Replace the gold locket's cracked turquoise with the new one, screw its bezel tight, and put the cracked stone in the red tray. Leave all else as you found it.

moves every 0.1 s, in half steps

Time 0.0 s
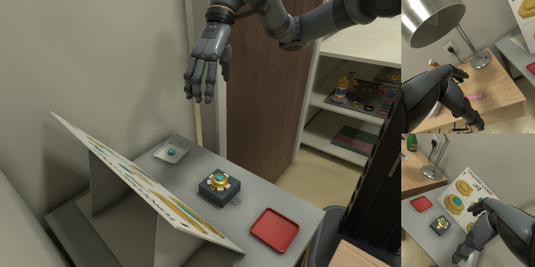C535 R508562382501600500449501414096t517487622i529606624m506607625r482607621e575555459 L594578301501600500550500586096t517513622i529394623m506393625r482393621e682530271

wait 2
Rr501490501
Rr504458495
Rr505437468
Rr504448448
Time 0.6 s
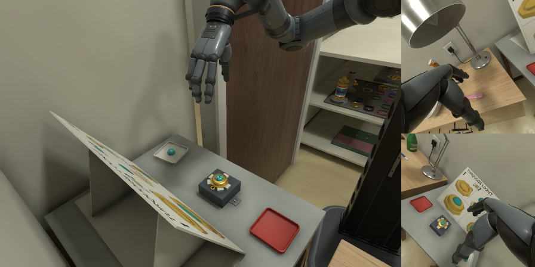C535 R508562382501600500449501414096t517487622i529606624m506607625r485578620e575555459 L594578301501600500550500586096t517513622i529394623m506393625r482393621e682530271

Rr501476454
hold
Rr500500492
hold
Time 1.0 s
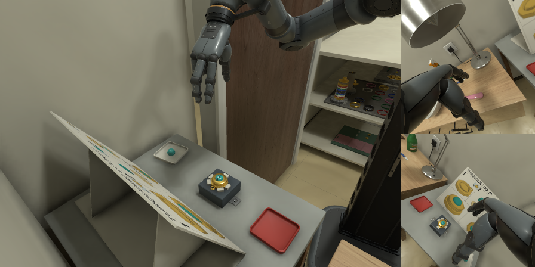C535 R508562382501600500449501414096t517487622i529606624m506607625r487540568e575555459 L594578301501600500550500586096t517513622i529394623m506393625r482393621e682530271

R502508496500508500500t500506502i499494501m500494500
R503522488500522500500t500511502i499489501m500488500
R503530482500532500500t500512502i499489501m500488500
R504532480500536500500t500512500i499488500m500488500
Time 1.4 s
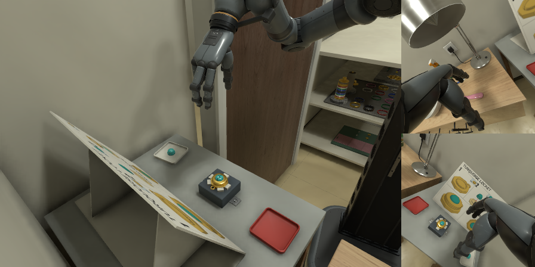C535 R508566380501600500437501422083t517497624i528595625m506597625r487540567e577556459 L594578301501600500550500586096t517513622i529394623m506393625r482393621e682530271

R504532480500536500500t500509500i499488500m500488500
R504532480499536502500t500509500i499489500m500488500
R504532480499536502500t500511500i499490500m500488500
R504534480500536500500t500510500i500495500m500495500
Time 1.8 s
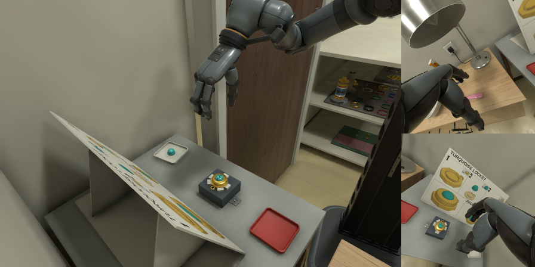C535 R509573376501600500418501443057t517509624i527582625m506582625r487540567e578558458 L594578301501600500550500586096t517513622i529394623m506393625r482393621e682530271

R504534480500536500500t500503500i500499500m500499500
R504532480499534502500t500508499i500494499m500494499r500501499
R504532480499534502500t500500499i500498500m500497500r500501500
R504534480500536500500t500506499i500496499m500496499
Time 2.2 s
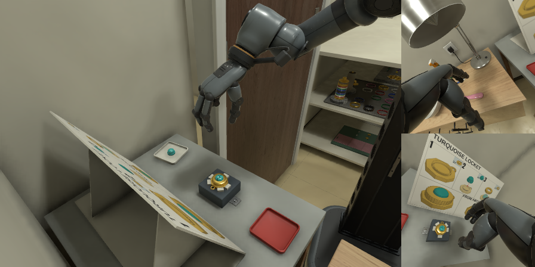C535 R510581371500600500406500467043t517517623i526576624m506576624r487540566e576561455 L594578301501600500550500586096t517513622i529394623m506393625r482393621e682530271

R504534480500536500500t500499500i500501500m500501500
R503534482500536500500
R503534482500536500500e480516470
R503534482500534500500e479516468
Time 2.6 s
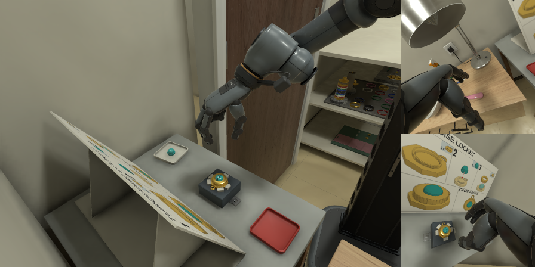C535 R511588367500600500400500494044t517516623i526577624m506577624r487541567e572565448 L594578301501600500550500586096t517513622i529394623m506393625r482393621e682530271

R502534484501536498500e483520463
R502536484501536498500
R502536486500534500500
R503536488500534500500
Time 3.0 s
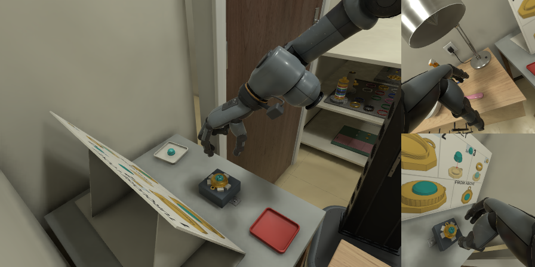C535 R511596364500600500402500521044t517516623i526577624m506577624r487541567e569570440 L594578301501600500550500586096t517513622i529394623m506393625r482393621e682530271

R503536488500536500500
R503538488500536500500
R503528493500526500500
R502512496
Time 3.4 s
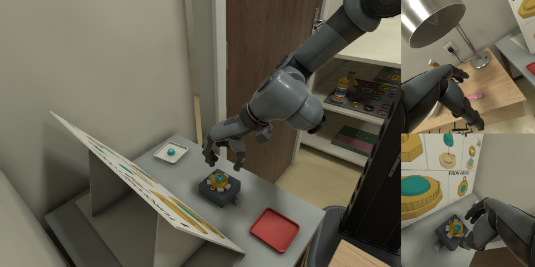C535 R511603361500600500410500544044t517516623i526577624m506577624r487541567e569575431 L594578301501600500550500586096t517513622i529394623m506393625r482393621e682530271

hold
hold
R499502502
R492512499
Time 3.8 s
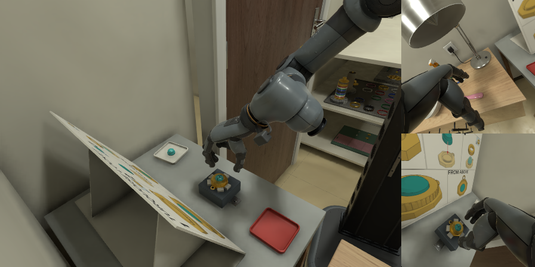C535 R511604361500600500411500545044t517516623i526577624m506577624r487541567e569575431 L594578301501600500550500586096t517513622i529394623m506393625r482393621e682530271

R486524498
R483532500e496498500
R485536500e497498501
R491530501e502502501
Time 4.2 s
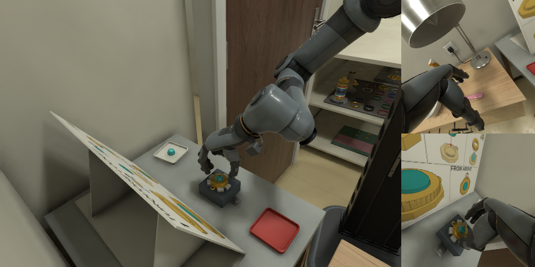C535 R508610361500600500411500545044t517516623i526577624m506577624r487541567e569575431 L594578301501600500550500586096t517513622i529394623m506393625r482393621e682530271

R498522499e504502500
R500518500e502502501
R500514500
R500512500
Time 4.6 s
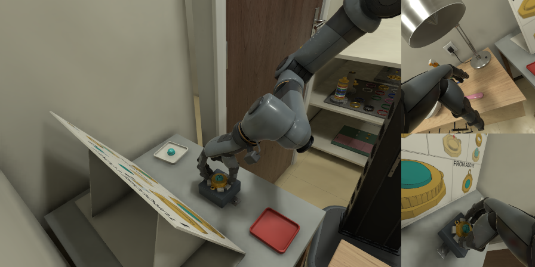C535 R507614361500600500411500545045t517516623i526577624m506577624r487541567e569576431 L594578301501600500550500586096t517513622i529394623m506393625r482393621e682530271

R500514500m500501501
hold
R503514499
Rm500502502
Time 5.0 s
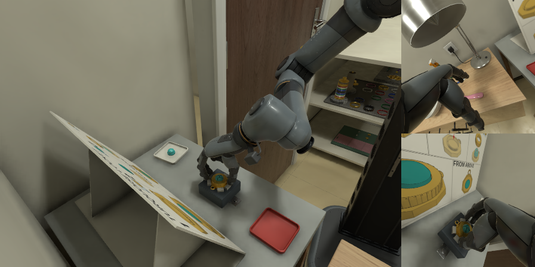C535 R507614361499600500411499545045t517516623i526577624m506577623r487541567e570576431 L594578301500600500550500586096t517513622i529394623m506393625r482393621e682530271

hold
R500512500t500503500i500498500m500500502
R501504498t500506500m500499501
R502494496t501517497i499492499m500494499r500500497
R499496497t502527494i499488498m500488497
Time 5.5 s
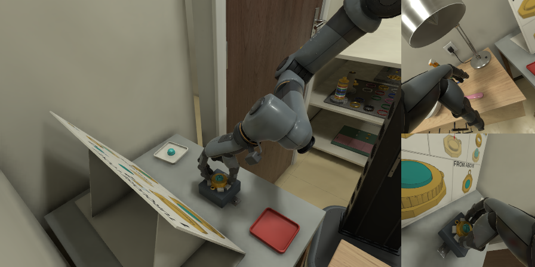C535 R508614361500600500411499545040t516518623i526574624m506576624r487541566e569576431 L594578301501600500550500586096t517513622i529394623m506393625r482393621e682530271

R498500499t502523494i499490498m500491497r500500497
R497502501t500495501i500504501m500504502r500499502
Rt500493501i500505501
Rt500492501m500505502
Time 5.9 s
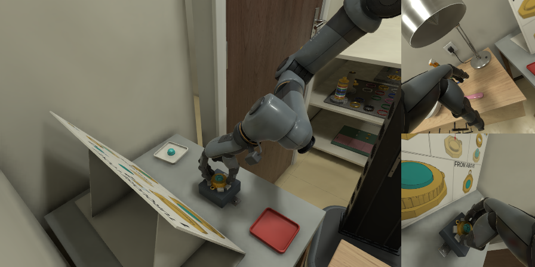C535 R508614360500600500411500545037t517520623i526574625m506574624r487540566e569576430 L594578301500600500550500586096t517513622i529394623m506393625r482393621e682530271

Ri500502500m500502501
Rt501496501i500499500
R500500500t501500500i500499500m500500501
R500502500t500502500m500499500
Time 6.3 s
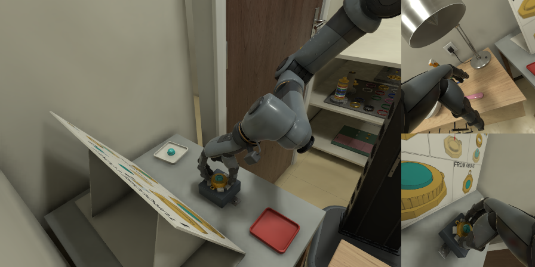C535 R507614360500600500411500545044t517515624i526576625m506576625r487540566e569576430 L594578301501600500550500586096t517513622i529394623m506393625r482393621e682530271

Rt500503500m500500499
hold
Rt500502500
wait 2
Rm500496501
Rt500501500
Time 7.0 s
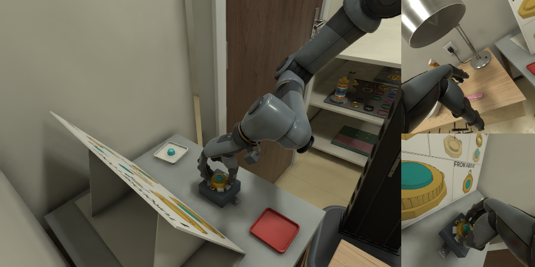C535 R507614360500600500411500545042t517517624i526576625m506575624r487540566e569576430 L594578301501600500550500586096t517513622i529394623m506393625r482393621e682530271

Rm500495501
Rm500495500
Rm500494500
Rm500494500
Rt500502500i500499500m500499500
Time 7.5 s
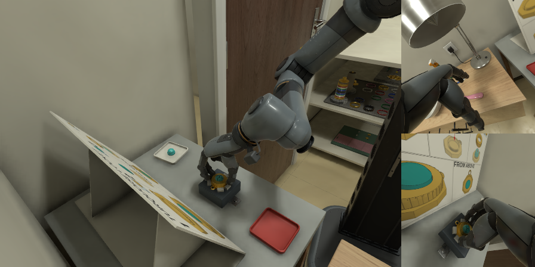C535 R507614361500600500411500545038t517517624i526575625m506568625r487540566e569576430 L594578301501600500550500586096t517513622i529394623m506393625r482393621e682530271

Rt501512498i500494499m500495498r500501499
R503504499t501522495i499489498m500491496r500500497
Rt502527493i499488498m500487495
Ri499491498m500485494r500500497
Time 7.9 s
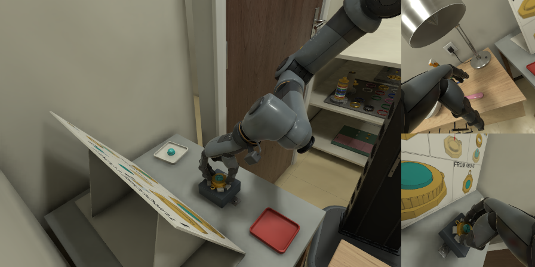C535 R508614360500600500411500545031t517522623i526570624m506570625r487540564e569576430 L594578301501600500550500586096t517513622i529394623m506393625r482393621e682530271

Rt502525494i499490498m500483494r500500497
Rt502525493r500500497
Rr500500497
hold
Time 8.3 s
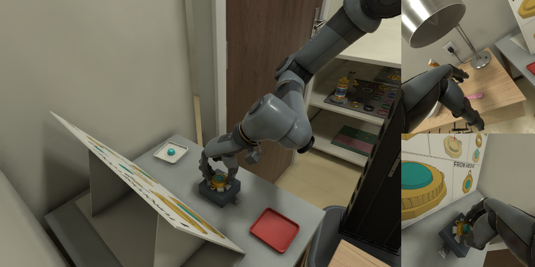C535 R508614360499600500411499545031t517522623i526569624m506570625r487540560e569576430 L594578301501600500550500586096t517513622i529394623m506393625r482393621e682530271

R500502500500488500500r500501497
R500500500500468500500
R501500498498452499500
R499498497498446499500r500501499
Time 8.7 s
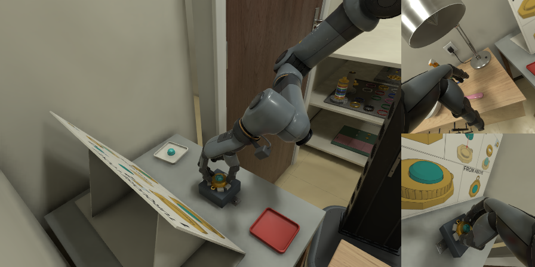C535 R508614361500600500402500520030t518522623i526570624m506568625r487541558e570573437 L594578301501600500551500586096t517513622i529394623m506393625r482393621e682530271

R499498497500446500500e496460552
R499498497500448500500
R499498497500448500500
R501498498499448502500
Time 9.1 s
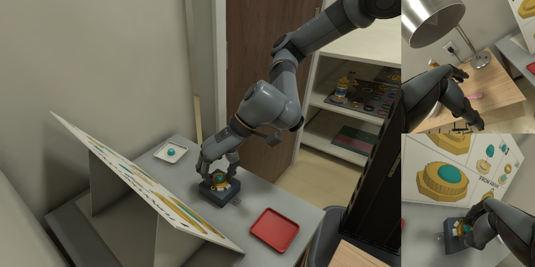C535 R508614360500600501402500480030t517522623i526569624m506568625r487542557e569564447 L594578301501600500551500586096t517513622i529394623m506393625r482393621e682530271

R501500498497460501500e498462532
R501500498498480499500
hold
hold
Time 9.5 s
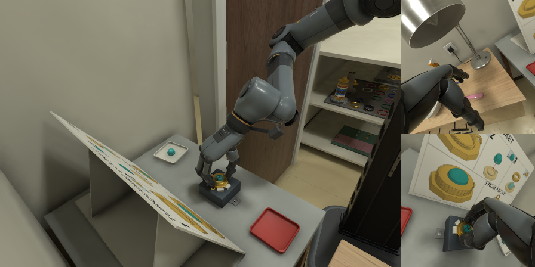C535 R508614360500600500406500467030t517522623i526569624m506568625r487542557e569559451 L594578301501600500550500586096t517513622i529394623m506393625r482393621e682530271

hold
Rt501513498i500495499m500492498
R498500499t501500500i500501500m500499500
Rt500499500m500501500
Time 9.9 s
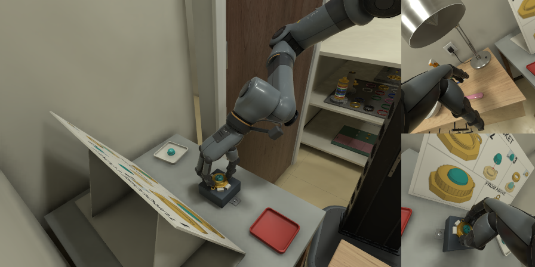C535 R508614360500600500406500467033t517520624i526570624m506569625r487542557e569559451 L594578301501600500550500586096t517513622i529394623m506393625r482393621e682530271

Rt500499500i500502500m500502500
Rt500499500i500502500m500502500
Rt500499500i500503500m500503500
Rt500497499i500504500m500506499r500499504
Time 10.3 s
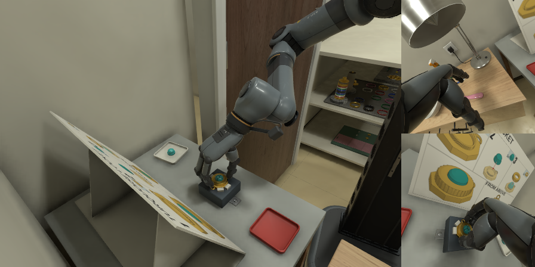C535 R508614360500600500406500467037t516518624i526572624m506571625r487542557e568559451 L594578301501600500550500586096t517513622i529394623m506393625r482393621e682530271

Ri500504500r500499505
Rt500499500r500498506
Rt500501500m500501500r500499505
R502498501500504500500r500500504
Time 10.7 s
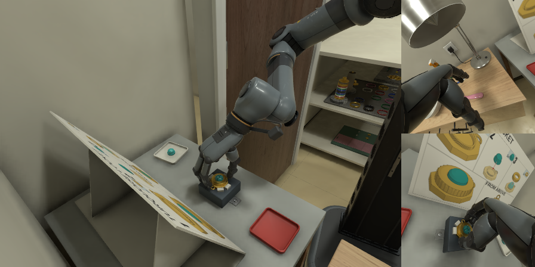C535 R508614360500600500406500467043t516516623i526576624m506576624r487540564e568559451 L594578301501600500550500586096t517513622i529394623m506393625r482393621e682530271

R504496502500512500500
R502494501500532500500r500500502
R496496500500562500500
R491500501500562500500
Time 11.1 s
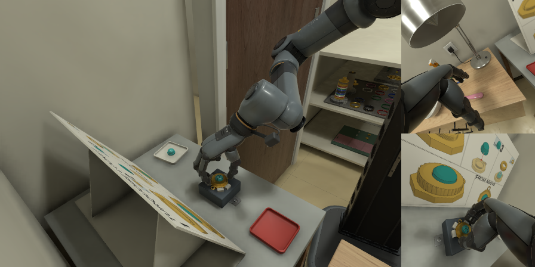C535 R507613360500600499400500499043t516517623i526576624m506576625r487540567e569565446 L594578301501600500550500586096t517513622i529394623m506393625r482393621e682530271

R487502501502532501500
R485502509
R487500523500500500500
R482502529t501505500
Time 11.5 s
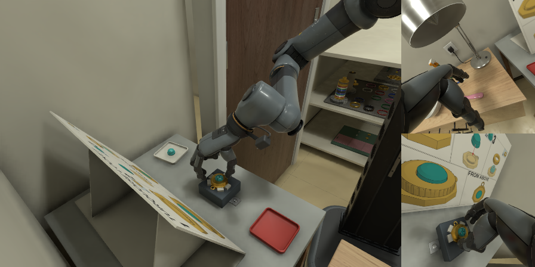C535 R505613363500600500400500507047t516513623i526576624m506576625r487540567e569568443 L594578301500600500550500586096t517513622i529394623m506393625r482393621e682530271

R473502524e495486513
R467502512t501508500
R465504496t502508500
R468504483t504508500
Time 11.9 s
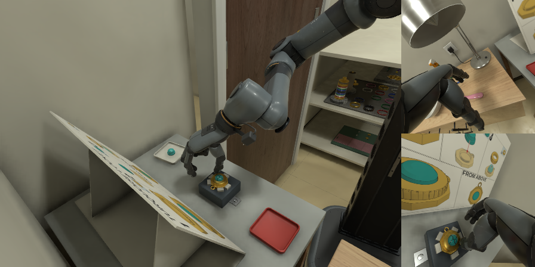C535 R498613366500600500400500507042t512517623i526576624m506576625r487540567e568566444 L594578301500600500551500586096t517513622i529394623m506393625r482393621e682530271

R476504473
R489504463t507503501
R503504460t506498501 L502500496
R515500467t503497501
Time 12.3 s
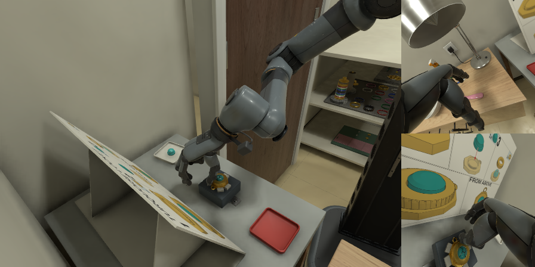C535 R496613358500600500400500507035t519524623i526576624m506576625r487540567e564568438 L594578301501600500550500586096t517513622i529394623m506393625r482393621e682530271

R525500480t501495501
R531500493t500494501 L499500502
R533500505t498493500 L499500502
R530502516t497493500
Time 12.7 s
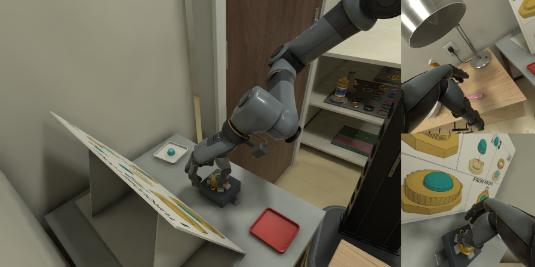C535 R503613356500600500400500507040t522520624i526576624m506576625r487540567e566569437 L594578301501600500550500586096t517513622i529394623m506393625r482393621e682530271

R522502526t495493500
R510502534t494496500e513486531
R498502538t494499500 L498500504
R482502534t496502500
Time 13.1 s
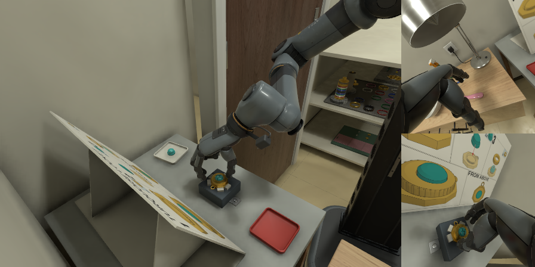C535 R505613363500600500400500507048t516511624i526576624m506576625r487540567e569567443 L594578301500600500550500586096t517513622i529394623m506393625r482393621e682530271

R471502523t498505500 L498500499
R468500511t500507499
R467500497t502508499
R468498483t503508499
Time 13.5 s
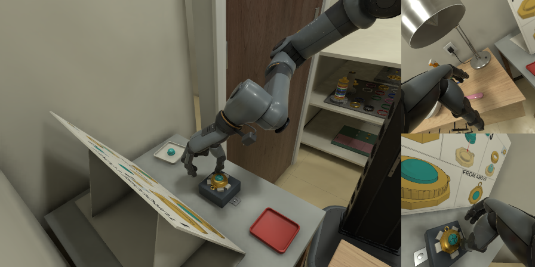C535 R498613366500600500400500507043t512516623i526576624m506576625r487540567e568566444 L594578301500600500551500586096t517513622i529394623m506393625r482393621e681530271

R475500471t505506500
R489500463t507503501
R503500460t508499501 L502500496
R516500466t506496501 L503500497
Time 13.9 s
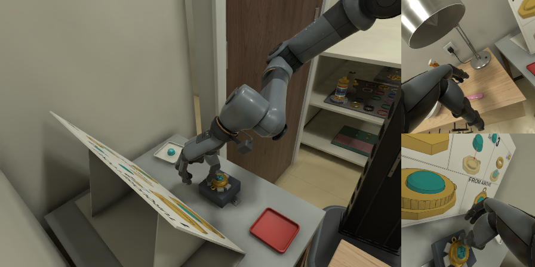C535 R496613358500600500400500507035t518525623i526576624m506576625r487540567e564568438 L594578301501600500550500586096t517513622i529394623m506393625r482393621e682530271

R527500476t503494501
R532500491t501492501 L499500502
R533502505t499492501e509498515
R528502516t497493501
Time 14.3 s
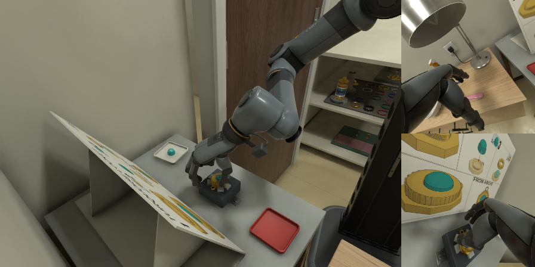C535 R503613357500600500400500506041t522518624i526576624m506576625r487540567e565569438 L594578301501600500550500586096t517513622i529394623m506393625r482393621e682530271

R520500525t496495501
R510500534t495497500
R498502538t495500500
R483502532t496503499 L498500504
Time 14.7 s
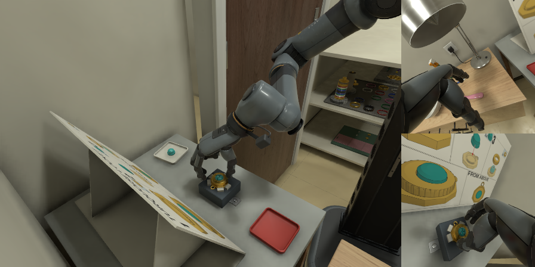C535 R505613364500600500400500507049t517511624i526576624m506576625r487540567e569567444 L594578301500600500550500586096t517513622i529394623m506393625r482393621e682530271

R472502521t497505500 L499500502
R466500510t499507500
R465500496t501509500
R468498483t504509500
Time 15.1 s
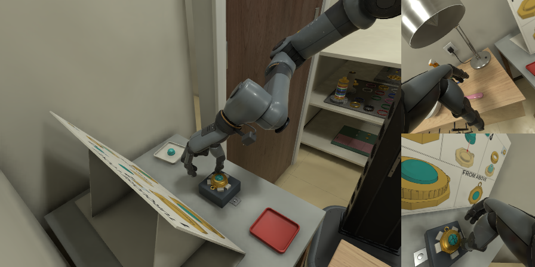C535 R498613366500600500400500507043t511516624i526576624m506576625r487540567e568566444 L594578301500600500551500586096t517513622i529394623m506393625r482393621e681530271

R475500471t506507500
R489500463t507503500
R503500460t507499500e483504474 L502502496
R515498467t504495500
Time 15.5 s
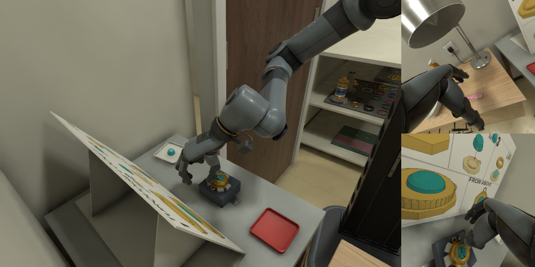C535 R496613358500600500400500506035t519525623i526576624m506576625r487540567e564567438 L594578301501600500550500586096t517513622i529394623m506393625r482393621e682530271

R524498477t502494500
R532498491t500492501 L499498502
R533498505t498493501 L499498502
R533500515t497495501
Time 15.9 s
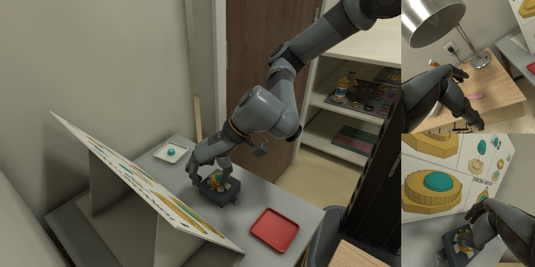C535 R503612357500600500400500506043t520517624i526576624m506576625r487540567e565568438 L594578301501600500550500586096t517513622i529394623m506393625r482393621e682530271

R536500523
R530502523t496499500 L499500502
R513506510t498501500
R502508501t499502500 L500500500
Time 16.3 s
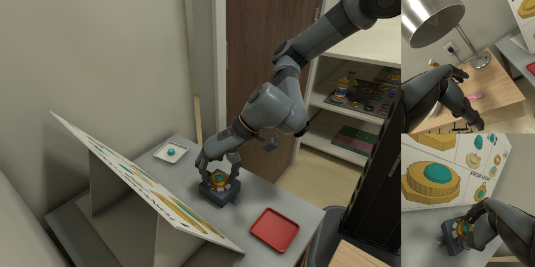C535 R508613361500600500400500507044t517515624i526576624m506576625r487540567e569568442 L594578301501600500550500586096t517513622i529394623m506393625r482393621e682530271

hold
L501500498
hold
hold
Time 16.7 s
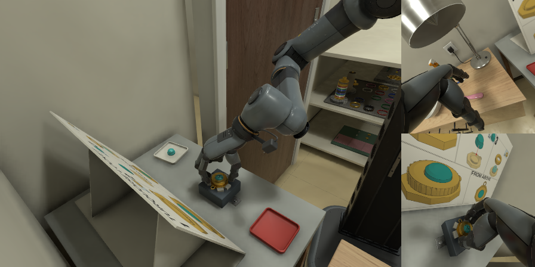C535 R508614360500600500400500507043t517517624i526576624m506576625r487540567e569568442 L594578301501600500550500586096t517513622i529394623m506393625r482393621e682530271

Rt500506500i500496500m500495500
hold
Ri500496500m500495500
Rt500501499i500496500m500495500
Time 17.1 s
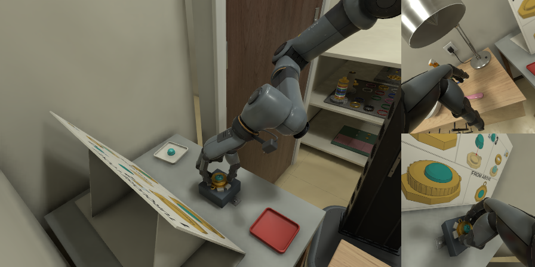C535 R508614360500600500400500507034t517521624i526572624m506572625r487540567e569568442 L594578301501600500550500586096t517513622i529394623m506393625r482393621e682530271

Ri500496500m500499500
Ri500499500
Rt501506499m500498499r500500499
Rt501509499i500499500m500496499r500500497
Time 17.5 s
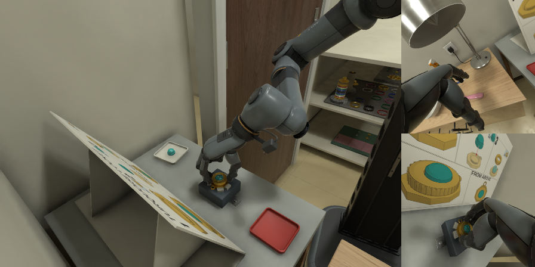C535 R508614360500600500400500507034t517521623i526571625m506571625r487540566e569568442 L594578301501600500550500586096t517513622i529394623m506393625r482393621e682530271

R500498500500492500500t501507500m500497499
R500498500500476500500r500500497e495478522
R500498500500460500500t500505499i500497499m500496499r500500497
R500498500500444500500t500506499r500500497
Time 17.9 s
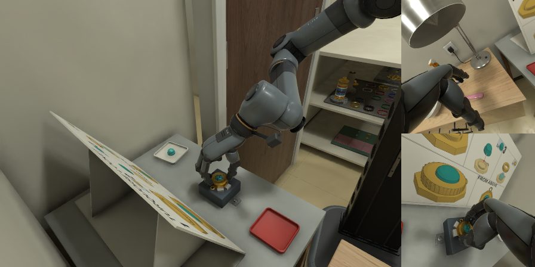C535 R508614360500600500401500484033t517522624i526571625m506571625r487540562e569564447 L594578301501600500550500586096t517513622i529394623m506393625r482393621e682530271

R502496501500442500500t500507499r500500497e493448543
R503492499499454502500t500508499
R501492498499472502500m500496499r500501498
Rr500501498
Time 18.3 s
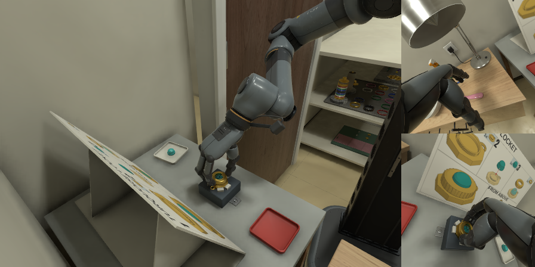C535 R508612360499600500410500456032t517522624i526571624m506571625r487541559e568555453 L594578301501600500550500586096t517513622i529394623m506393625r482393621e682530271

Rr500501498
Rr500501498
hold
R498492504500504500500
R497476507500510500500
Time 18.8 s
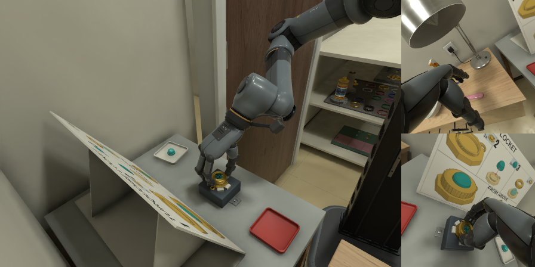C535 R508612360500600500410500456032t517522624i526571624m506571625r487542557e568555454 L594578301501600500550500586096t517513622i529394623m506393625r482393621e682530271

R492470519498518499500
R485474537501528498500
R480484550501532498500e513498510
R478494554500534500500e516500509
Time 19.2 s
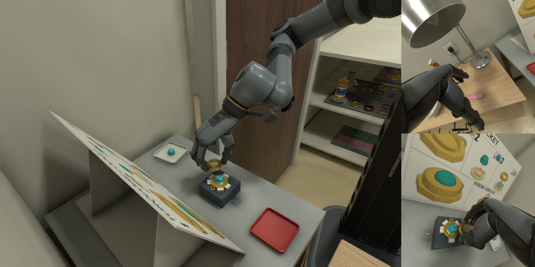C535 R505606368500600500403500475032t517522624i526571624m506571625r487542557e570555455 L594578301501600500550500586096t517513622i529394623m506393625r482393621e682530271

R476502555500534500500
R476510553500534500500
R479522546502534501500
R484538534502532501500
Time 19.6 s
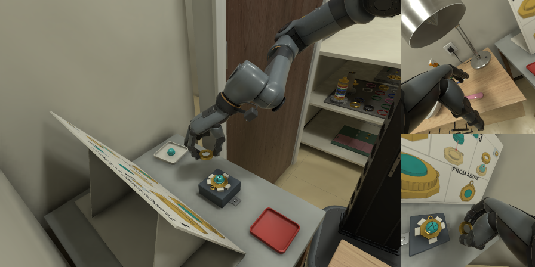C535 R500609379500600500400500501032t517522624i526571624m506571625r487542557e574558456 L594578301501600500550500586096t517513622i529394623m506393625r482393621e682530271

R488552523500524500500
R495558511500512500500
R498552504e503512493
R499540502e500506496
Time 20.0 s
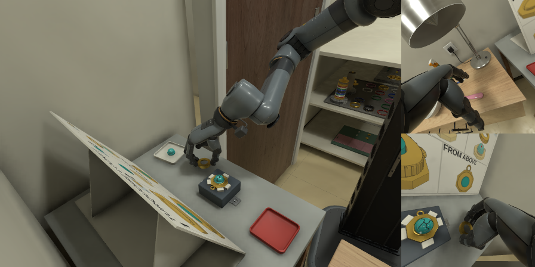C535 R498619382500600500401500512032t517522624i526571624m506571625r487542557e575562453 L594578301501600500550500586096t517513622i529394623m506393625r482393621e682530271

R499526502
R502516501
R500510500
hold
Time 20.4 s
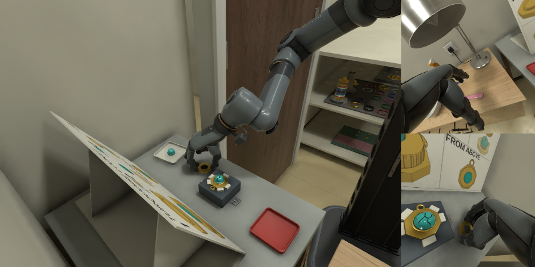C535 R498624382500600500401500512032t516522624i526571624m506571625r487542557e576563452 L594578301501600500550500586096t517513622i529394623m506393625r482393621e682530271

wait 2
R500502500t501506499m500497499r500501499
R500500500t501502500i500499500m500499500r500501500
R500498500t500499500i500501500m500501500r500499500
R500494500t500498500i500502500m500501500r500499501
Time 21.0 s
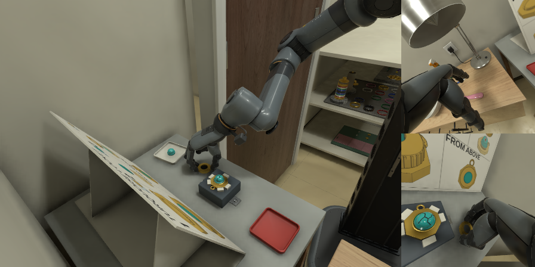C535 R498624382500600500401500512034t516521624i526571624m506572625r486542557e576563452 L594578301501600500550500586096t517513622i529394623m506393625r482393621e682530271

R501482498t500498500i500502500m500502500
R503466499t500498500i500503500m500502500
R503452499500496500500t500497500m500503500r500500501
R505442493500490500500t500498500r500499504e490476513
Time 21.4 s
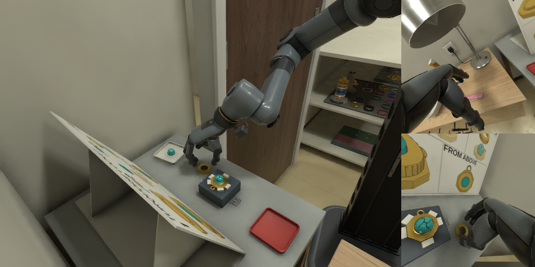C535 R498618382500600500401500510039t516519624i526574624m506574625r487542558e575562454 L594578301501600500550500586096t517513622i529394623m506393625r482393621e682530271

R512440477500482500500r500499505e484472513
R517444459502472501500r500499506
R525466443502468501500r500500505
R530486432500468500500i500501500r500500504
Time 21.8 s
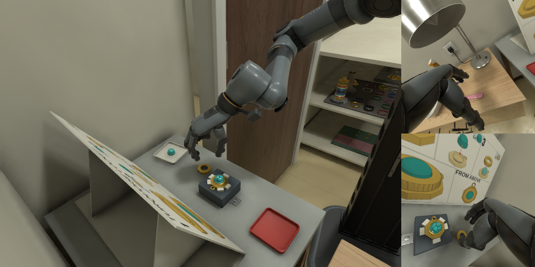C535 R502607374500600500400500492041t516518624i526575624m506576625r487540564e572557455 L594578301501600500550500586096t517513622i529394623m506393625r482393621e682530271

R529502434500470500500
R525512443500474500500
R517522459498482499500
R509528478498488499500
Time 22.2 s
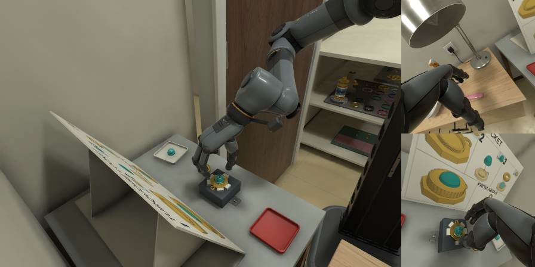C535 R507609362500600500404500473042t516518624i526576624m506576625r487540566e568558452 L594578301501600500550500586096t517513622i529394623m506393625r482393621e682530271

R504526491
R503518497
R502510501
R500504500
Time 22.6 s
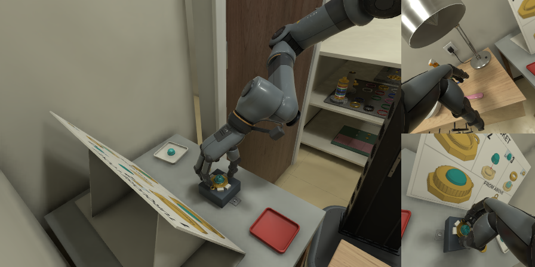C535 R508613360500600500404500471042t516518624i526576624m506576625r487540566e568559451 L594578301501600500550500586096t517513622i529394623m506393625r482393621e682530271

Re496494500
hold
hold
Rt501504499i500498500m500496499
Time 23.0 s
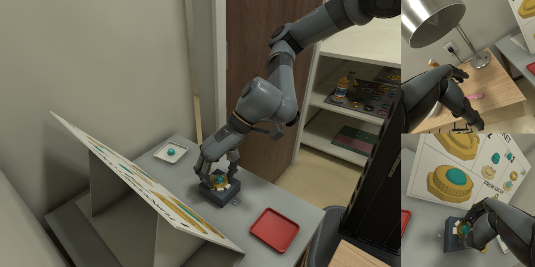C535 R508613360500600500404500471042t516518624i526576624m506576625r487540566e568558451 L594578301501600500550500586096t517513622i529394623m506393625r482393621e682530271

Rt501506499i500496500m500494499
Rt500505500i500496500
Rt500503500i500496500m500495500
Rt500503500i500496500m500496500
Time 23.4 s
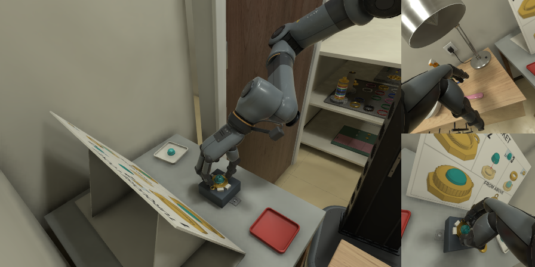C535 R508613360500600500404500471031t517523623i526571624m506569624r487540566e568558451 L594578301501600500550500586096t517513622i529394623m506393625r482393621e682530271

Rt500503500i500496500m500496500
Rt500503500i500496500m500496500
Rt500503500i500496500m500496500
Rt500504500i500496500m500496500
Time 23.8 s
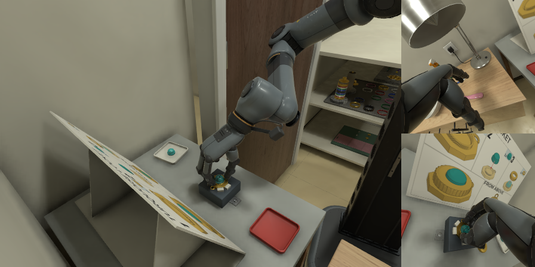C535 R508613360500600500404500471024t517526623i525567624m506565624r487540566e568558451 L594578301501600500550500586096t517513622i529394623m506393625r482393621e682530271

Ri500496500m500496500
Rt500504500i500496500m500496500
Rt500501500i500496500m500501500
Rt500499500i500496500m500501500
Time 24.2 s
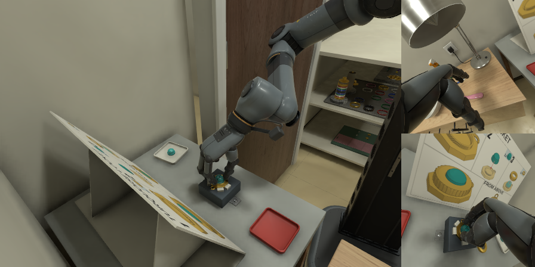C535 R508613360500600500404500471017t517529624i525562625m506563625r487540566e568558451 L594578301501600500550500586096t517513622i529394623m506393625r482393621e682530271

Ri500495500
Rt500502500i500499500m500498500
Rt501507499i500499499m500497499r500500499
Ri500500499r500500497
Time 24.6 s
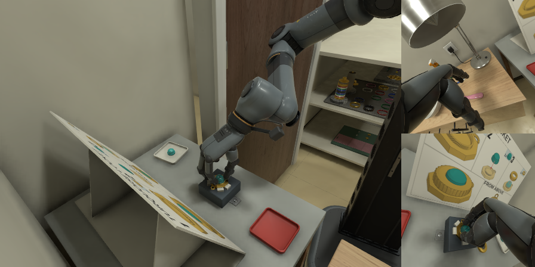C535 R508613360500600500404500471016t517529624i525560625m506563625r487540566e568558451 L594578301501600500550500586096t517513622i529394623m506393625r482393621e682530271

R500498500i500499499
Rt500506498i500498499m500496498r500500497
R500496500i500497499r500500497
R500496500t500506498i500496499m500495498
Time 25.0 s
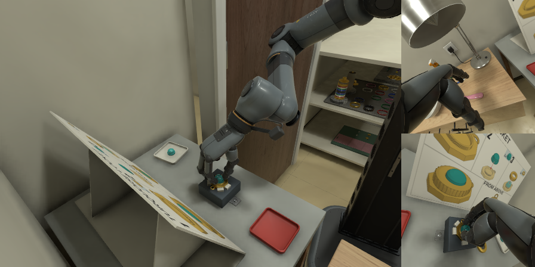C535 R508613360500600500404500471014t517531623i525561624m506562624r487541562e568558451 L594578301501600500550500586096t517513622i529394623m506393625r482393621e682530271

R500492500m500496499r500500497
R502488501
R504480495r500501497
R508472486
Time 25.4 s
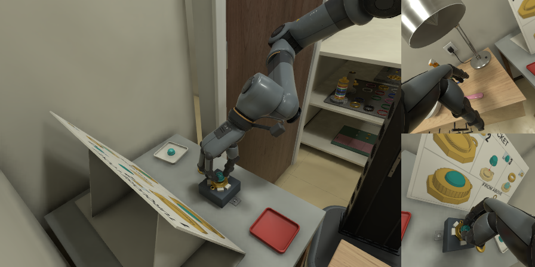C535 R508610360500600500404500471014t517531623i525560624m506562625r487541559e567558451 L594578301501600500550500586096t517513622i529394623m506393625r482393621e682530271

R514474465500496500500
R524484447501490498500r500501499
R530494430500482500500
R533504423500476500500
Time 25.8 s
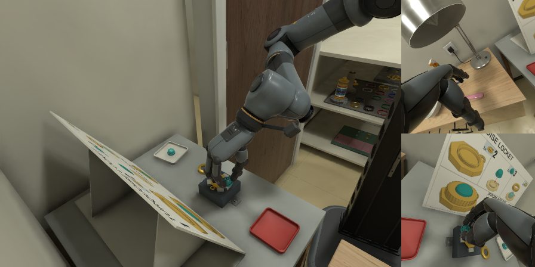C535 R513607349500600500407500464014t517531623i525560624m506561625r487542557e563559446 L594578301501600500550500586096t517513622i529394623m506393625r482393621e682530271

R529528434500474500500
R522550451500474500500t501507498e488510476
R513558473500478500500t501508498i500496499m500496498r500501499e496506490
R504556491498482499500t501509498m500495498
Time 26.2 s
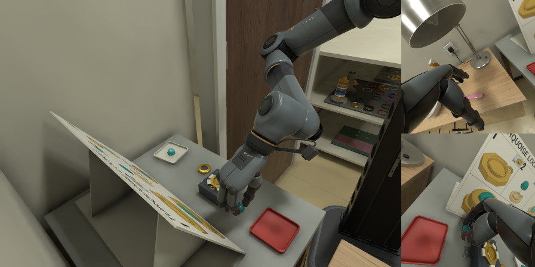C535 R518616338500600501415500447013t517531623i525560624m506562625r486543557e559562439 L594578301501600500550500586096t517513622i529394623m506393625r482393621e682530271

R500544500498488499500i500495499
R502532501
R500520500
R500514500
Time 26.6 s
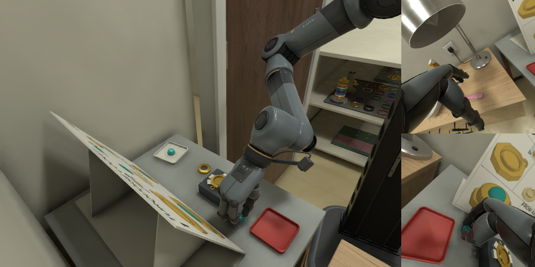C535 R518623338500600500418500442013t517531623i525560625m506561625r486543556e560563439 L594578301501600500550500586096t517513622i529394623m506393625r482393621e682530271

hold
hold
Rt501507499i500497499m500496499
R500500500t500502500i500499500m500499500
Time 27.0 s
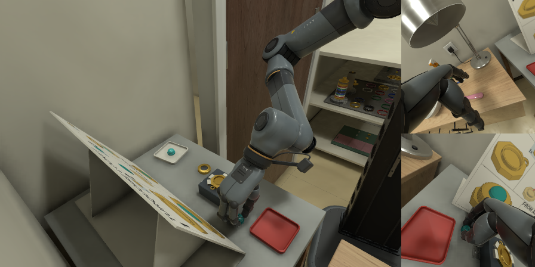C535 R518624338500600500418500442013t517531623i525559624m506561625r486543556e561564439 L594578301501600500550500586096t517513622i529394623m506393625r482393621e682530271

Rt500499500i500501500m500501500
R500494500i500502500m500502500
R499480502500502500500t500498500i500502500m500502500
R498462506500506500500t500498500i500503500m500503500
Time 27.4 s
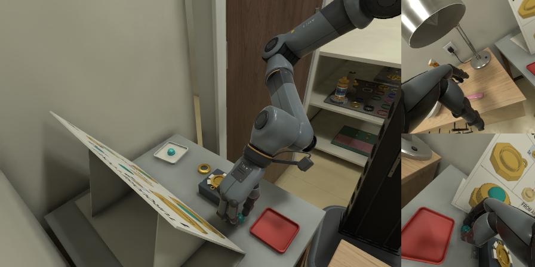C535 R518622338500600500418500443017t517529623i525561625m506563625r486543556e560563439 L594578301501600500550500586096t517513622i529394623m506393625r482393621e682530271

R495442511500516500500t500494500i501507500m500506500r500499502
R490432520500526500500t500494500i501509500m500507500r500499505e493488506
R475442541500534500500t500496500r500499505
R462458562500536500500t500498500r500499505
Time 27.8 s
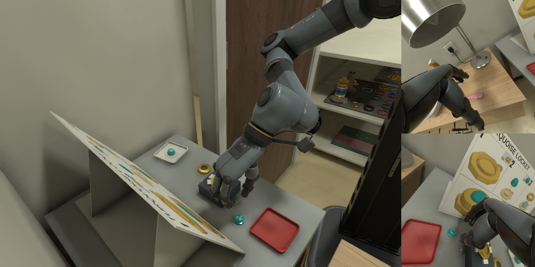C535 R515609343500600499409500459030t517523623i526570625m506570625r487542561e560561442 L594578301501600500550500586096t517513622i529394623m506393625r482393621e682530271

R453478574500536500500r500499505
R450492581502538501500r500499504
R449500583503538499500r500499503e519494523
R448500580500536500500e518494520
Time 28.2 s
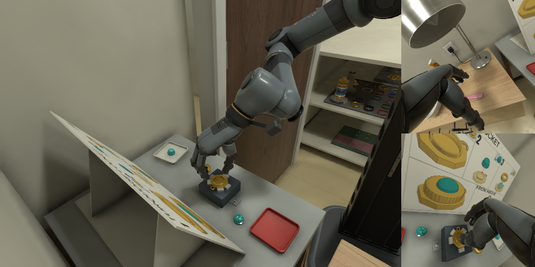C535 R504606360500600500401500486032t517523623i526571625m506571625r487541566e565560448 L594578301501600500550500586096t517513622i529394623m506393625r482393621e682530271

R448500580500536500500e517498518
R449500583502538501500e514500512
R449500583502538501500e511500509
R450500581500534500500e510500506
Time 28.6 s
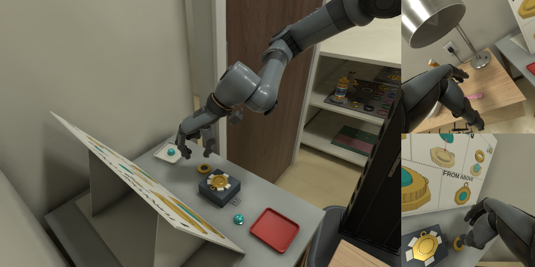C535 R493606378500600500401500514032t517523623i526571625m506571625r487540566e568559451 L594578301501600500550500586096t517513622i529394623m506393625r482393621e682530271

R447500582500522500500e510494513
R446500586502510501500e510486519
R447504584e510484519
R452510576e508486516
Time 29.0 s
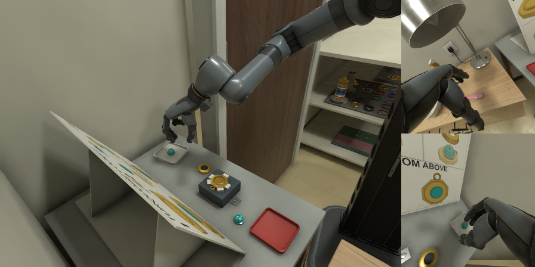C535 R481607397501600500403501525032t517523623i526571625m506571625r487540566e570557454 L594578301501600500550500586096t517513622i529394623m506393625r482393621e682530271

R465522555e505494509
R479532537
R491522518
R498508506
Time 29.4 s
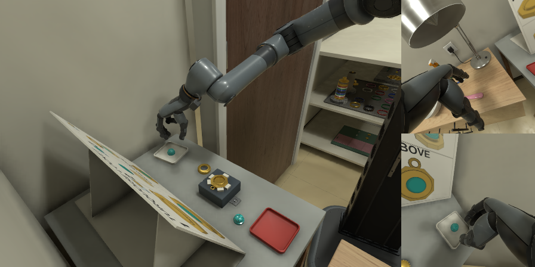C535 R475612406500600500403500525032t517523623i526571625m506571625r487540566e571557455 L594578301501600500550500586096t517513622i529394623m506393625r482393621e682530271

hold
hold
hold
R501500498500502500500
R496508494
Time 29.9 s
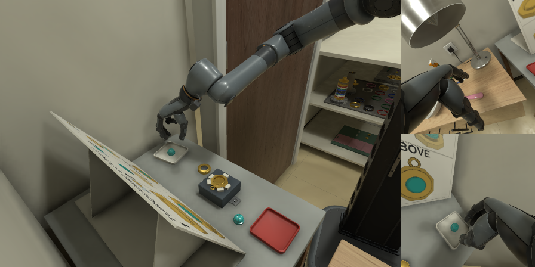C535 R475612406500600500403500525032t517523623i526571625m506571625r487540566e571557455 L594578301501600500550500586096t517513622i529394623m506393625r482393621e682530271

R486520488
R482534486
R484542487
R489540491
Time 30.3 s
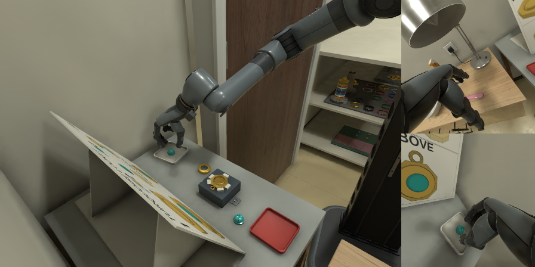C535 R472619403500600500403500525032t517523623i526571625m506571625r487540566e568560451 L594578301501600500550500586096t517513622i529394623m506393625r482393621e682530271

R497530497
R501518498
R502506501
hold
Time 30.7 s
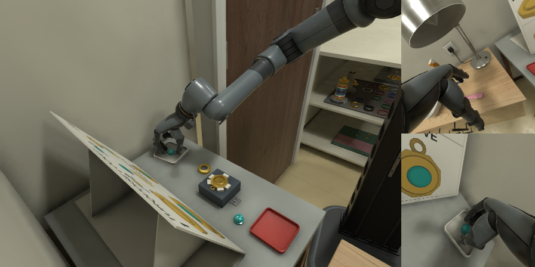C535 R471623402500600500403500525032t517523623i526571625m506571625r487540566e568561449 L594578301501600500550500586096t517513622i529394623m506393625r482393621e682530271

hold
hold
Rt500505500i500495500m500495500
hold
R500500500i500495500m500494500
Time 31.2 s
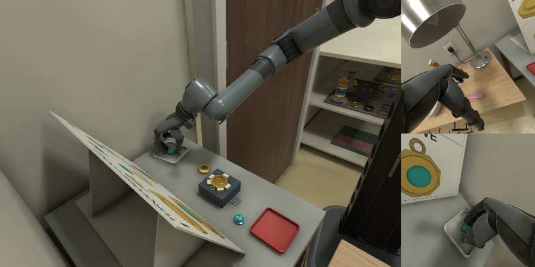C535 R471623402500600500403500525024t517527623i525567625m506567625r487540566e568561449 L594578301501600500550500586096t517513622i529394623m506393625r482393621e682530271

Rt500504500i500495500m500494500
Ri500495500m500494500
Rt500504500i500495500m500494500
Rt500499500i499494500m500499500
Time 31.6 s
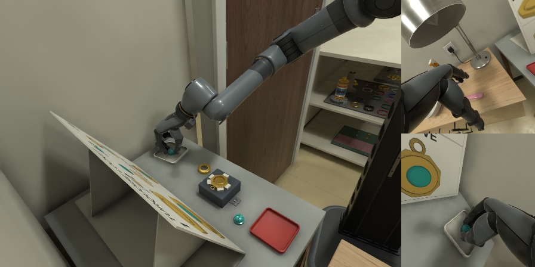C535 R471623402500600500403500525016t517529624i525562625m506561625r487540566e568561449 L594578301501600500550500586096t517513622i529394623m506393625r482393621e682530271

Rt500502500i500499500m500498499
Rt501506498i500498499m500497498r500500499
Rt501509498r500500497
R500490500t501509498i500497499m500496499
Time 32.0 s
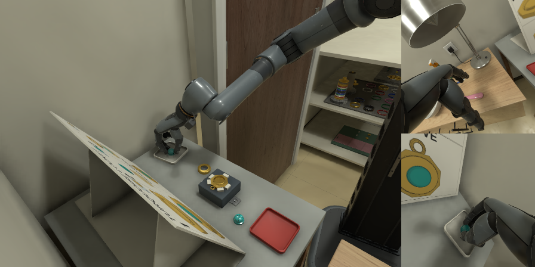C535 R471623402500600500403500525015t517530623i525561625m506561625r487540564e568561449 L594578301501600500550500586096t517513622i529394623m506393625r482393621e682530271

R503474499i500496499m500495499r500500497
R504456495m500495498r500500497e497482514
R507440492e496476516
R520436478500496500500t500508498m500495498r500500497e498480514
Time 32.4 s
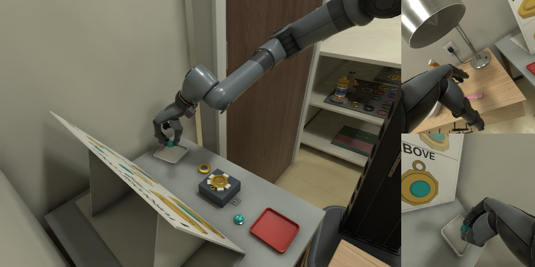C535 R473612401500600500403500525014t517530623i525561625m506560625r487540561e568558451 L594578301501600500550500586096t517513622i529394623m506393625r482393621e682530271

R539446457500488500500t500509498i500496499e503486514
R553464439500482500500t501510498i500495499m500494498r500501497e506494511
R561484430501478498500t501511497i500495498e505500504
R563498424501478498500m500493497r500501498e503504499
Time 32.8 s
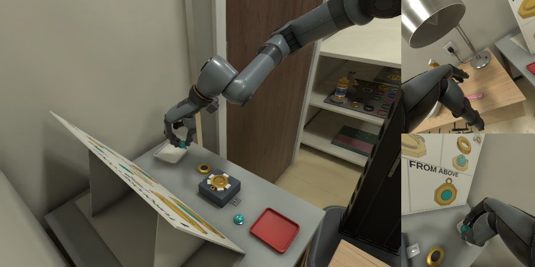C535 R485606387500600500401500511013t517531624i525560625m506560625r487541558e569557454 L594578301501600500550500586096t517513622i529394623m506393625r482393621e682530271

R564502422500478500500r500501499e500504496
R566500423500478500500t501510497r500501499
R565500425500478500500
R558500431498480499500
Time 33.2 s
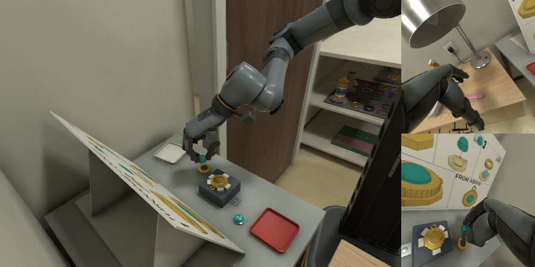C535 R499606371499600500400499495013t517530623i525560624m506560625r486542557e569558452 L594578301501600500550500586096t517513622i529394623m506393625r482393621e682530271

R551502439499482497500
R544506451501488498500e488506487
R532510463e490506487
R521508476
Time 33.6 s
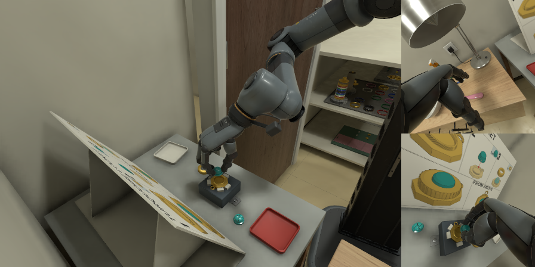C535 R507607362500600501401500488013t517530623i525560624m506560625r486542557e566560449 L594578301501600500550500586096t517513622i529394623m506393625r482393621e682530271

R508504490498500499500
hold
hold
R500500500
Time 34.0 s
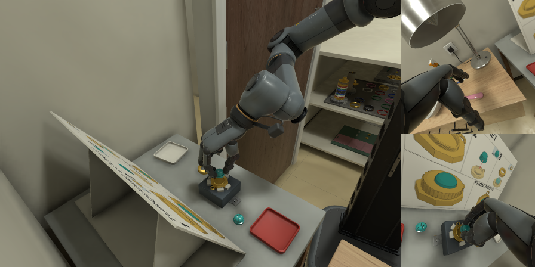C535 R508608360500600500401500488013t517530623i525560624m506560625r486542557e566561448 L594578301501600500550500586096t517513622i529394623m506393625r482393621e682530271

R500506500
R500518500
R501522503
R499516502
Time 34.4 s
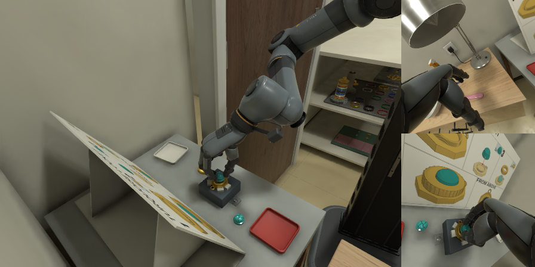C535 R508612360500600500401500488013t517530623i525560624m506560625r486542557e567561448 L594578301501600500550500586096t517513622i529394623m506393625r482393621e682530271

R499510502
R500508500
hold
R501502498
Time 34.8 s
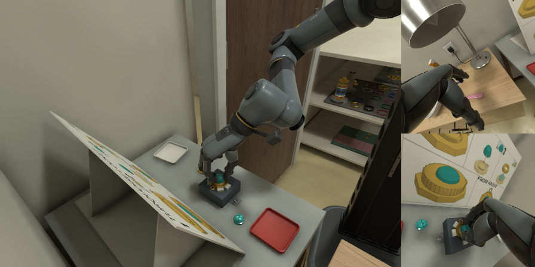C535 R508613361500600500401500488013t517530623i525560624m506560625r486542557e568562448 L594578301501600500550500586096t517513622i529394623m506393625r482393621e682530271

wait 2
R500500500t501508498i500497499m500495498
R500498500t500503500i500499500m500498500
R500496500t500499500i500501500m500501500
R500494500t500499500i500501500
R500484504500504500500t500498500i500502500m500502500
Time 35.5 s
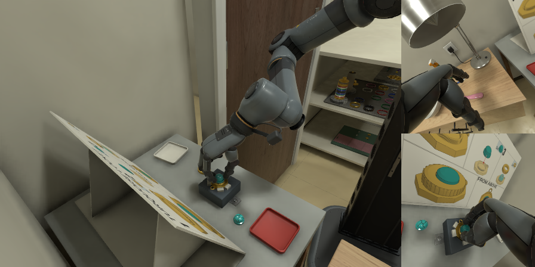C535 R508612360500600500401500488016t517529624i525561624m506561625r486542557e567562448 L594578301501600500550500586096t517513622i529394623m506393625r482393621e682530271

R499472513500508500500t500498500i500503500m500503500
R494472530500512500500t500495500i501506500m500507500r500499501
R489478547500516500500t500490500i501511500m500513499r500499505
R484488565500522500500t500489500i501512500m500513499r500498506e522488526
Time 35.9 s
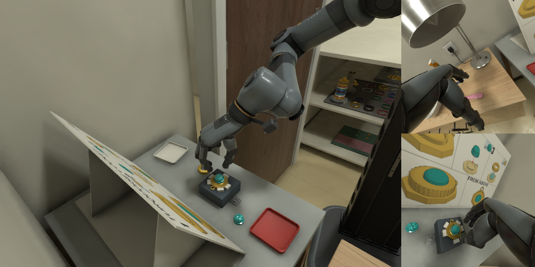C535 R506607367500600500400500497028t516524624i525568624m506568625r487541558e570561451 L594578301501600500550500586096t517513622i529394623m506393625r482393621e682530271

R481496574500524500500t500493500r500498506e527488528
R481508572502520501500r500499505e530490527
R485516563502512501500
R491528544500506500500r500501502
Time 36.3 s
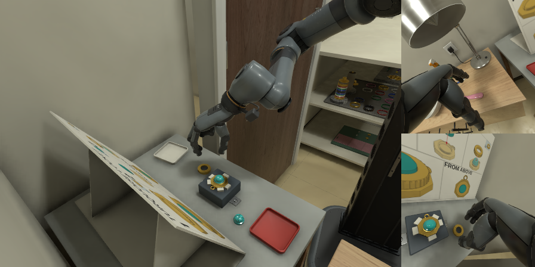C535 R503608382500600500401500511044t516517624i526576624m506577624r487540565e576558457 L594578301501600500550500586096t517513622i529394623m506393625r482393621e682530271

R495536524
R497524507r500500501
R499508502
hold
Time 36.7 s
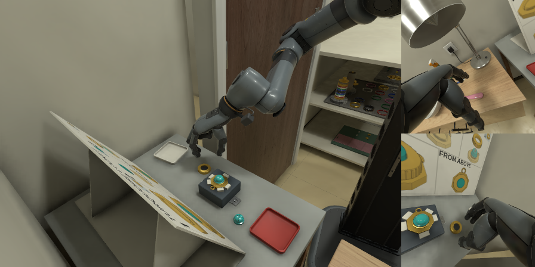C535 R502613385500600500401500512044t516517624i526577624m506577624r487540567e578559457 L594578301501600500550500586096t517513622i529394623m506393625r482393621e682530271

hold
hold
hold
R490514492
R482532486
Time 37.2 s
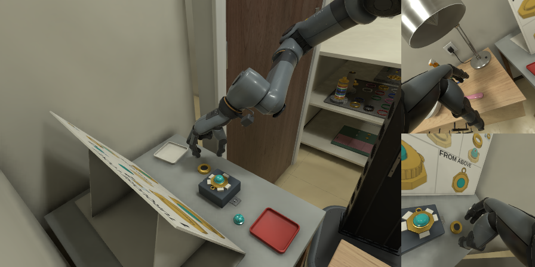C535 R501614385500600500401500512044t516517624i526577624m506577624r487540567e578560456 L594578301501600500550500586096t517513622i529394623m506393625r482393621e682530271

R480542485
R485544490
R493538495e494510489
R499526497e495504496
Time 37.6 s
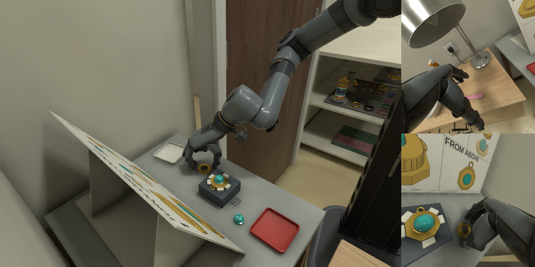C535 R498624382500600500401500512044t516517624i526577624m506577624r487540567e575563453 L594578301501600500550500586096t517513622i529394623m506393625r482393621e682530271

R500512500
Rt501500500
hold
hold
R500502500t501505500i500495500m500495500
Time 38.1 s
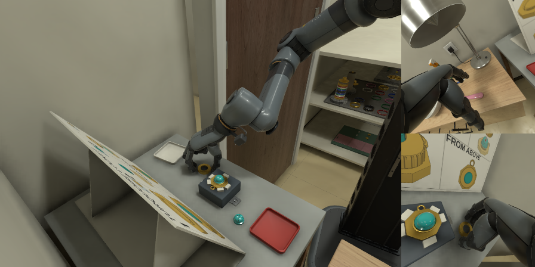C535 R498625382500600500401500512044t516516624i526577624m506577624r487540567e575563452 L594578301501600500550500586096t517513622i529394623m506393625r482393621e682530271

hold
Rm500495500
Rt500505500i500496500m500495500
Rt500505500i500496500m500495500
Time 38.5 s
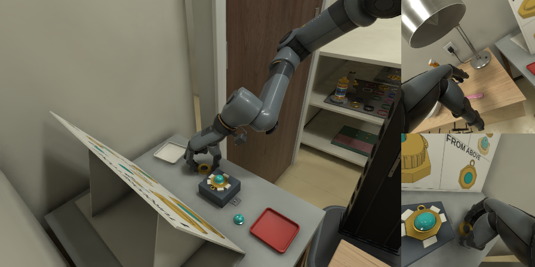C535 R498624382500600500401500512036t516519624i526571624m506571624r487540567e575563452 L594578301501600500550500586096t517513622i529394623m506393625r482393621e682530271

Ri500496500m500495500
Rt500502500i500501500m500499500
Rt501505499i500499500r500500499
R502500501r500500497
R502498501t501506499i500498500m500498499
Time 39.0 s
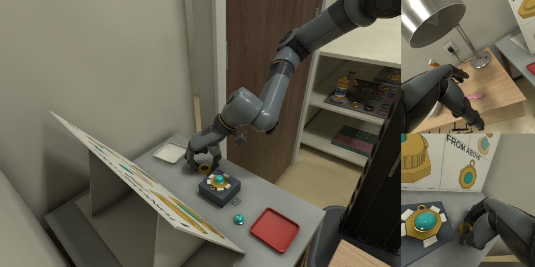C535 R498624382500600500401500512033t517521624i526570625m506570625r487540565e575563453 L594578301501600500550500586096t517513622i529394623m506393625r482393621e682530271

R500492500m500497499r500500497
R500486500
R500474500
R501462498
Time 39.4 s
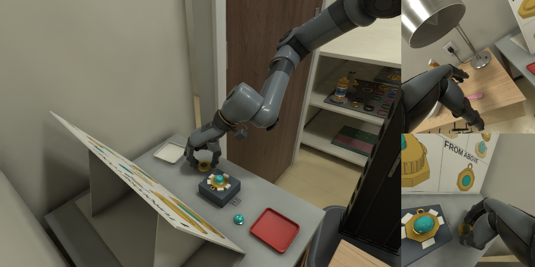C535 R498620382500600500401500512033t517521624i526570625m506570625r487540563e575562453 L594578301501600500550500586096t517513622i529394623m506393625r482393621e682530271

R503452497500490500500
R505448493502480501500
R508452486502472501500e490466520
R511460479500468500500e489464517
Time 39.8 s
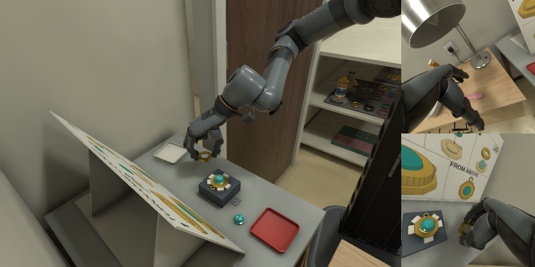C535 R499611380499600500400499499033t517521624i526570625m506570625r487540563e574557457 L594578301501600500550500586096t517513622i529394623m506393625r482393621e682530271

R513470468500466500500
R517482459500464500500
R520490456500464500500
R520496456500464500500
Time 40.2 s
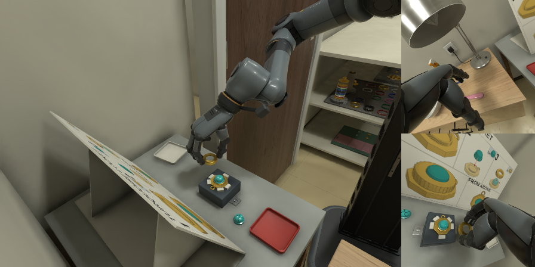C535 R503606371499600500405500469033t517521624i526570625m506570625r487540563e571552458 L594578301501600500550500586096t517513622i529394623m506393625r482393621e682530271

R520500456500464500500
R520502456498466499500
R518506460498474499500t499504499i500497499r500501499
R516508466500484500500
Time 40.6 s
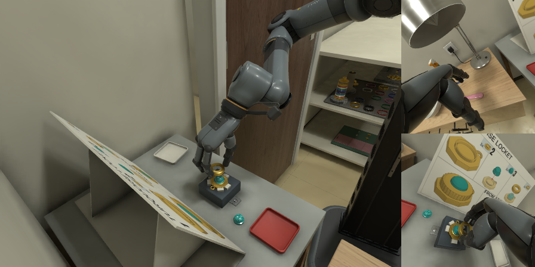C535 R507607362500600500414500448033t516520624i526570625m506570625r487541562e567550457 L594578301501600500550500586096t517513622i529394623m506393625r482393621e682530271

R508506480
R503502493
R500500500498500499500
hold
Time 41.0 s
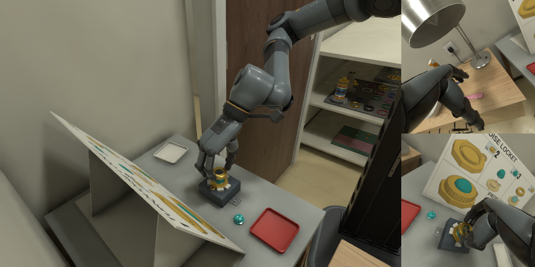C535 R508608360500600500415500447033t516520623i526569624m506570625r487541562e566550456 L594578301501600500550500586096t517513622i529394623m506393625r482393621e682530271

hold
R501512498
R502522496
R501518498t501505500e497502497
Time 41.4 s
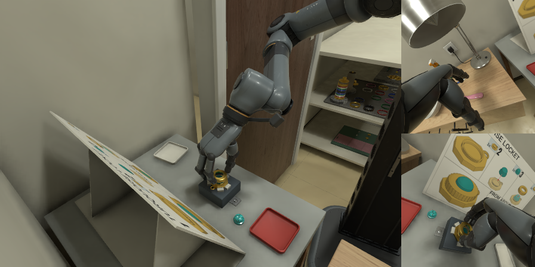C535 R508611360500600500415500447033t516520623i526569624m506570625r487541562e566552455 L594578301501600500550500586096t517513622i529394623m506393625r482393621e682530271

R500512500
R500508500
R500508500
R500508500
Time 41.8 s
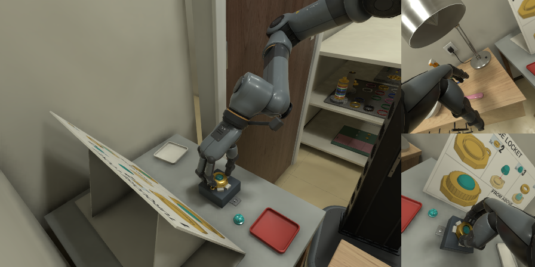C535 R508612360500600500415500447033t516520624i526569624m506570625r487541562e566552455 L594578301501600500550500586096t517513622i529394623m506393625r482393621e682530271

R500508500500504500500
R500506500500524500500
R499504502500544500500
R498500499500552500500
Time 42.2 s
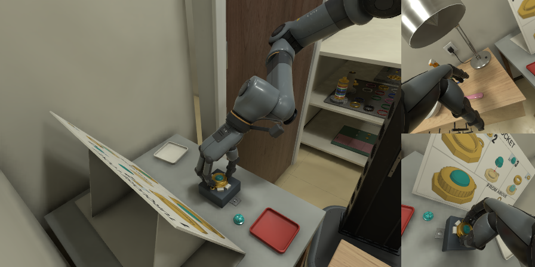C535 R508614360500600500406500467033t516520624i526569624m506570625r487541562e568557452 L594578301501600500550500586096t517513622i529394623m506393625r482393621e682530271

R500500500501552498500
R501502498500532500500
R501502498500512500500
R500500500t502505499i500499500
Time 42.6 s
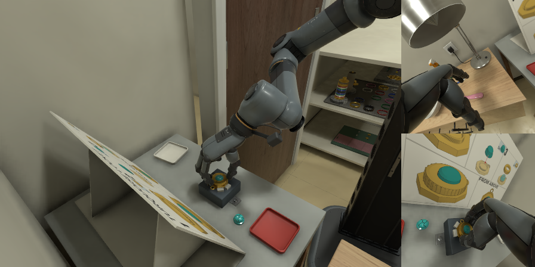C535 R508613360500600500401500486033t515520624i526569624m506570625r487541562e569564447 L594578301501600500550500586096t517513622i529394623m506393625r482393621e682530271

hold
Rt502504499
Rt500501500i500499500m500499500
Rt499500500i500501500m500501500
Rt499499500m500502500
Rt500498500i500502500m500502500
Rt500497500i500503500m500503500
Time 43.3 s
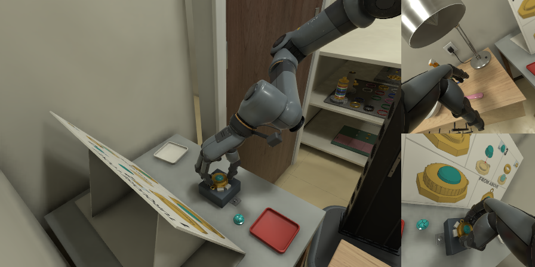C535 R508614360500600500401500486036t515518624i526570624m506572625r487541562e569564447 L594578301501600500550500586096t517513622i529394623m506393625r482393621e682530271

Rt500496500i500504500m500504500
Rt501499500i500504500m500504500r500500502
Rr500499503
Ri500502500r500499504
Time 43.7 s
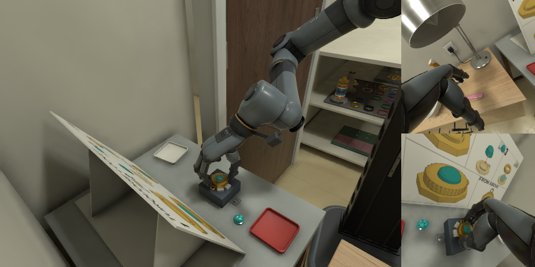C535 R508614360500600500401500486043t516516624i526575624m506576625r487541563e569564447 L594578301501600500550500586096t517513622i529394623m506393625r482393621e682530271

Rt501501500
R499496502r500500502
R497494503
R491494501t500501500
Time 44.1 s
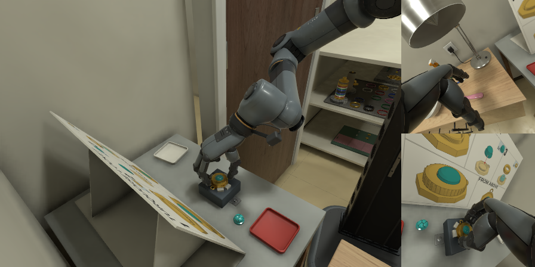C535 R507613360500600500401500486043t517517624i526576624m506576625r487540566e569564447 L594578301501600500550500586096t517513622i529394623m506393625r482393621e682530271

R484498498
R484500485
R485500474e479502478
R478502474t501506500
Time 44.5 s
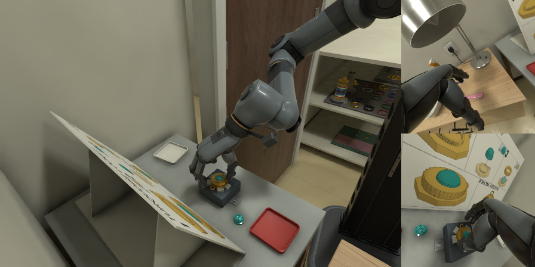C535 R505612357500600500401500486047t516512624i526576624m506576625r487540567e566564444 L594578301500600500550500586096t517513622i529394623m506393625r482393621e682530271

R471504482t501508500
R467504495t500509499
R467504508t498508499
R472504521t497505499
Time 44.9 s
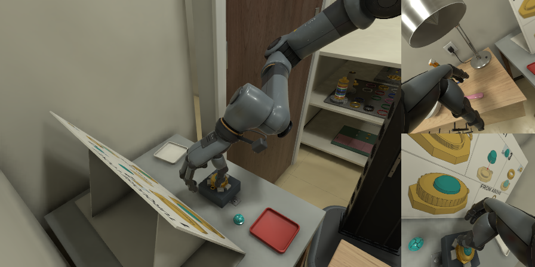C535 R498613355500600500401500486040t520520623i526576624m506576625r487540567e562564441 L594578301501600500550500586096t517513622i529394623m506393625r482393621e682530271

R481502531t496502500
R494502536t496499500
R505502535t497496500
R519502527t497494501
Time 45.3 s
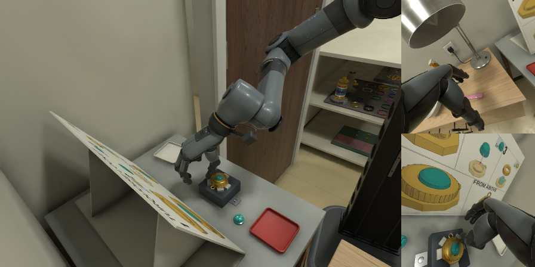C535 R496613362500600500401500486034t516525622i526576624m506576625r487540567e565562445 L594578301501600500551500586096t517513622i529394623m506393625r482393621e682530271

R529502518t498492501
R535502505t500490501e513496516
R536502491t502490501
R531502476t504491501
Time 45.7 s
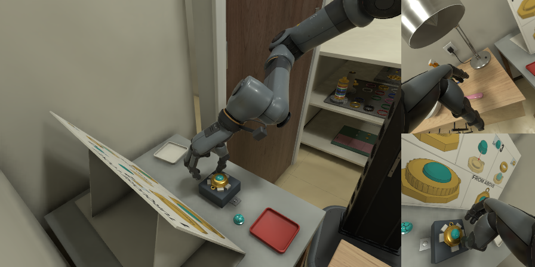C535 R502613364500600500401500486042t512518623i526576624m506576625r487540567e568562449 L594578301501600500551500586096t517513622i529394623m506393625r482393621e681530271

R520502467t505495501
R506502464t506499501
R495504465t505503501
R483502474t504505500
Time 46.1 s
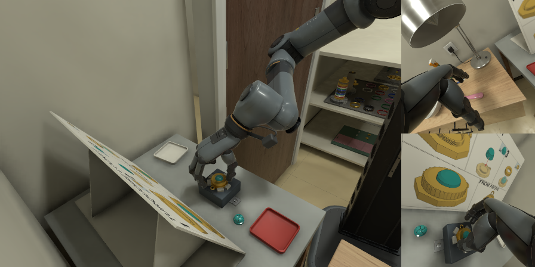C535 R505613357500600500401500486049t517510624i526576624m506576625r487540567e566564444 L594578301501600500550500586096t517513622i529394623m506393625r482393621e682530271

R473502482t502507500
R467500495t500507499
R467500506t499507499
R473502519t497506499
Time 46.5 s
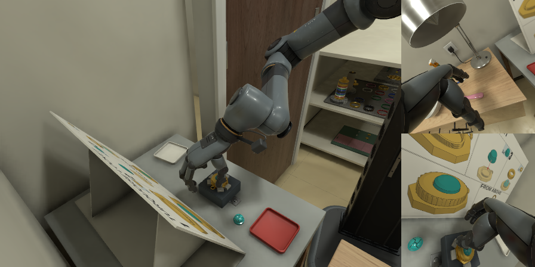C535 R498613355500600500401500486043t522517624i526576624m506576625r487540567e563565440 L594578301501600500550500586096t517513622i529394623m506393625r482393621e682530271

R481502531t495504500 L499500502
R493502538e510484528
R507502537t495498500e516484530
R521502528t496494501
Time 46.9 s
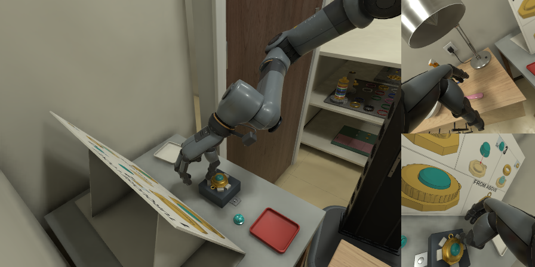C535 R496613362500600500401500486035t518525623i526576624m506576625r487540567e564562445 L594578301501600500550500586096t517513622i529394623m506393625r482393621e682530271

R531502519t497492501
R535502505t499490501
R536502491t501490501
R531502476t504491501
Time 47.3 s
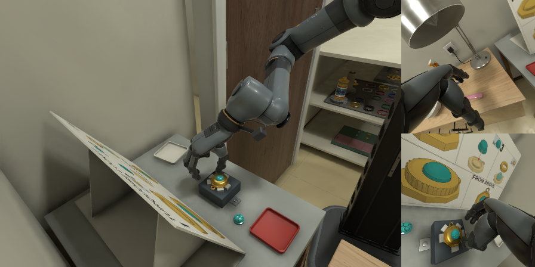C535 R502613364500600500401500486042t511518623i526576624m506576625r487540567e568562449 L594578301501600500551500586096t517513622i529394623m506393625r482393621e681530271

R522502468t505495501 L502500496
R508502464500500500500t506499500
R495502465t505503500
R481502473t504505500
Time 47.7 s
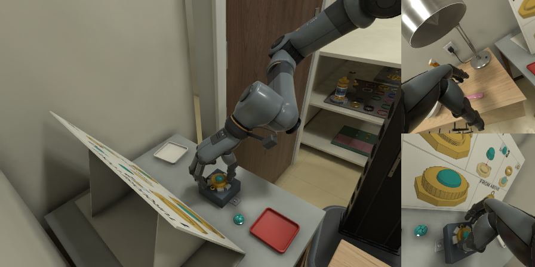C535 R505613357500600500401500486050t517510624i526576624m506576625r487540567e566565444 L594578301501600500550500586096t517513622i529394623m506393625r482393621e682530271

R473500482t503507500 L497500501
R469500496t501508500e482494491
R468500509t499508499 L499500502
R472500521t498506499
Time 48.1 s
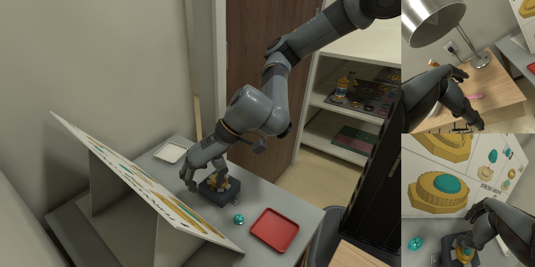C535 R498613355500600500401500486043t522517624i526576624m506576625r487540567e562564441 L594578301501600500550500586096t517513622i529394623m506393625r482393621e682530271

R479500530t495504499
R493502538t495501500
R506502539t495499500
R520502532t496496501
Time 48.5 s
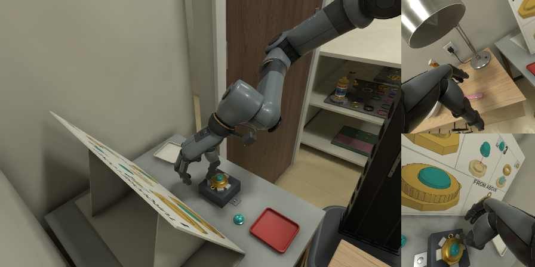C535 R496613362500600500401500486035t518525622i526576624m506576625r487540567e565562445 L594578301501600500550500586096t517513622i529394623m506393625r482393621e682530271

R531502525t496493501
R543502515t499492501
R550502505500496500500t500492501e523492524
R541500480500476500500t501494501
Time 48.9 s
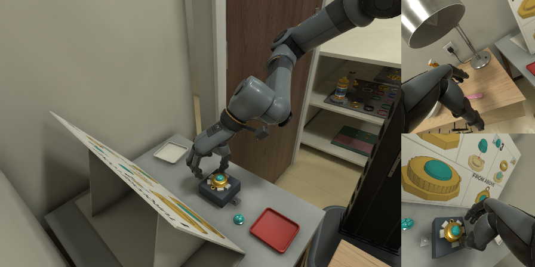C535 R504614366500600500401500485042t515517623i526576624m506576625r487540567e570561451 L594578301501600500551500586096t517513622i529394623m506393625r482393621e682530271

R525498459500456500500t502499500
R512504470500446500500t502501500
R503506493500450500500t501502500
R499504502500470500500
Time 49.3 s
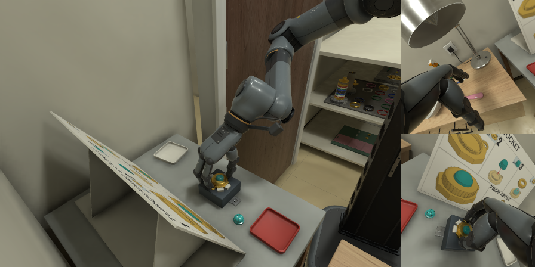C535 R508614360500600500411500455043t516516624i526576624m506576625r487540567e568555454 L594578301501600500550500586096t517513622i529394623m506393625r482393621e682530271

R499500502500488500500t500501500
hold
hold
hold
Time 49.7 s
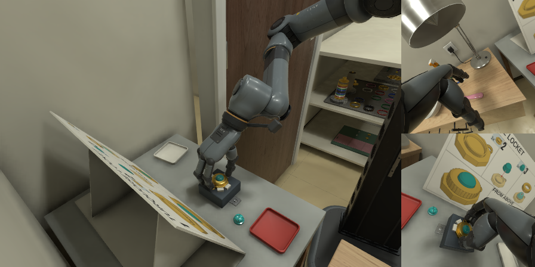C535 R508614361500600500415500447043t517517624i526576624m506576625r487540567e567553455 L594578301501600500550500586096t517513622i529394623m506393625r482393621e682530271

Rt500502499
Rt500506500i500495500m500495500
hold
Rt500499500m500495500
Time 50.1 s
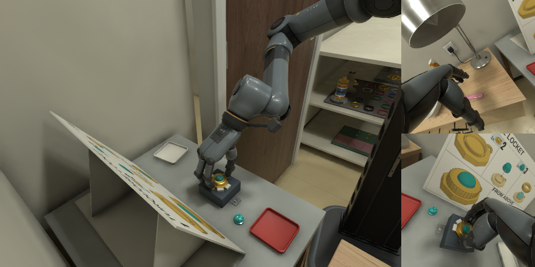C535 R508614361500600500415500447037t516519624i526572625m506573625r487540567e567553455 L594578301501600500550500586096t517513622i529394623m506393625r482393621e682530271

Rt500499500i500496500m500495500
Ri500496500m500495500
Ri500496500m500495500
Rt501506499i500499500m500498499
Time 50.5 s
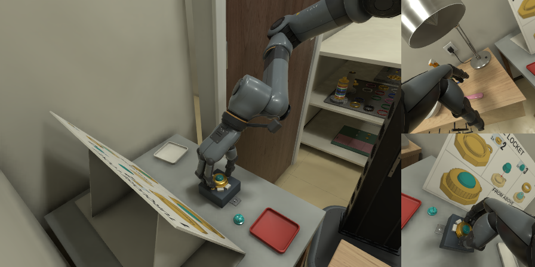C535 R507614361500600500415500447035t516517624i525569625m506568625r487540567e567553455 L594578301501600500550500586096t517513622i529394623m506393625r482393621e682530271

Rt501516497i500495499m500495498r500500498
Rt502526494i499491498m500490496r500500497
Rt502527493i499488497m500487495
Rt502527493i499486496m500486495r500500497
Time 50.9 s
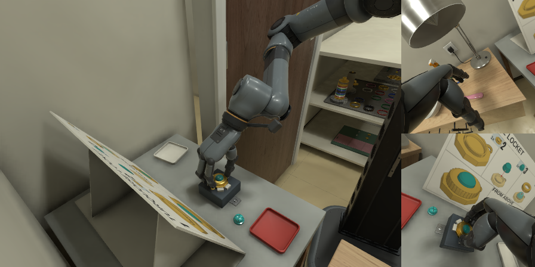C535 R508614361500600500415500447031t517521623i525569625m506568625r487540564e567553455 L594578301501600500550500586096t517513622i529394623m506393625r482393621e682530271

Rr500500497
hold
Rr500500497
hold
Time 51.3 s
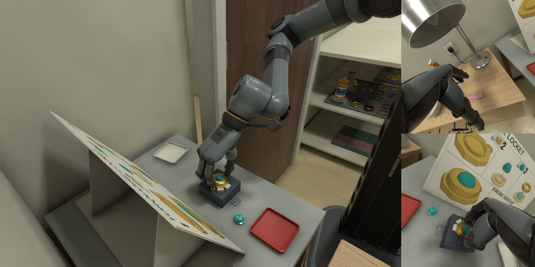C535 R508614361500600500415500447030t516520623i525568624m506567624r487540561e567553455 L594578301501600500550500586096t517513622i529394623m506393625r482393621e682530271

R500500500500514500500
R499500502500536500500t503528492r500501498e509532484
R499500502498552499500
R499500502500558500500
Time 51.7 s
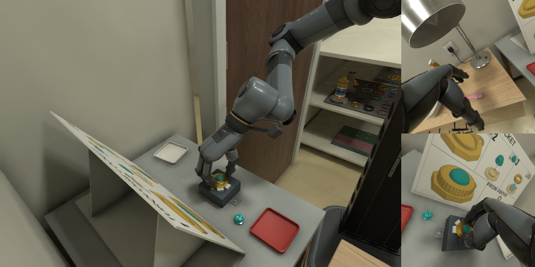C535 R508614361500600500405500468030t515521623i525568624m506567624r487541558e569559451 L594578301501600500550500586096t517513622i529394623m506393625r482393621e682530271

R499500502500558500500r500501499
R499500502500558500500
R501500503500546500500e496530462
Rt506527493r500501499
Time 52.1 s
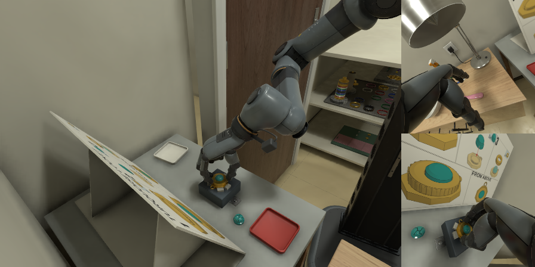C535 R507614360500600499400500505030t514521623i525567624m506567625r487542557e570569442 L594578301501600500550500586096t517513622i529394623m506393625r482393621e682530271

hold
R501500503501502498500
Rt509527493
hold
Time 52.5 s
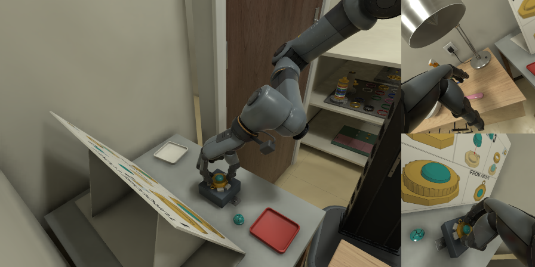C535 R507614360500600500401500510030t513521623i525567624m506568625r486543556e569569441 L594578301501600500550500586096t517513622i529394623m506393625r482393621e682530271

R501500503500516500500
R500502504500544500500
R501502503501548498500
R502500496500526500500t509528492m500490496
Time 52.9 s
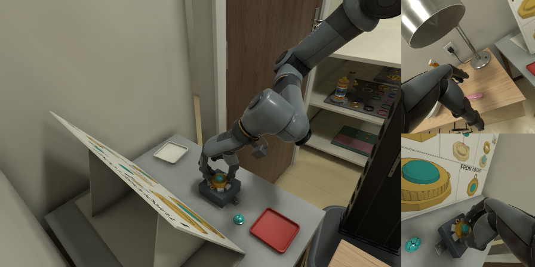C535 R507614362500600500406500533029t513521623i525568624m506565624r486543556e570574435 L594578301501600500551500586096t517513622i529394623m506393625r482393621e682530271

hold
hold
R500500494t511527492i499486496 L503500499
L501500498
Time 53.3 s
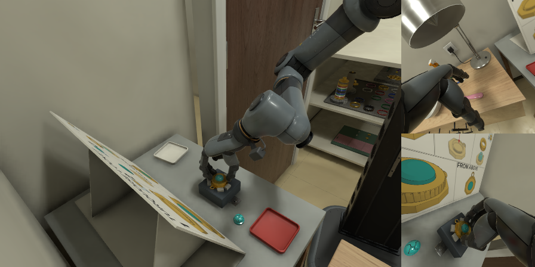C535 R508614362500600500407499536028t513522623i526569625m506564624r486543556e570574434 L594578301501600500551500586096t517513622i529394623m506393625r482393621e682530271

R499500493500498500500t506514497i499492498m500496498
R499500493500494500500t499500500i500499500m500500501
R499500493498492499500t499499500i500501500m500501500
R499500493498494499500t500499500i500501500m500501500
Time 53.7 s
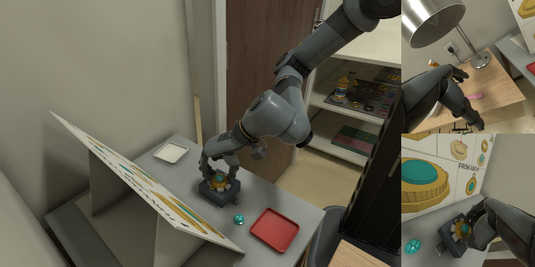C535 R508614361499600500406499533032t512520623i526570625m506566625r486543556e570574435 L594578301501600500551500586096t517513622i529394623m506393625r482393621e682530271

R500498496500494500500t501499500i500502500m500502499
R499496497500494500500t501498500i500503500m500502500
R502486494498494499500t503494500i501507500m500510500r500499504
R506470491t504495500i500505500m500511500r500499505
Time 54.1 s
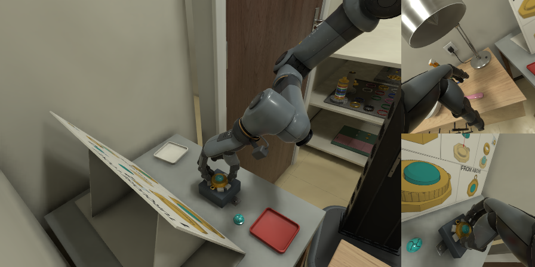C535 R508613360500600500404500529039t513517623i526574625m506570624r486543557e569573436 L594578301501600500550500586096t517513622i529394623m506393625r482393621e682530271

R509466489500492500500t503498500r500499505
R513474479500480500500t502501500m500502500r500499505e487486506
R515484474500470500500r500499505
R517490474500464500500t501502501r500499504
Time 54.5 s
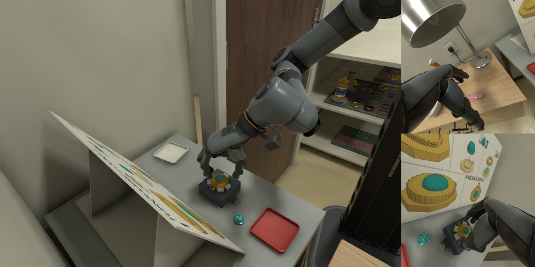C535 R510607357500600500402500519046t516515623i526577625m506578624r487541563e567571437 L594578301501600500550500586096t517513622i529394623m506393625r482393621e682530271

R517496474500462500500
R516498476500464500500t500501500
R517498474500464500500
R517500474500462500500
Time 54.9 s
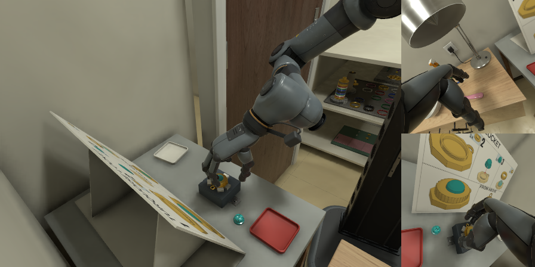C535 R514606351500600500401500488044t517517624i526577625m506577624r487540566e566568440 L594578301501600500550500586096t517513622i529394623m506393625r482393621e682530271

R515502474500462500500e490478515
R515504474500464500500e488480513
R516508476500464500500e491482511
R515512478498464499500e491482511
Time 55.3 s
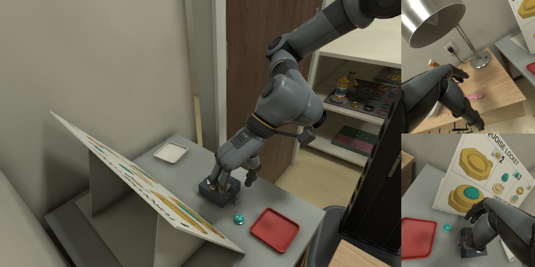C535 R517608346500600501408500461044t517517623i526577625m506577624r487540566e564563443 L594578301501600500550500586096t517513622i529394623m506393625r482393621e682530271

R512518481498466499500e494486510
R507528488500474500500e498492506
R503526493500484500500
R502514496
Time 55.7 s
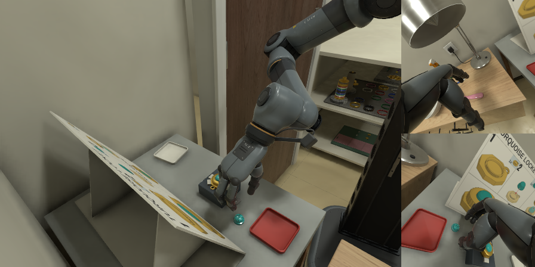C535 R519613343500600501418500443044t517517623i526577625m506577624r487540566e563561444 L594578301501600500550500586096t517513622i529394623m506393625r482393621e682530271

hold
hold
hold
R496514488t500505500i499495500m500495500
R494530478
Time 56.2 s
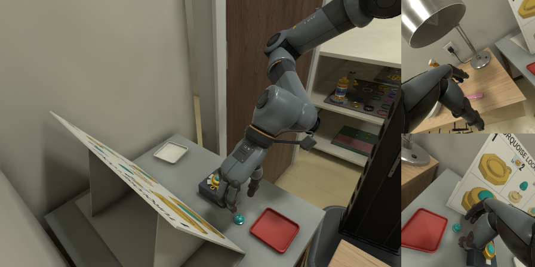C535 R519613342500600500418500443044t517517623i526577625m506577624r487540566e563562443 L594578301501600500550500586096t517513622i529394623m506393625r482393621e682530271

R494540478
R496542483m500499500
R497534492t501509499i500495499m500496499r500500499
R500524500t501500500i500499500m500499500r500500501
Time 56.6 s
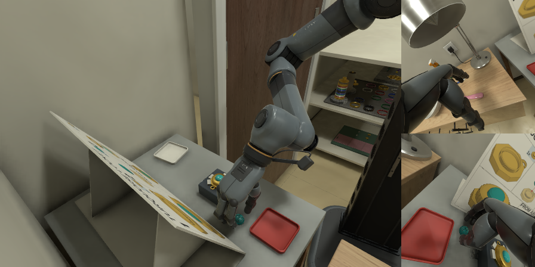C535 R518623338500600501418500443032t517523623i526571625m506572624r487540566e563566439 L594578301501600500550500586096t517513622i529394623m506393625r482393621e682530271

R502512501t501508499i500495499m500496499r500500499
Rt499497501i500502501m500501501r500500501
L500500500
hold
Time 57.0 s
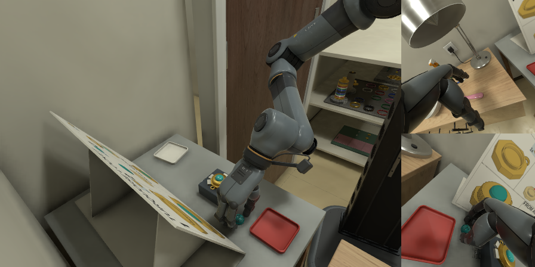C535 R518624338500600500418500443030t517524624i526570625m506571624r487540567e564567438 L594578301501600500550500586096t517513622i529394623m506393625r482393621e682530271

Rt500503500i500496500m500498500
Rt500506500i499493500m500495500
Rt500506500i499493499m500495500
Rt500505500i499493499m500495500
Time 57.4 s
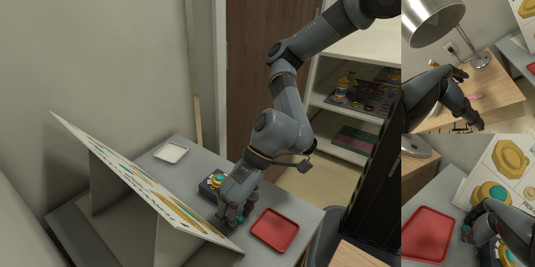C535 R518624338500600500418500443021t517528624i525565625m506567625r487540567e564567439 L594578301501600500550500586096t517513622i529394623m506393625r482393621e682530271

Rt500505500i499493500m500495500
Rt500505500m500495500
Rt500500499i500501500m500495500
Rm500495500
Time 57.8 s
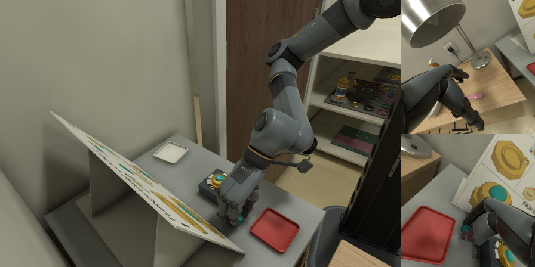C535 R518624338500600500418500443015t516530624i525561626m506562625r487540567e564567439 L594578301501600500550500586096t517513622i529394623m506393625r482393621e682530271

Rt501506498i500494498m500499499
Rt501512498i499492499m500498499r500500498
R500498500t501510499m500499499r500500497
R500484500500502500500t501510498m500497499
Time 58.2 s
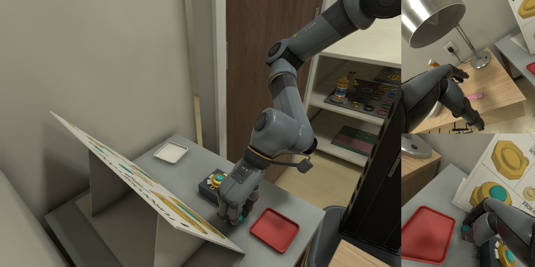C535 R518624338500600500418500443014t516531624i525560626m506562625r487540565e564567439 L594578301501600500550500586096t517513622i529394623m506393625r482393621e682530271

R505468498500506500500t501510497r500500497
R521456491500510500500m500496498r500500497
R538454485500514500500i499493497r500500497
R557470476500516500500t501510498r500500497
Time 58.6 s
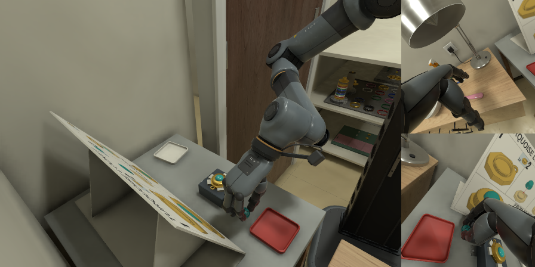C535 R521617337500600500415500448013t516531624i525560626m506562625r487540562e564568438 L594578301501600500550500586096t517513622i529394623m506393625r482393621e682530271

R570492470500516500500t502512497i499493497m500495498r500500497e512530470
R563516474500512500500t502513497i499492498e513528473
R544532481500506500500r500501498e515522480
R525536491r500501498
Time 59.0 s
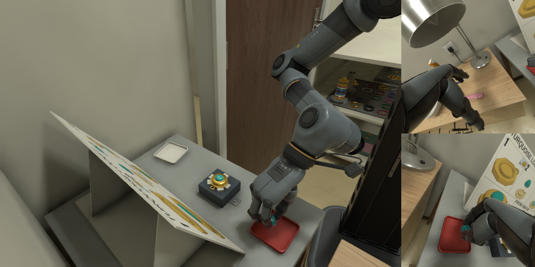C535 R535617331500600500410500456013t516531624i525560625m506562625r487540559e567574432 L594578301501600500550500586096t517513622i529394623m506393625r482393621e682530271

R510530497
R503522499
R501516498r500501499
hold
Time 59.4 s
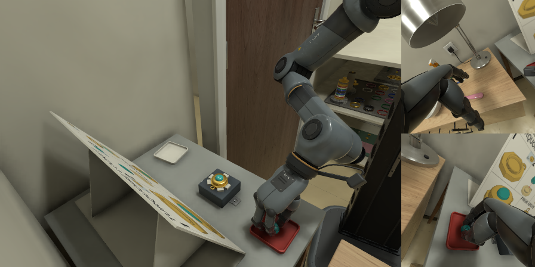C535 R537623330500600500410500457013t516531624i525559626m506562625r487542557e569575431 L594578301501600500550500586096t517513622i529394623m506393625r482393621e682530271

R502504501
hold
hold
R500502500t501506499i500496499m500497499
Rt500501500i500499500m500499500
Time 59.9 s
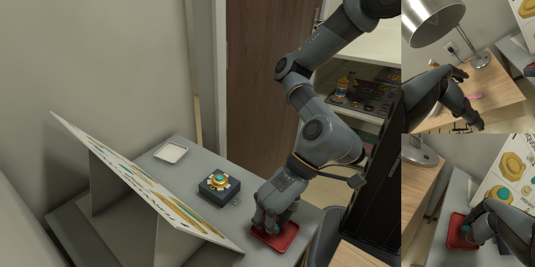C535 R537623330500600500410499457013t516531624i525559626m506562625r486542556e569575432 L594578301501600500550500586096t517513622i529394623m506393625r482393621e682530271

R500500500t500499500i500501500m500501500
R502496501t500499500i500502500m500502500
R499482502t500498500i500503500m500503500
R498464504500502500500t500498500i500503500m500503500
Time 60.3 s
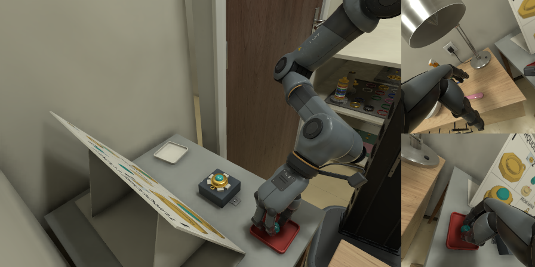C535 R537621330500600500410500457017t516529624i525562626m506564625r486542556e568575432 L594578301501600500550500586096t517513622i529394623m506393625r482393621e682530271

R498448510t501493499i501510499m500508500r500499504
R495436517t501489499i501514499m500513500r500498506e486482514
R489426528t501485499i502517499m500516499r500498508
R487420538t500485500i501515500m500516500
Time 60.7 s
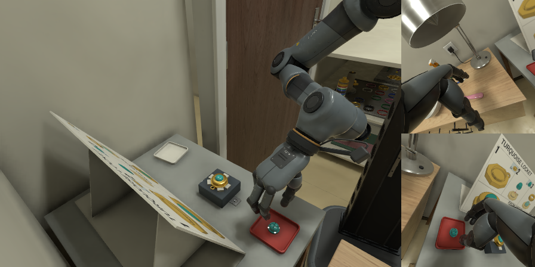C535 R535608334500600500409500458041t517518624i526575625m506576625r487540562e566571435 L594578301501600500550500586096t517513622i529394623m506393625r482393621e682530271

R486424540t500490500m500509500r500500504
R487432538
R490444530
R493456523r500500501e494484515
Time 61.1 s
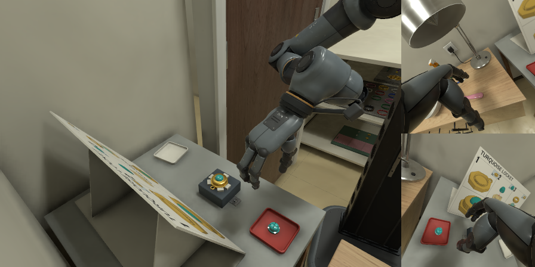C535 R532593342500600499409500458060t517509624i527585625m506585625r487540566e566568440 L594578301501600500550500586096t517513622i529394623m506393625r482393621e682530271

R495476511
hold
hold
R500500500
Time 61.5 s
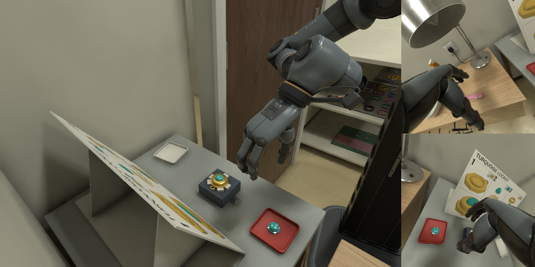C535 R532590344500600500409500458060t516508624i527585625m506585625r487540567e565566441 L594578301501600500550500586096t517513622i529394623m506393625r482393621e682530271

hold
R500500500500498500500
hold
hold
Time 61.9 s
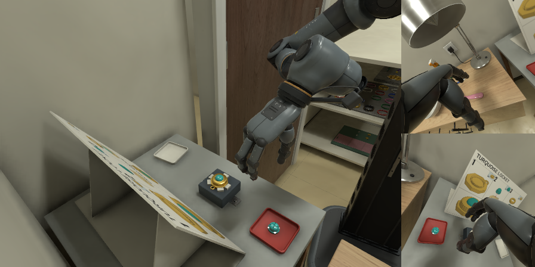C535 R532589344500600500410500457060t516508624i527585625m506585625r487540567e565566441 L594578301501600500550500586096t517513622i529394623m506393625r482393621e682530271

hold
hold
hold
hold
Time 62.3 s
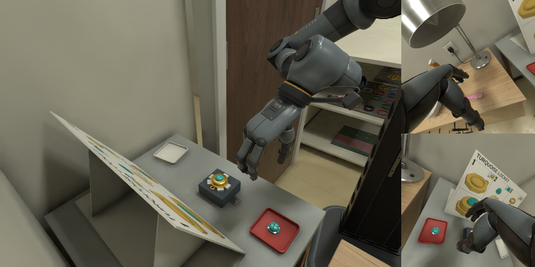C535 R532590344500600500410500457060t516508624i527585625m506585625r487540567e565566441 L594578301501600500550500586096t517513622i529394623m506393625r482393621e682530271

hold
hold
hold
hold
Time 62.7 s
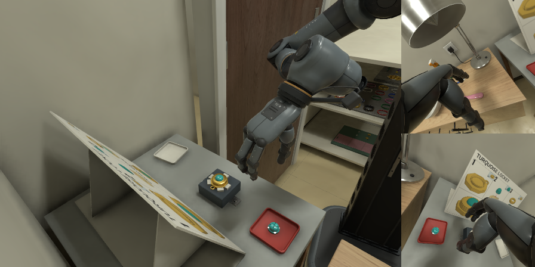C535 R532590344500600500410500457060t516508624i527585625m506585625r487540567e565566441 L594578301501600500550500586096t517513622i529394623m506393625r482393621e682530271

done
